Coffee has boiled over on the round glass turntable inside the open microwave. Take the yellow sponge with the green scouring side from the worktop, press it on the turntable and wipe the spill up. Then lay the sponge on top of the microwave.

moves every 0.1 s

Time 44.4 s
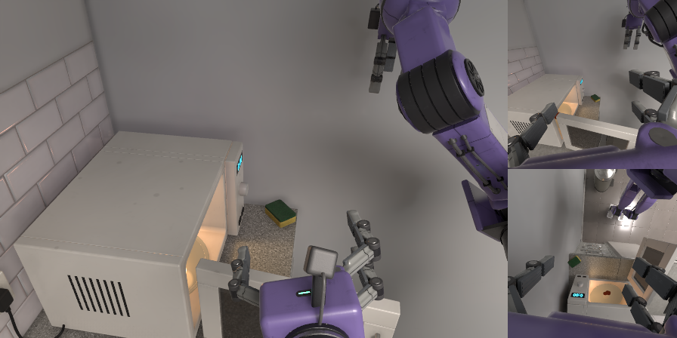C533 R576579456500600500471500404128e567553380 L515587340502518598598481501128e533656265

hold
hold
R502501501500501499500
R506504502500502497500
R510506504499503495500
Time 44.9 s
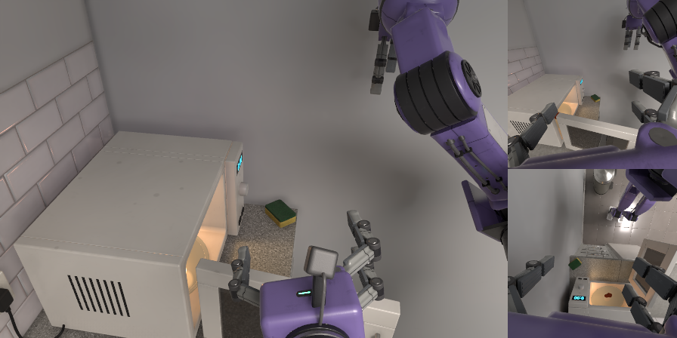C533 R578580457503600500469501405128e566553381 L515587340502518598598481501128e533656265

R514507506499503493500
R518509507499504491500e489509513
R521510507498506489500e486513514
R525510506497507486500e485515516
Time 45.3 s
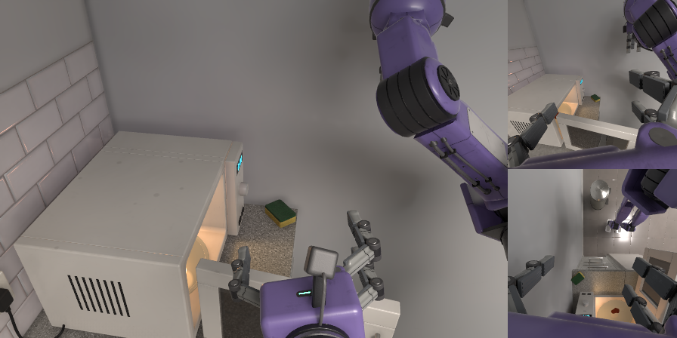C533 R586584460518598496462503408128e562557386 L515587340502518598598481501128e533656265

R529509505497508484500e484517517
R533508503497509483500e483520519
R536506501496510481500e483522522
R537503498495511479500e482526524
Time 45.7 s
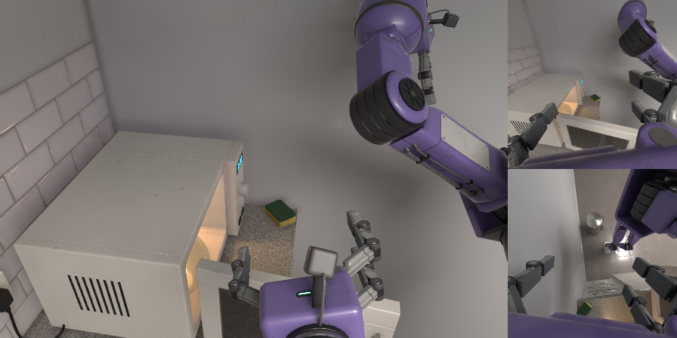C533 R601587460542590486451509413128e555565394 L515587340502518598598481501128e533657265

R538498495494511478500e482529526
R537494490493512477500e483532528
R535490485491514475500e484536530
R532484481490516474500e485541532
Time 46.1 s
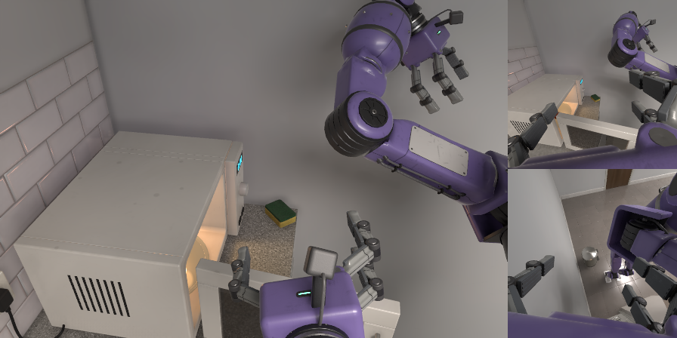C533 R617583455565568465439519423128e548579406 L515587340502518598598481501128e533657265

R527478477490517474500e488542533
R519474473489518474500e491544533
R510471470488520473500e494548535
R499467468487521473500e498550535
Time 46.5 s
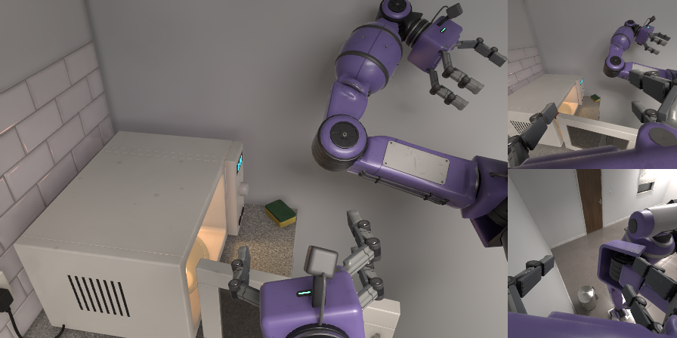C533 R624571442570533437429533438128e544597421 L515587340502518598598481501128e533656265

R487467467487523474500e502553535
R475469467488525474500e507554536
R462471468488527475500e511554535
R450477471489529476500e516555535
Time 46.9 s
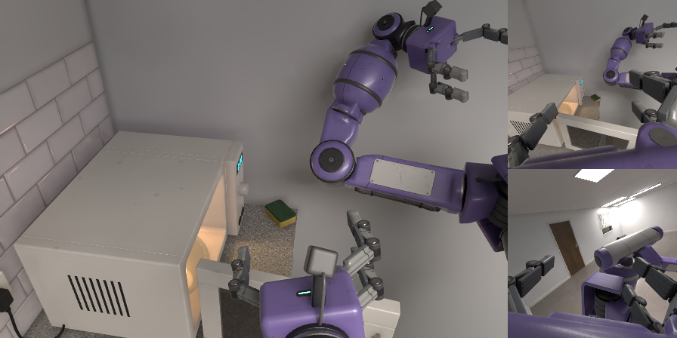C533 R611558428546496411424550458128e547620436 L515587340502518598598481501128e533656265

R440484476490531478500e522554535
R432493481492532479500e527552533
R425503488494533480500e531551532
R421515495497534481500e535549531
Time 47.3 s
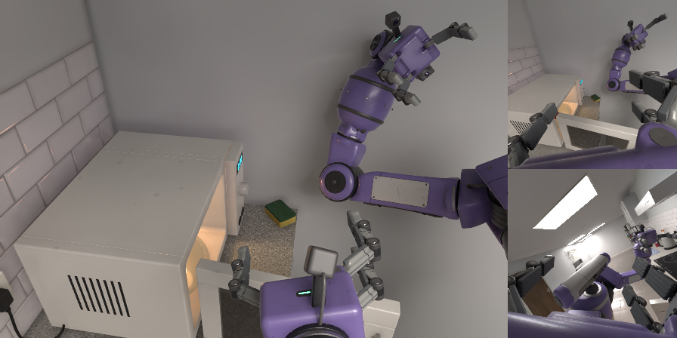C533 R580557421497480402430570488128e558642449 L515587340502518598598481501128e533656265

R420526502500534482500e539545529
R422537509503534483500e543542527
R426548516505533484500e546539525
R433557522508532485500e548535523
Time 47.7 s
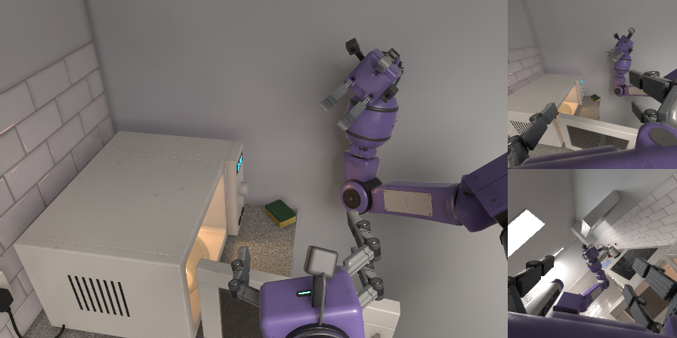C533 R547575426447492416452585522128e576660460 L515587340502518598598481501128e533656265

R441563527511530486500e549530521
R450569531514528486500e550525518
R459573534516526486500e551521516
R470573536517524487500e551517515
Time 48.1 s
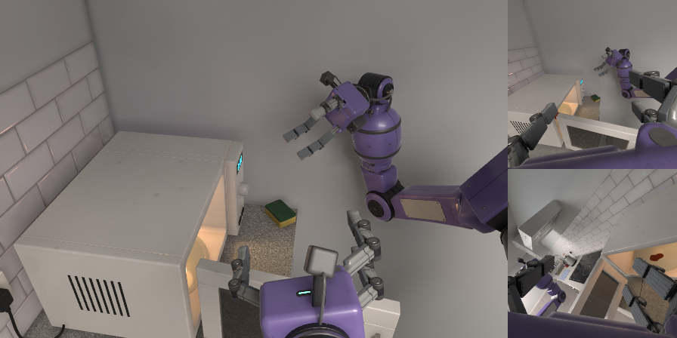C533 R526605440420521444484583554128e597672468 L515587340502518598598481501128e533656265

R479574537518522487500e550514513
R488572537519519488500e548510511
R496568536520516488500e546506510
R503564534520514488500e543503509
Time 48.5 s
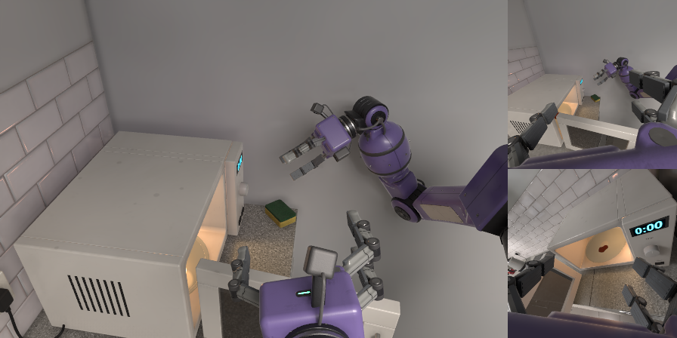C533 R522636456415548477515564575128e618677472 L515587340502518598598481501128e533656265

R508559533519512488500e541501507
R512555530518509489500e538499506
R514549528517507489500e535497505
R517544525517506490500e531496504
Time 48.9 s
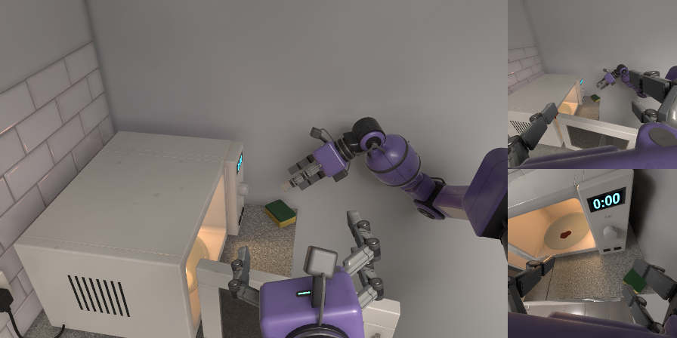C533 R528659470423564503535538586128e635677474 L515587340502518598598481501128e533657265

R518537521516504491500e529494503
R518534518513503491500e525494503
R516527516512503492500e521494502
R500500500500500500500 L500500500
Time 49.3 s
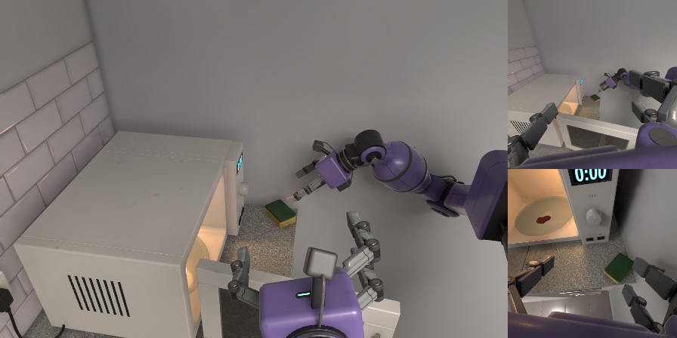C533 R532669474429569514539523589128e644676475 L515587340502518598598480501128e533657265

hold
hold
hold
hold
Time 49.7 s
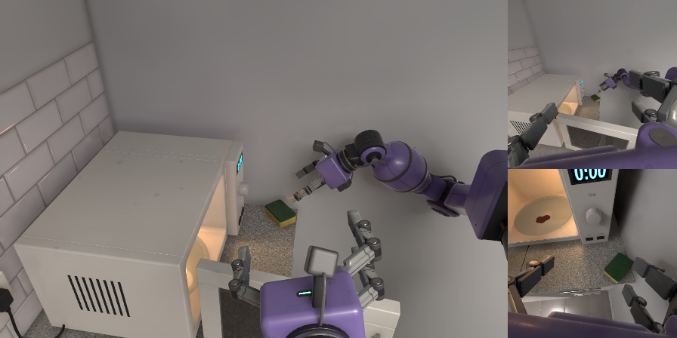C533 R533669474429569514540523589128e644676475 L515587340502518598598481501128e533656265

hold
Re496506495
R500500501e489516488 L500500501
Re484522483
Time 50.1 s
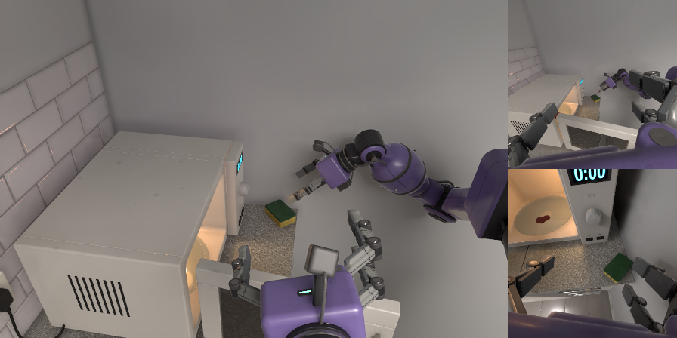C533 R533669475429569514539523589128e642679472 L515587341502518598598481501128e533656265

Re481523482
Re486516486
hold
hold
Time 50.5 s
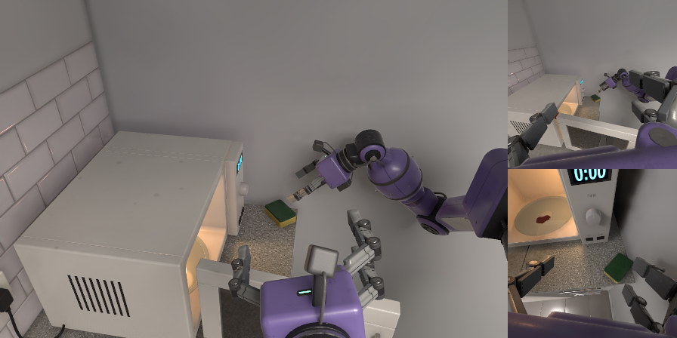C533 R533669475429569514539523589128e637686467 L515587340502518598598481501128e533656265

hold
R499504502500502499460
R498508505501504498460
R497514509502507496460
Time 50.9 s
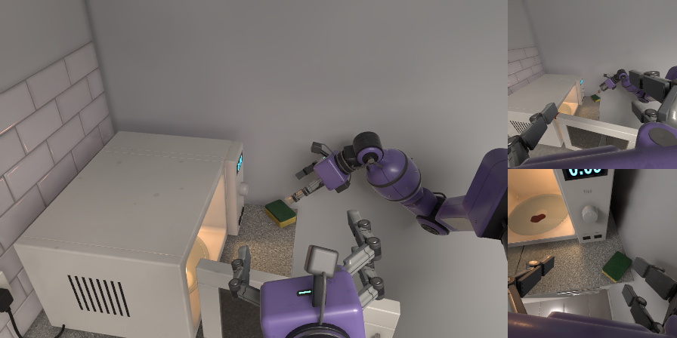C533 R532671476431570518544521587128e636686467 L515587340502518598598481501128e533656265

R497519513503510495500
R496524515503513494500
R496527516503514493460e494496504
R495527517503514493470e497486513
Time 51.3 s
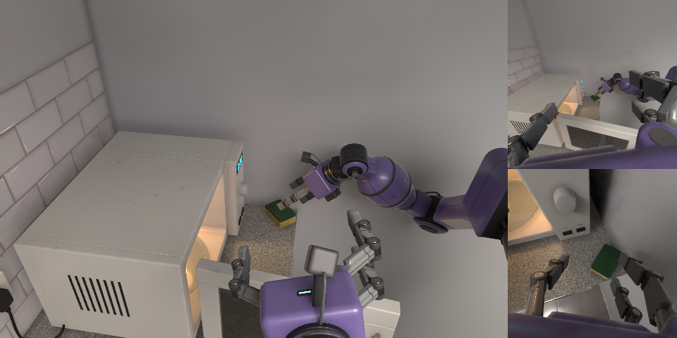C533 R530682483444576533562512578088e634685467 L515587340502518598598481501128e533656265

R496527518504514493500e498480518
R496526517503513493500e496478518
R496524515502511494500e493478516
R495521513502508496500e494482513
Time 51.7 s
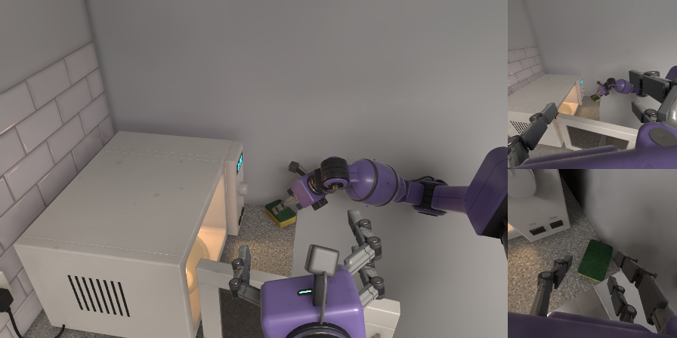C533 R529694490459579546576502565076e632676475 L515587340502518598598481501128e533656265

R496519510502505497500e496486510
R496516508501503499500e499487508
R495512507e500492505
R495510510e500498501
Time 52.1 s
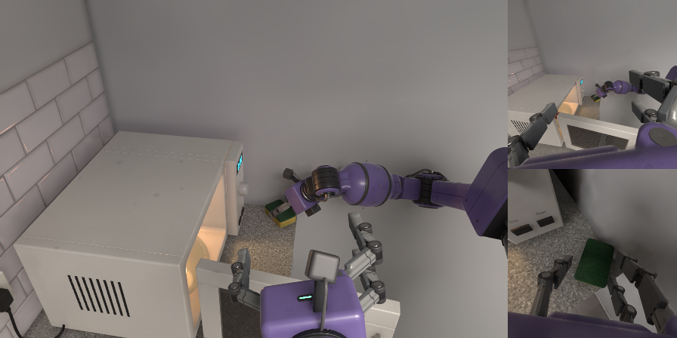C533 R526700493462578549579500562076e631671478 L515587339502518598598481501128e533656265

R497512509
R498510507
R499507504
R499503503
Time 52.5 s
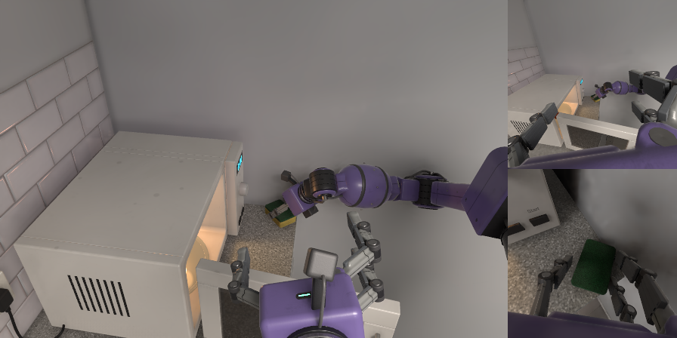C533 R525703495462579549578500562076e631672478 L515587340502518598598481501128e533656265

R500502502
hold
hold
R501500501499500500464
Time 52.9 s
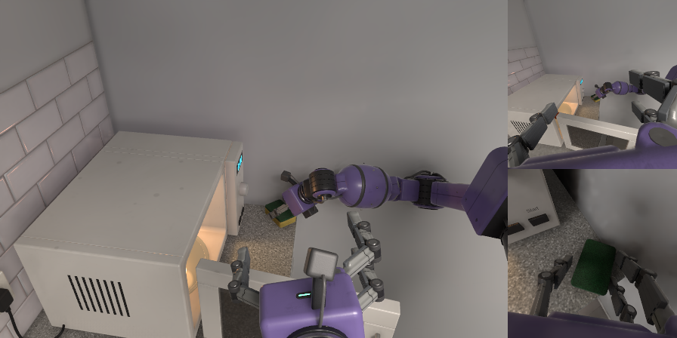C533 R525704495462579548578500562076e631672478 L515587340502518598598481501128e533656265

hold
hold
hold
hold
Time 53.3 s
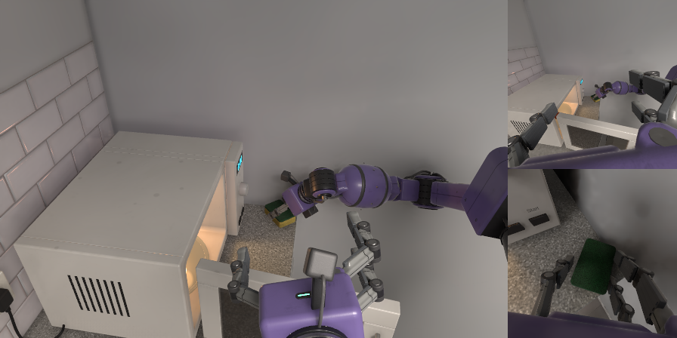C533 R525703495462579548578500562065e631672478 L515587340502518598598481501128e533656265

hold
hold
hold
hold
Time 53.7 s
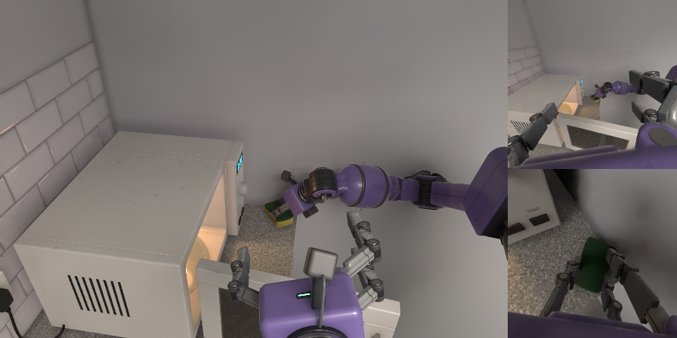C533 R525703495462579548578500562042e631672478 L515587340502518598598481501128e533656265

hold
R499499498500500499500
R498496493499500499500
R495493486497499498500
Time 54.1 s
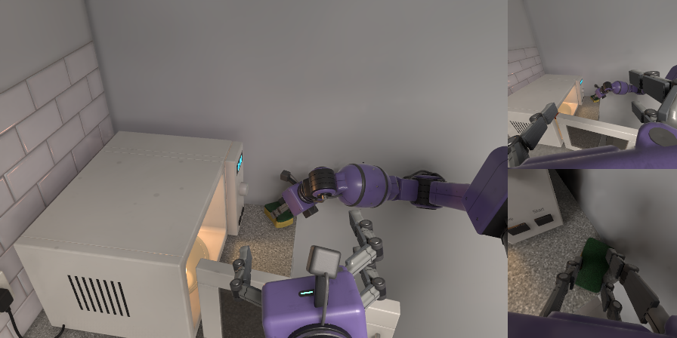C533 R525702493463580547578500562042e629672478 L515587340502518598598481501128e533656265

R492490478497498497500e484492504
R489484470497497497500e480485507
R501501500500500500500
hold
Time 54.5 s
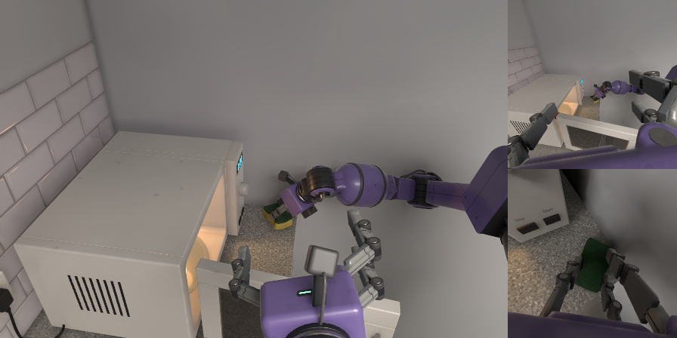C533 R524701490463581546578500563042e627671478 L515587340502518598598481501128e533656265

R500500500
hold
hold
R499499499
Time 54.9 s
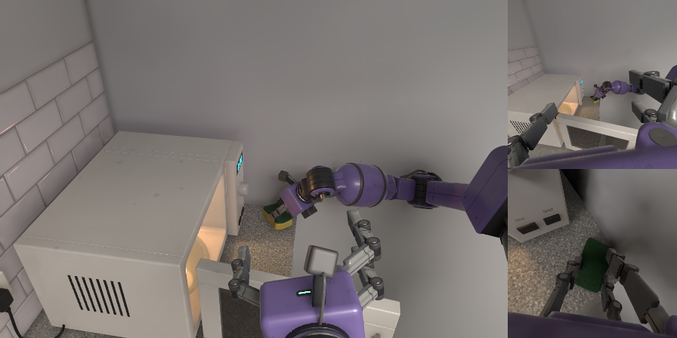C533 R524701490463581546578500563042e627671478 L515587340502518598598481501128e533656265

R492494489501494501500
R476480464505482502500
R461462432509467505500
R457449404511455509500
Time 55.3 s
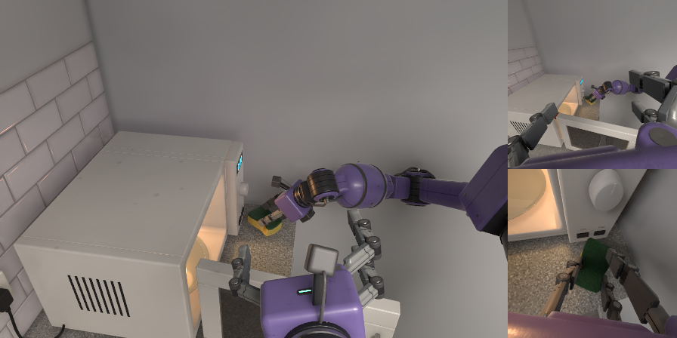C533 R514692474448576539558497582042e621669478 L515587341502518598598481501128e533656265

R466442387511449512500
R482443385508450514500
R498452400505458513500e485488503
R505469432502471509500
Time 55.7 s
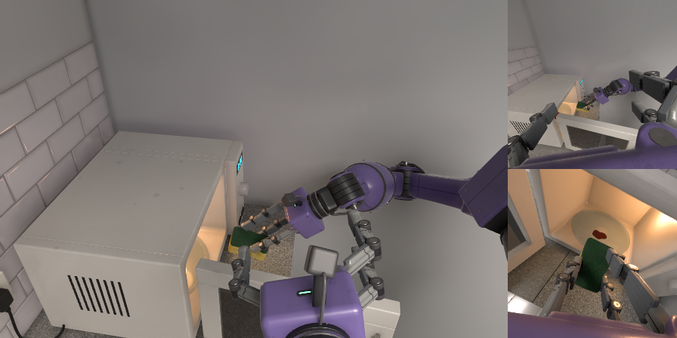C533 R504667424419559498488487598042e611664479 L515587340502518598598481501128e533656265

R504486469500486504500
hold
R500500500
R500500501499499500500
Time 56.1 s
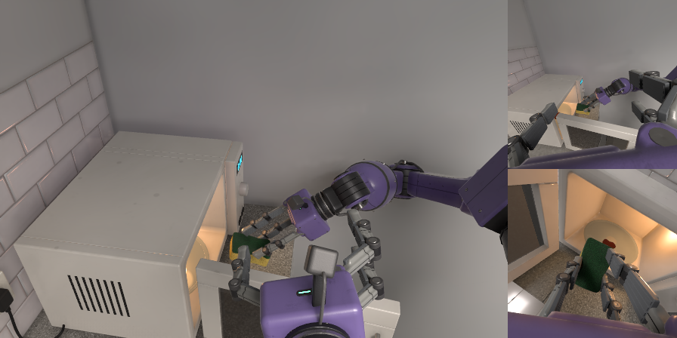C533 R505665420418557492481487597042e610663479 L515587341502518598598481501128e533656265

R500500500
R496501501499500501500
R491502501
R482504502499501501500
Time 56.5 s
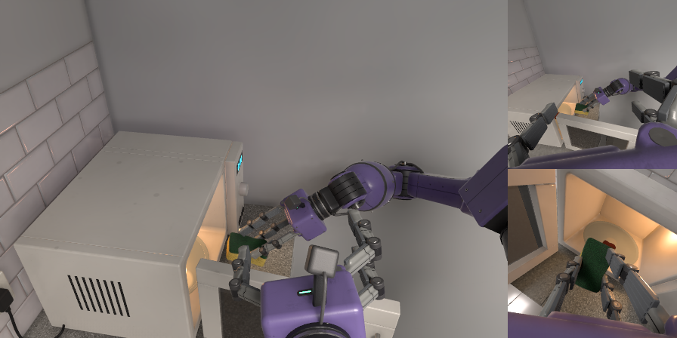C533 R502665420418556491481488597042e610664479 L515587341502518598598481501128e533656265

R473505503499501502500
R465506506499501504500
R459506508499501506500
R456506511499502508500
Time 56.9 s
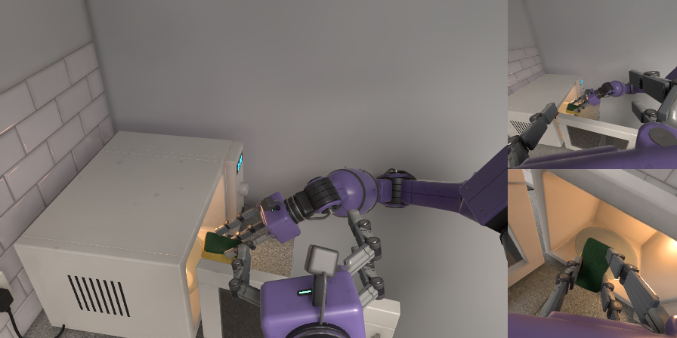C533 R486668423414551491483489598042e604667474 L515587340502518598598481502128e533656265

R456505512498502510500
R462505512498502510500e491511488
R468504512499502509500e493509490
R477502509499502507500e495508491
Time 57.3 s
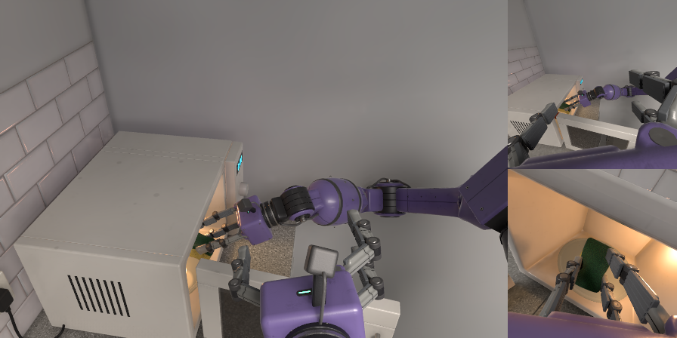C533 R470670429408539493487489599042e599672469 L515587340502518598598481502128e533656265

R485501506499501505500
R493500503
hold
hold
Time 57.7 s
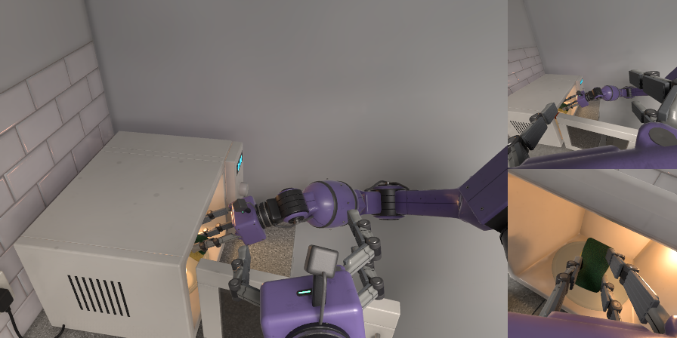C533 R467670430407536493488489599042e598673467 L515587340502518598598481501128e533656265

R500500500
R500501500
R500508500e500518490 L498507501e506501486
R500519500e499540481 L497517501500500499500e512504469
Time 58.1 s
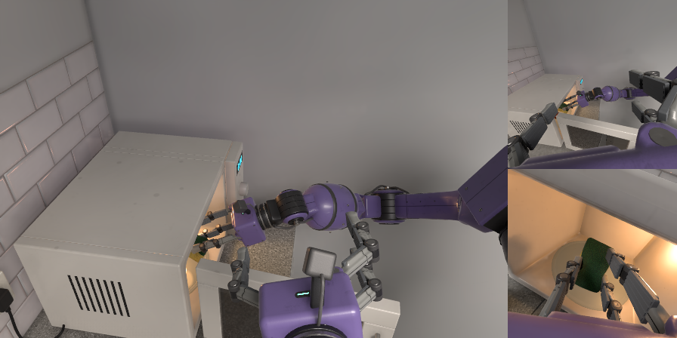C533 R467673430407536493488489599042e598676466 L514589341502519598598480502128e534656262

R500528499500501499500e497551479 L497524500e513508465
R500522499e495548481 L500521499e511508469
R500514500e494541485 L502516499e509505474
R500506501500500501500e494530487 L504509499e509500479
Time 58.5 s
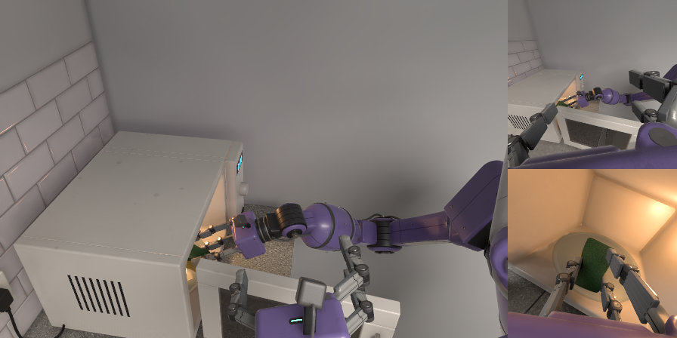C533 R467683430407537493489489599042e597697458 L514598341502518598598480502128e539660248

R499498501500500502500e496516489 L504501499500500501500e509494485
R499495500e498505493 Le506494492
hold
hold
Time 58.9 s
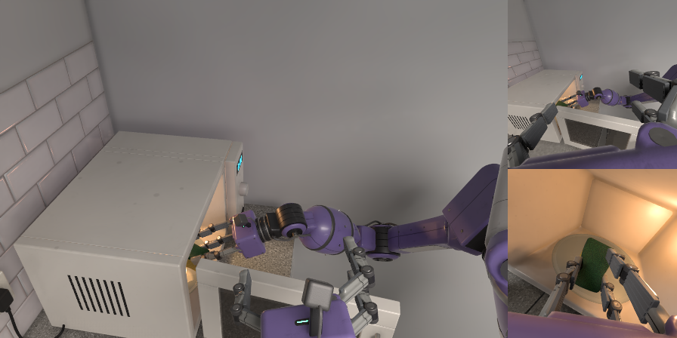C533 R467681430407535493489489599042e595701455 L515598340502518598598481502128e541658244

hold
R494503501
R487505503501500501500
R478508505501500503500
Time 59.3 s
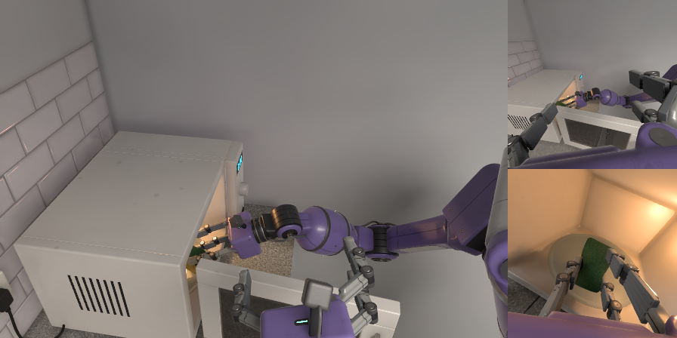C533 R463683431406534494489488599042e594701454 L515598340502518598598481502128e541658244

R472512505500500503500
R471513505500500502500
R473513504 L500500500
R473509504500500501500
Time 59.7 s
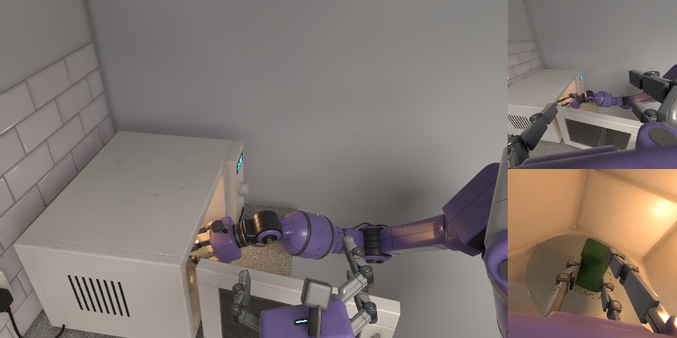C533 R450688433405531493489487599042e588699451 L515598341502518598598481502128e541658244

R473506504
R473504505
R474502505
R480501503
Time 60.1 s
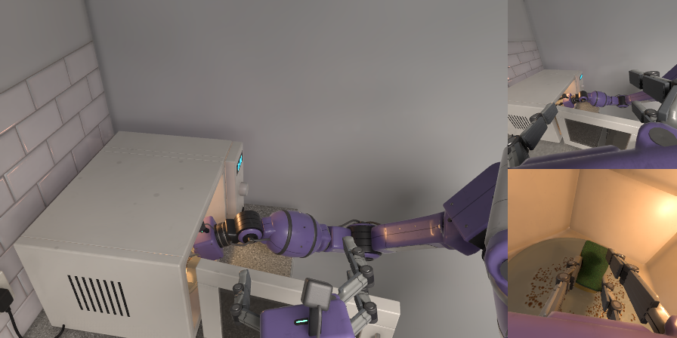C533 R439689435405531493489488599042e579694449 L515598341502519598598481502128e541658244

R488501502
R495500501
hold
hold
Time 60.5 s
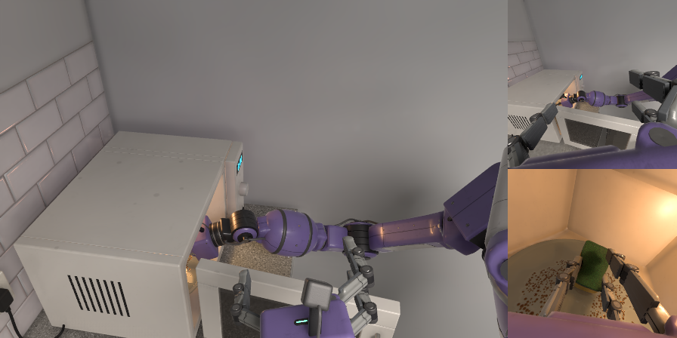C533 R437689436405531493489487599042e576693449 L515598341502518598598480502128e541658244

hold
hold
hold
hold
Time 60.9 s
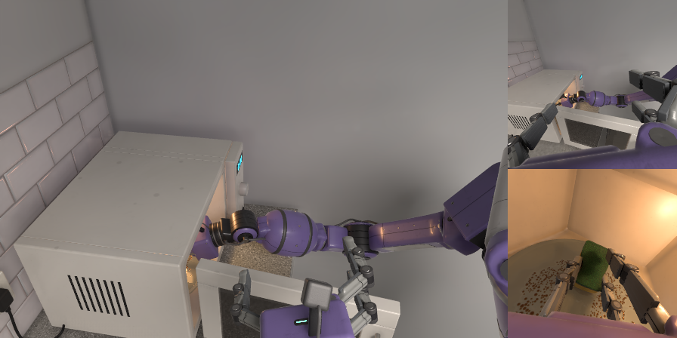C533 R437689436405531493489487599042e576693449 L515598340502518598598480502128e541658244

hold
hold
hold
hold
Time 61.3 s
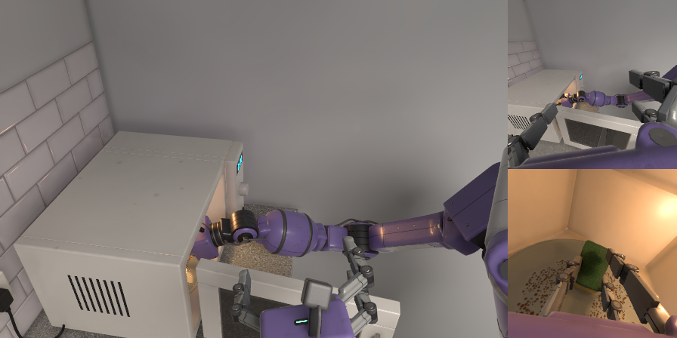C533 R437689436405531493489487599042e576693449 L515598340502518598598480502128e541658244

hold
R490500495500499500500
R480500490500498500500
R468499483500497500500
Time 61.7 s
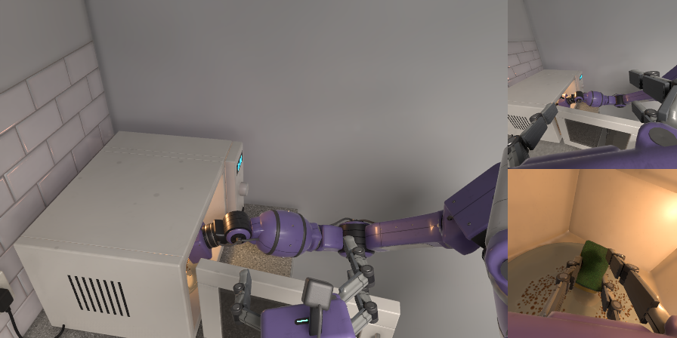C533 R431689433405531491487488598042e572690447 L515598341502518598598481502128e541658244

R459499479500496500500
R456498476500496500500
R462498477500496500500
R485498481500497500500
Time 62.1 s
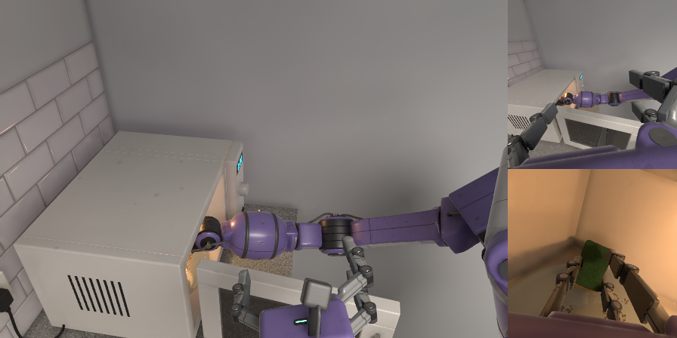C533 R414688423406531485481488597042e557678438 L515598340502518598598480502128e541658244

R510499486500498500500
R532501489
R546499491
R552500492
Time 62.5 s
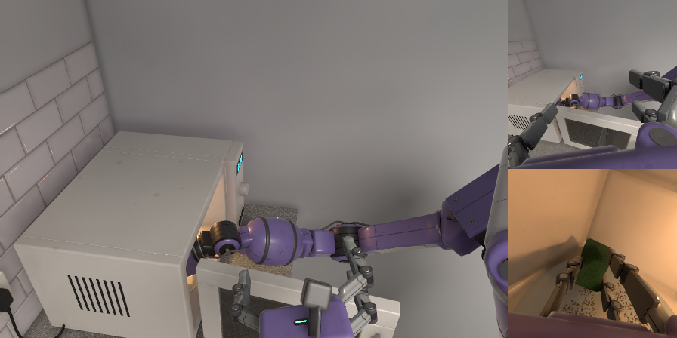C533 R429688418406531484480488597042e565687441 L515598340502518598598480502128e541658244

R552500492
R551501492
R548501493
R538500494
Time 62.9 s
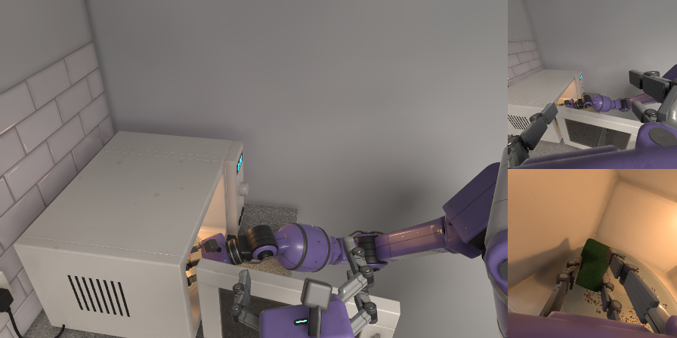C533 R448688415406531485480488597042e582700445 L515598341502518598598480501128e541658244

R526500495
R513501498
hold
hold
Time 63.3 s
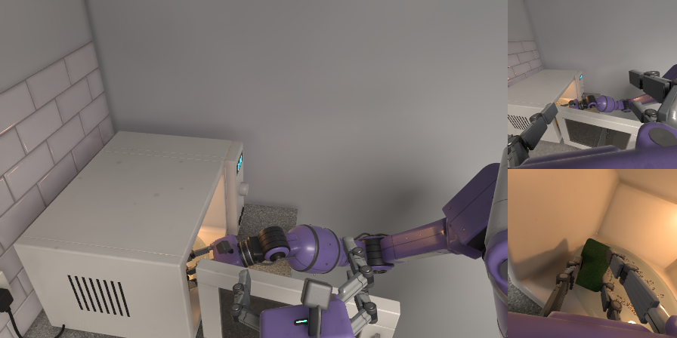C533 R456688413406531484480488597042e587703446 L515598341502518598598480502128e541658244

hold
hold
hold
hold
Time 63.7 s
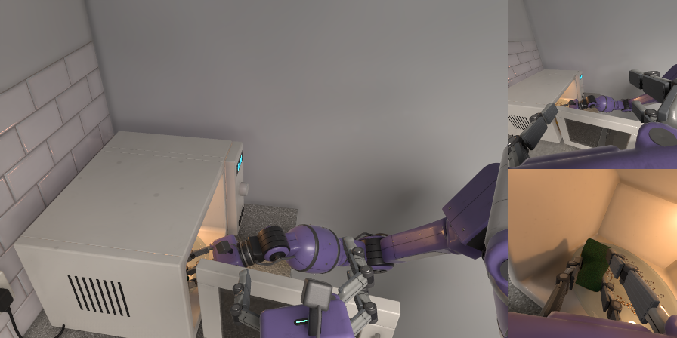C533 R456688413406531484480488597042e587703446 L515598341502518598598480502128e541658244

hold
hold
R506500505e505498508
R512500512
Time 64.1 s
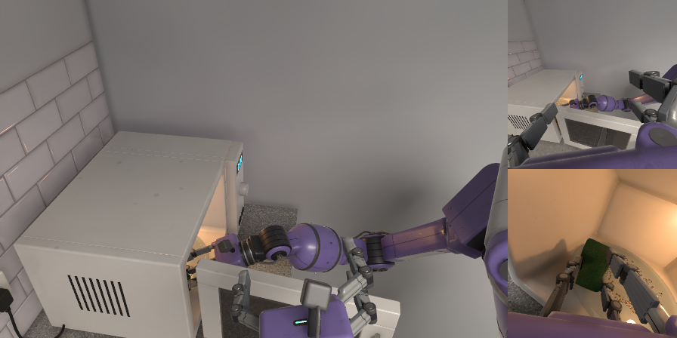C533 R457688415406531484480488597042e588703447 L515598340502518598598480502128e541658244

R516500520500501500500
R514500524
R495501521500502500500
R471501515500502500500
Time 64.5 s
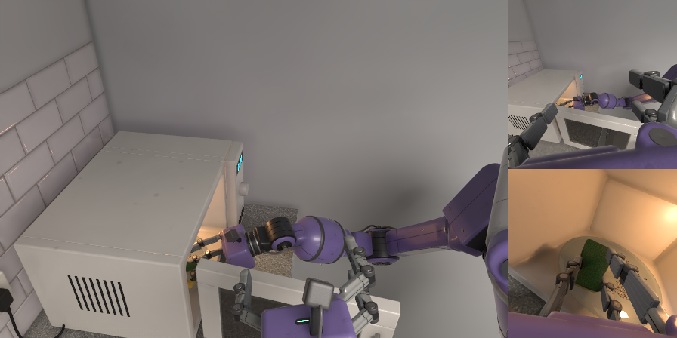C533 R458688424406531486482488598042e593702452 L515598341502518598598481502128e541658244

R454501511501502500500
R448501509500503500500
R446501508500503500500
R446501508
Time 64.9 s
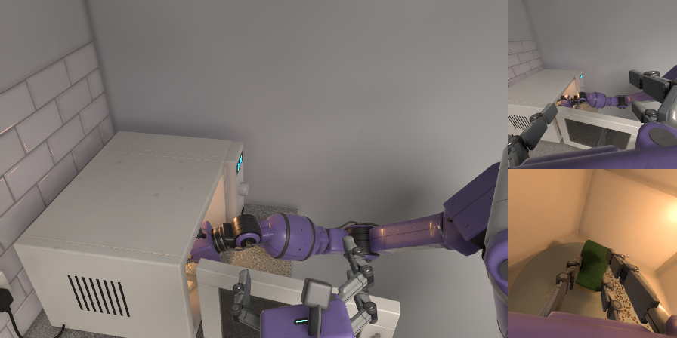C533 R435689429405531489485488598042e577694448 L515598341502519598598481502128e541658244

R445500508500502500500
R446500509
R450499511500502500500
R457499517
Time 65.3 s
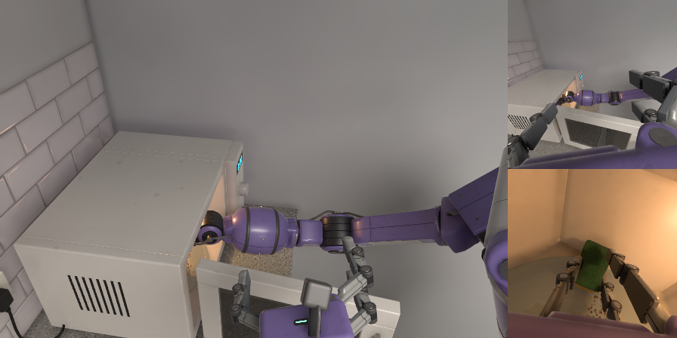C533 R413689434405531491487488598042e558678440 L515598340502519598598480502128e541658244

R472499526501504500500
R488499533501506500500
R507500525
R524501512500502500500
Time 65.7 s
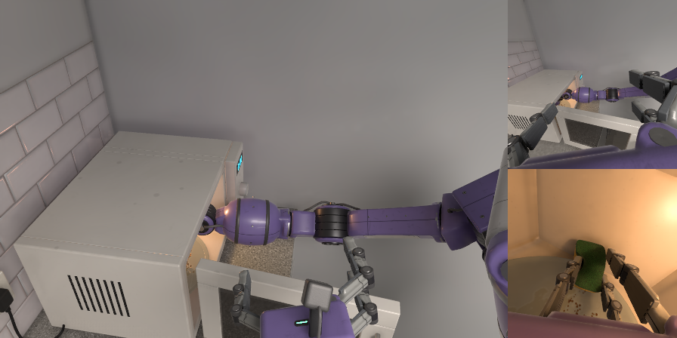C533 R412688444405531496491487599042e553669440 L515598340502518598598480502128e541658244

R540503499
R550501489500500500500
R555501487500499500500
R555501487500498500500
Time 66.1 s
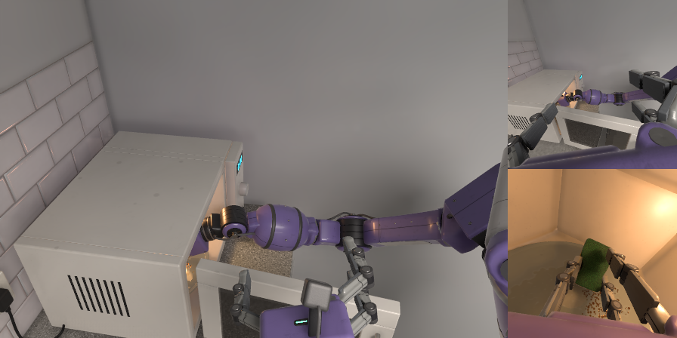C533 R433688440405531496492487599042e571687449 L515598340502518598598480501128e541658244

R554501489500497500500
R554501490500497500500
R555500491500497500500e545516518
R552500493
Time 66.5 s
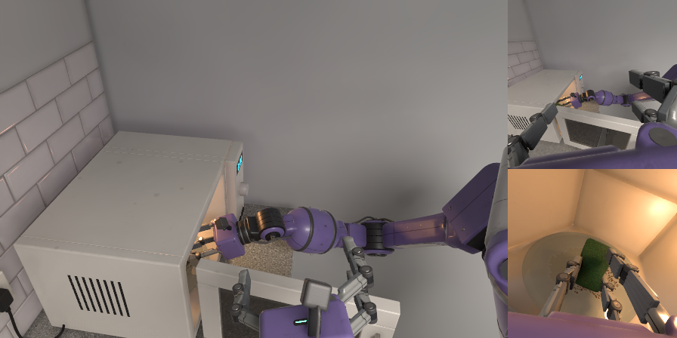C533 R457688436405531493488487598042e591697456 L515598340502518598598480501128e541658244

R541500504500500500500
R525501516500503500500
R502500523500504500500
R480501523500505500500
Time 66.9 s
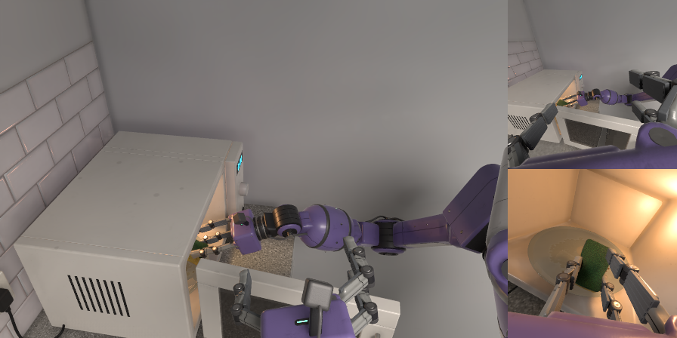C533 R463688443405531497493487599042e600700459 L515598341502518598598481502128e541658244

R462501518500504500500
R451501511500503499500
R446500509500503500500
R445500508500503500500
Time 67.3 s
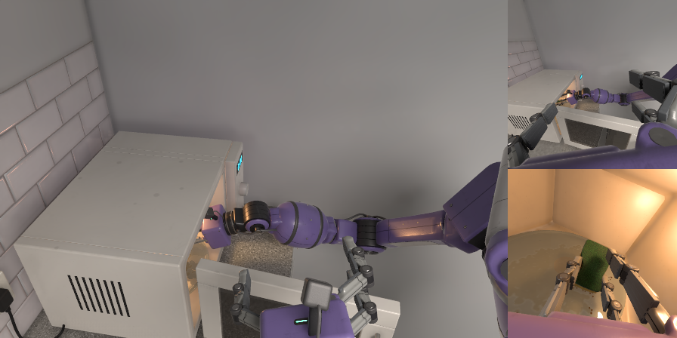C533 R442689449405531502497487599042e584694455 L515598341502519598598480502128e541658244

R446501508500502500500
R447500508500502500500
R451500510500502500500
R458499511500503500500
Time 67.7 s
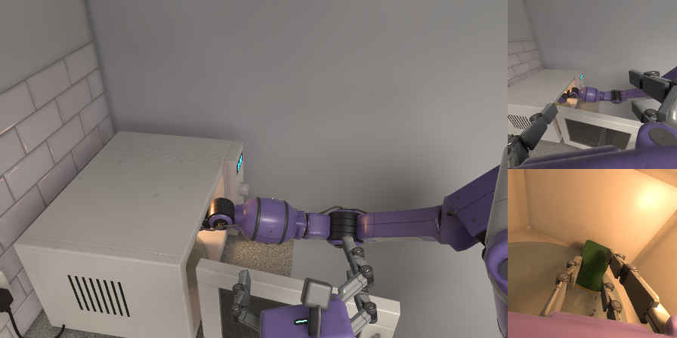C533 R419688454405531504500488599042e564680447 L515598340502519598598480502128e541658244

R481499519500506500500
R505500522500508500500
R527501518501507500497
R540500510501504500508
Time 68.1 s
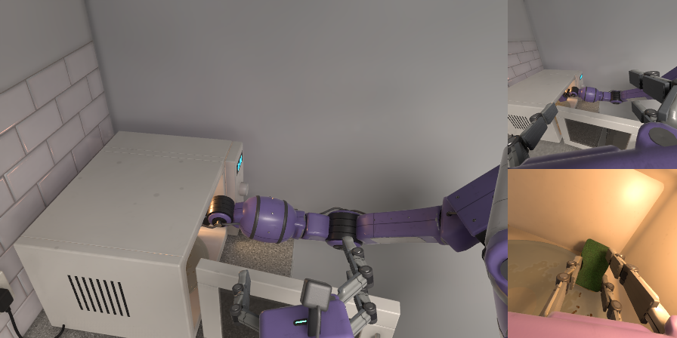C533 R424688462406531513510487599042e563680446 L515598340502518598598480502128e541658244

R549500501
R553500493e547531520
R554501490500498500490
R554501489499497500497
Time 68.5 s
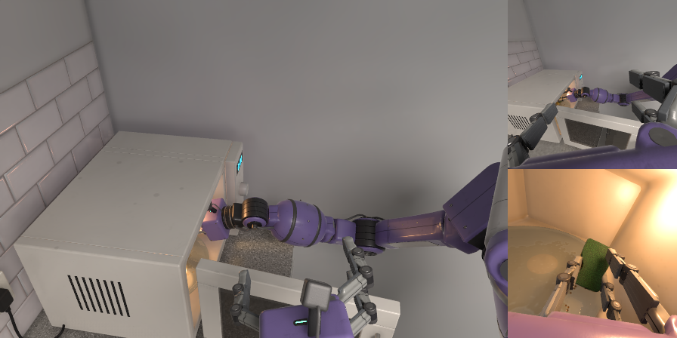C533 R448688459406531513509487599041e583694454 L515598341502518598598480501128e541658244

R553498488499496500500
R551495486500496500500
R546490480500495499500
R542488473500494497500
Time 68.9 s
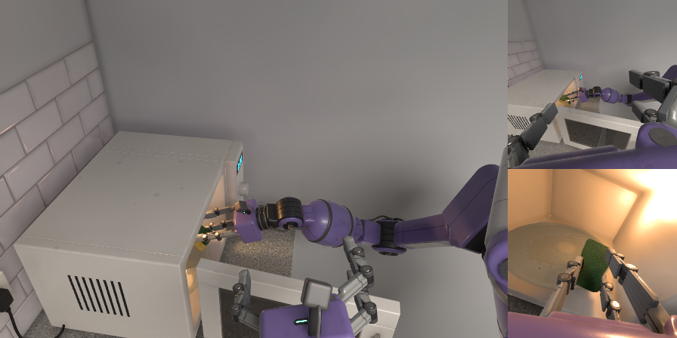C533 R469685452406532508504487599039e602700460 L515598341502518598598480501128e541658244

R539489466500493495500
R537493460500492493500
R536495459500493491500e507494509
R536494460501495490500e500492508
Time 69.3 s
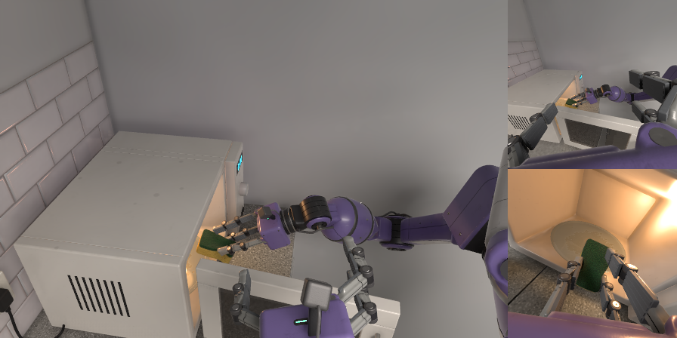C533 R486681435409542500494487599039e608699463 L515598341502518598598480502128e541658244

R537494460501496488500
R536495462501496488500
R528495470501497490500
R520498479501497492500
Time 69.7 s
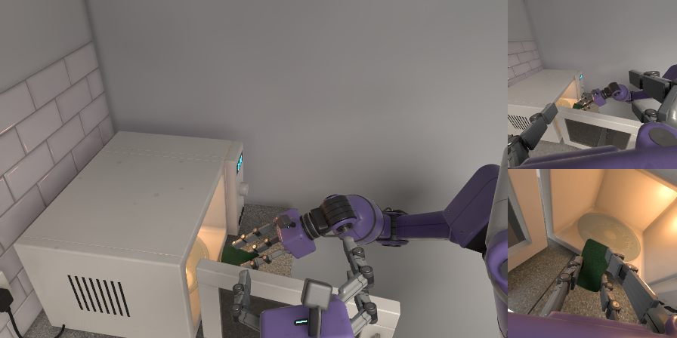C533 R499679421417555497488487598039e604696464 L515598340502518598598480502128e541658244

R510499488
R503500495
hold
hold
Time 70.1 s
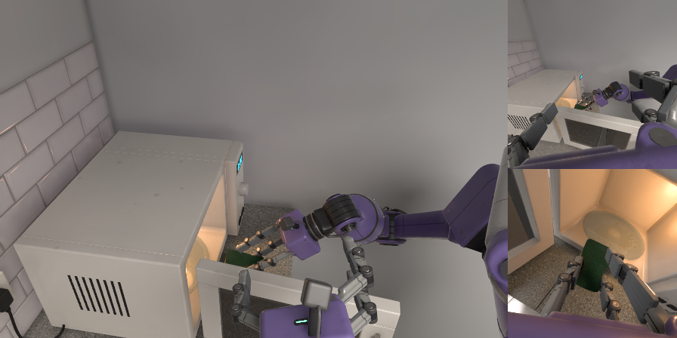C533 R501679419418557496486487598039e602696465 L515598341502518598598480502128e541658244

hold
hold
R490502502499500502500
R478505504499500504500
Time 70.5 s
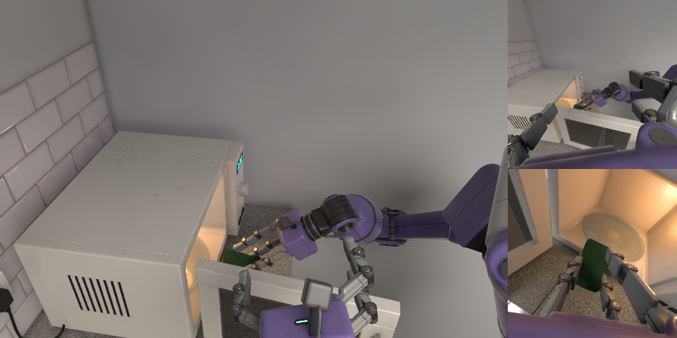C533 R498679420417555495486488598039e602696464 L515598340502518598598480502128e541658244

R464509508499499505500
R454510510499499507500
R450512511499499509500
R452514511499499509500
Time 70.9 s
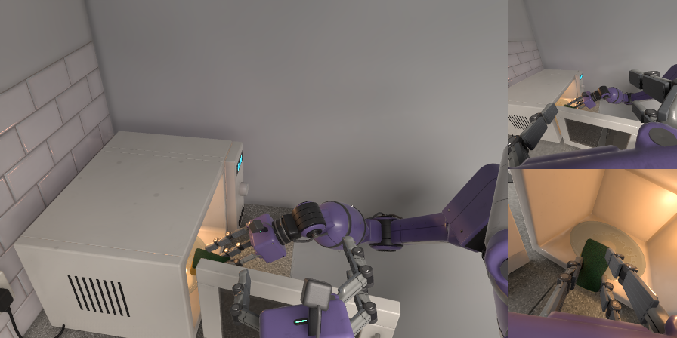C533 R478684424412546493486487598039e599698461 L515598341502519598598480502128e541658244

R456514510499499507500
R460512509499499506500
R462508508499500505500
R465504506
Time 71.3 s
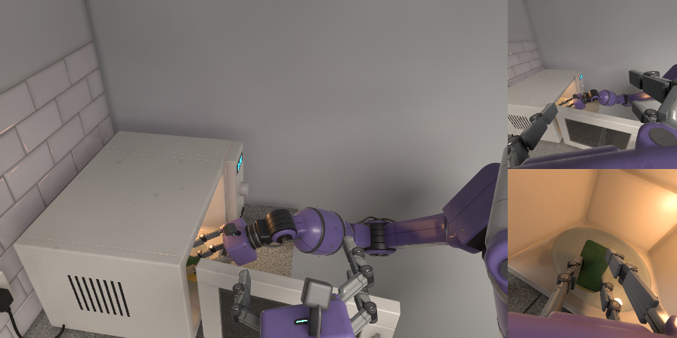C533 R460689428408539492486488598039e592698456 L515598341502519598598481502128e541658244

R473502504
R486500502
R509498499
R530496495500500499500
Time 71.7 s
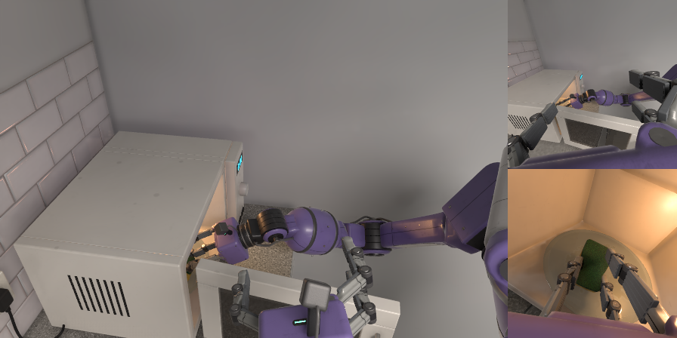C533 R459688429409540492486488598039e588696455 L515598341502518598598480502128e541658244

R542490492501500498500
R544482490501501496500
R545479488501501494500
R545478487501501493500
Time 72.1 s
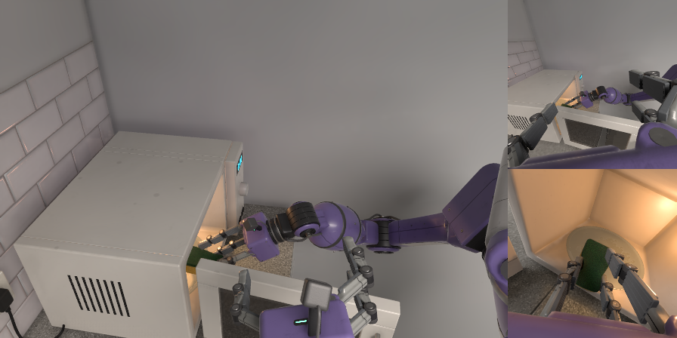C533 R478681423411546494486487598039e596698459 L515598340502518598598480502128e541658244

R546479486501502492500
R544480486501502492500
R535484488501501493500
R524489492501501495500
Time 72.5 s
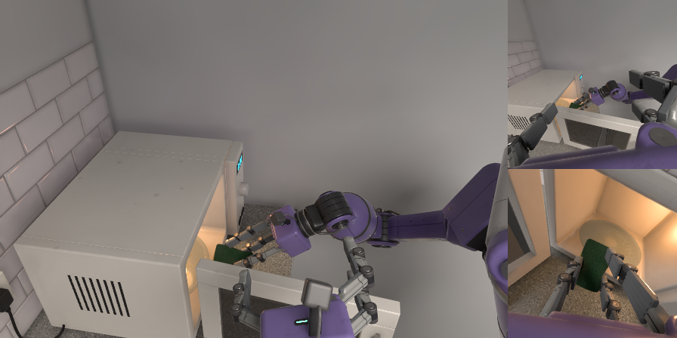C533 R496673418416554497488487598039e596695462 L515598340502518598598480501128e541658244

R512494496
hold
hold
hold
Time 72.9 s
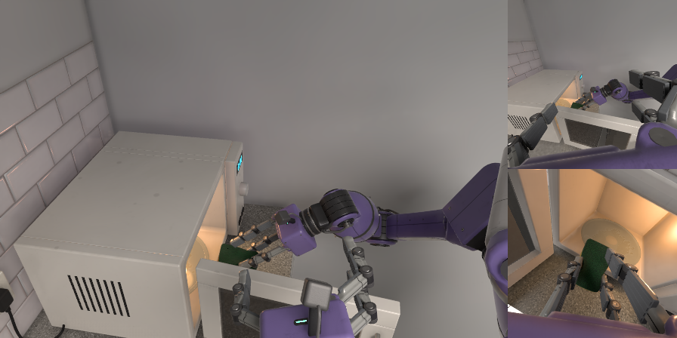C533 R497672417417555497488487598039e595694462 L515598341502518598598480502128e541658244

R500494500500500499500
R500487499499500499500
R500477498498501499500
R500468497497501498500e474478503
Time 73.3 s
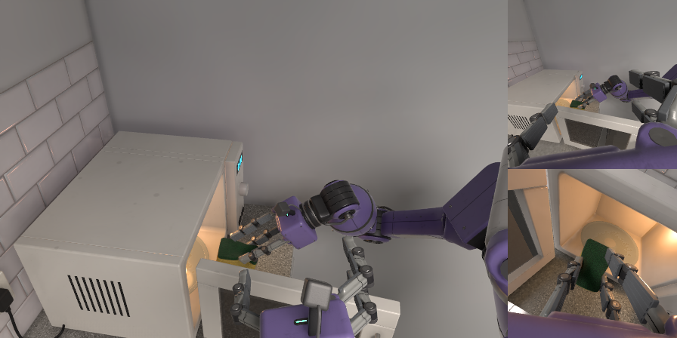C533 R497665417418557496489490599039e590691463 L515598341502518598598480502128e541658244

R499457497496501498500e470459514
R499452497496501497500e472445521
R499450497496501497500e474440518
R497450496496501497500e478437516
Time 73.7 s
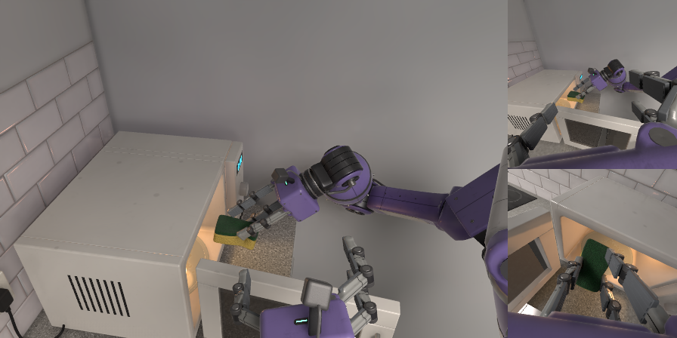C533 R497643415420560494490496599039e578669470 L515598341502518598598480502128e541658244

R492452496497501495500e480437511
R486454497498500494500e481439504
R478460498499500494500e480451495
R471469499500499495500
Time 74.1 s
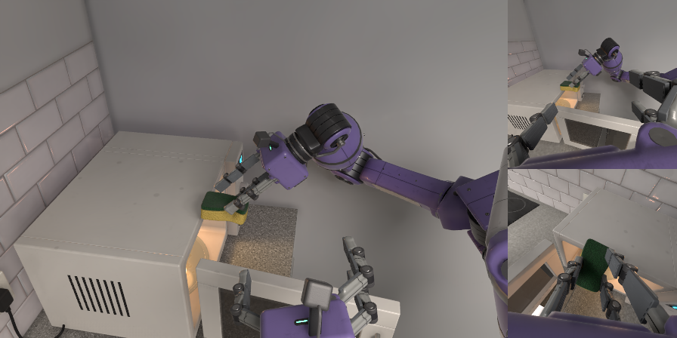C533 R489624414426567494491500600039e568643471 L515598341502518598598481502128e541658244

R464480501500499495500
R459491504500500496500
R454500506501500497500
R452506507501500498500
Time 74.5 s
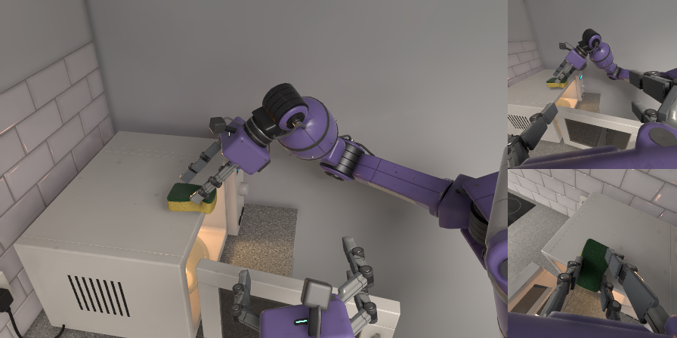C533 R471621416431572493490500600039e559635464 L515598341502519598598480502128e541658244

R454510507501500499500
R459511507500500499500
R468513505500500499500
R476514504501500499500
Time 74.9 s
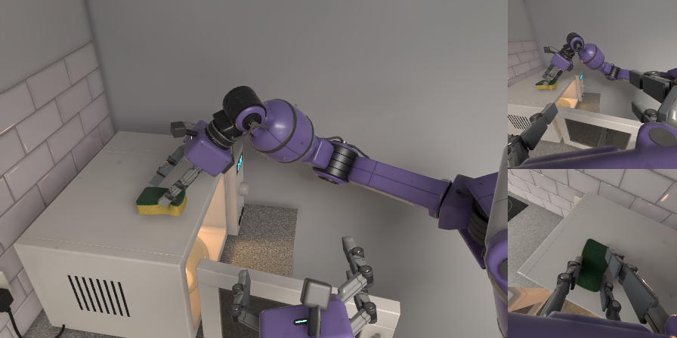C533 R454626419433574493490500599039e554632457 L515598341502519598598480502128e541658244

R484514503
R491514501
R495511501
R498506501500500500500
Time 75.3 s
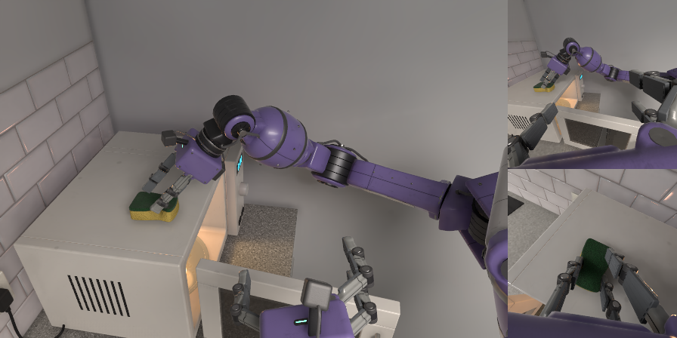C533 R451630420433574493490500599039e552634455 L515598341502518598598480502128e541658244

R499503500
hold
hold
hold
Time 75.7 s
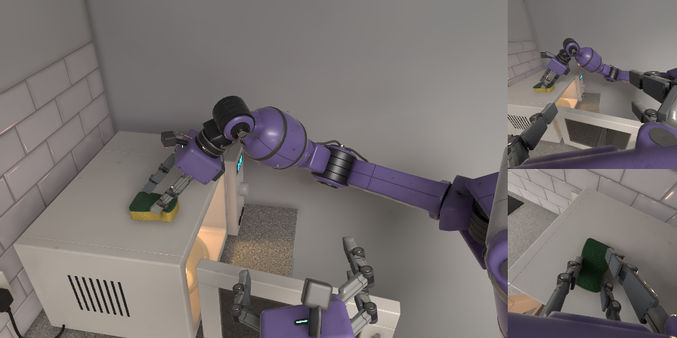C533 R451631420434575493490500599039e552634455 L515598341502518598598480502128e541658244

R499502501500500500540
R499502500500500500540
R499501500500500500540
R499501500500500500540
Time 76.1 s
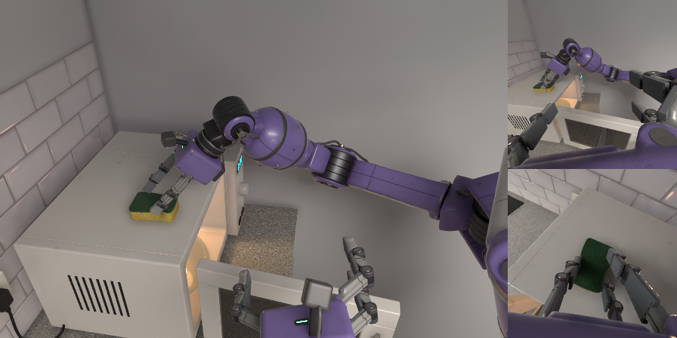C533 R451631420434575493490500599051e552634455 L515598340502518598598480502128e541658244

R499501501500500500539
hold
hold
hold
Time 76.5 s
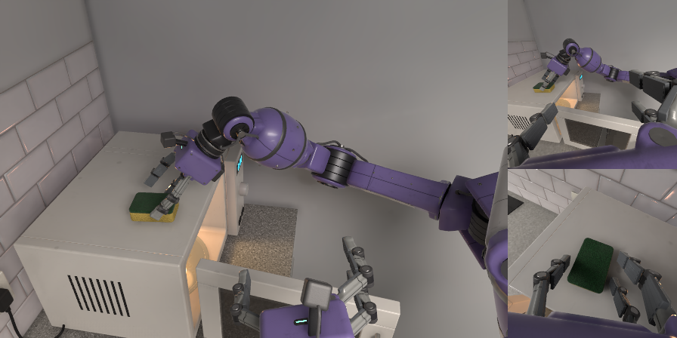C533 R450631420434575493490500599084e552634455 L515598341502518598598480502128e541658244

hold
hold
R503497500500500500526
R508493500
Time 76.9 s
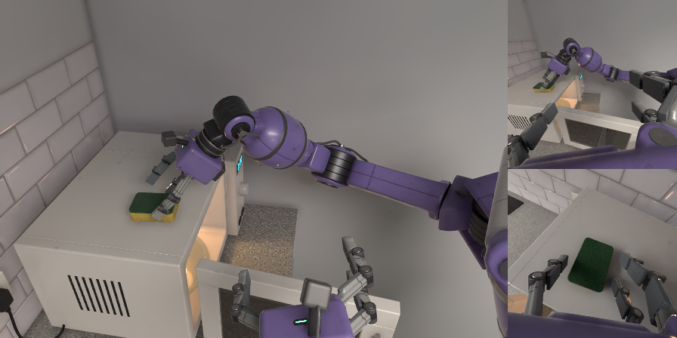C533 R451630420434574493490500599098e553634455 L515598341502518598598480502128e541658244

R514487501
R521483503e504497507
R529479503
R534478504
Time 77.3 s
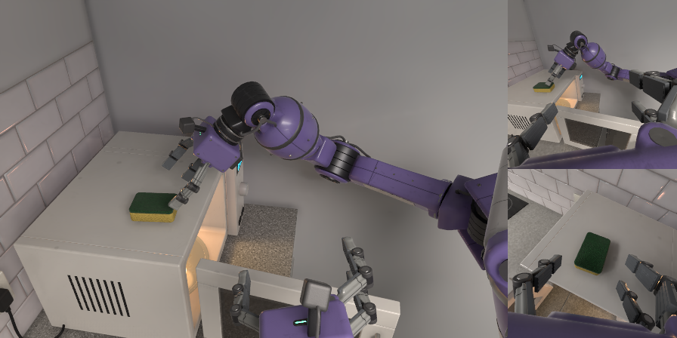C533 R462622421433574493490500600110e555633459 L515598340502518598598480502128e541658244

R535478504
R532483504
R524488503
R515493502500500499500e507492507
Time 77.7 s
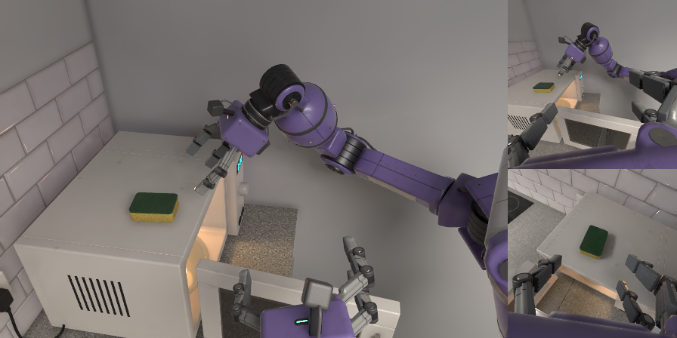C533 R474615422433574493490500600110e560630464 L515598341502518598598480502128e541658244

R507497501e505493505
hold
hold
hold
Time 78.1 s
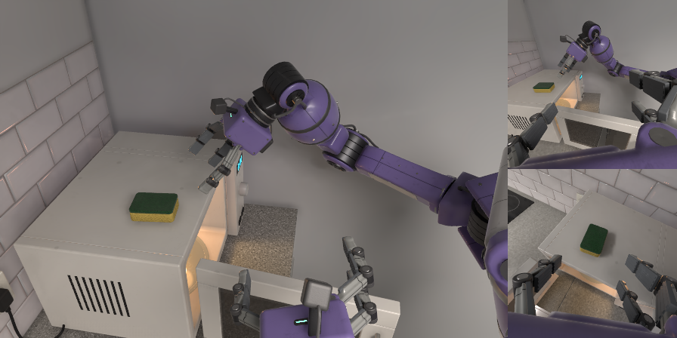C533 R475614422434575494490500600110e561628466 L515598341502518598598480502128e541658244

hold
hold
hold
hold
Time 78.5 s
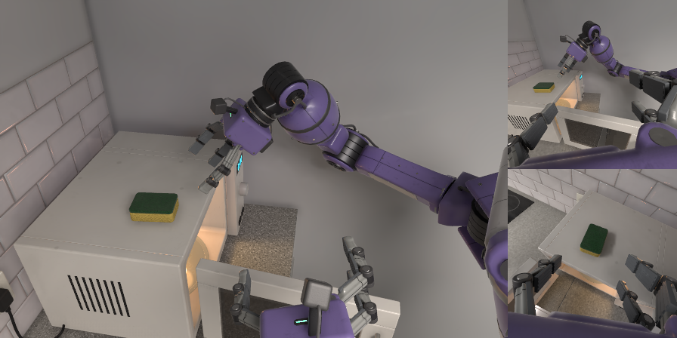C533 R475614422434575494490500600110e561628466 L515598341502518598598480502128e541658244

hold
hold
hold
hold
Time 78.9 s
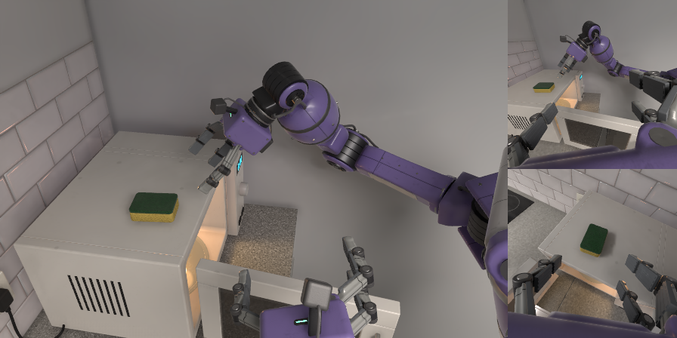C533 R475615422434575494490500600110e561628466 L515598341502518598598480502128e541658244

hold
hold
hold
hold
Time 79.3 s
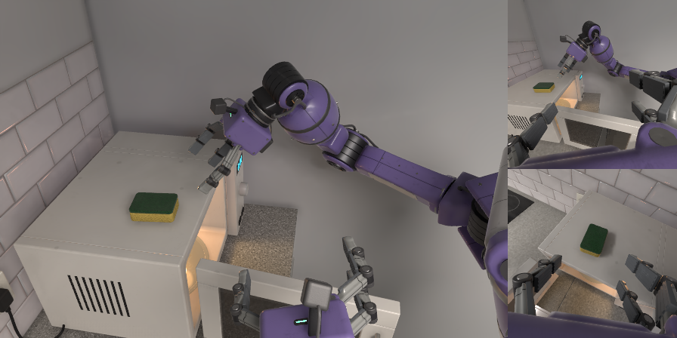C533 R475615422434575494490500600110e561628466 L515598341502518598598480502128e541658244

done
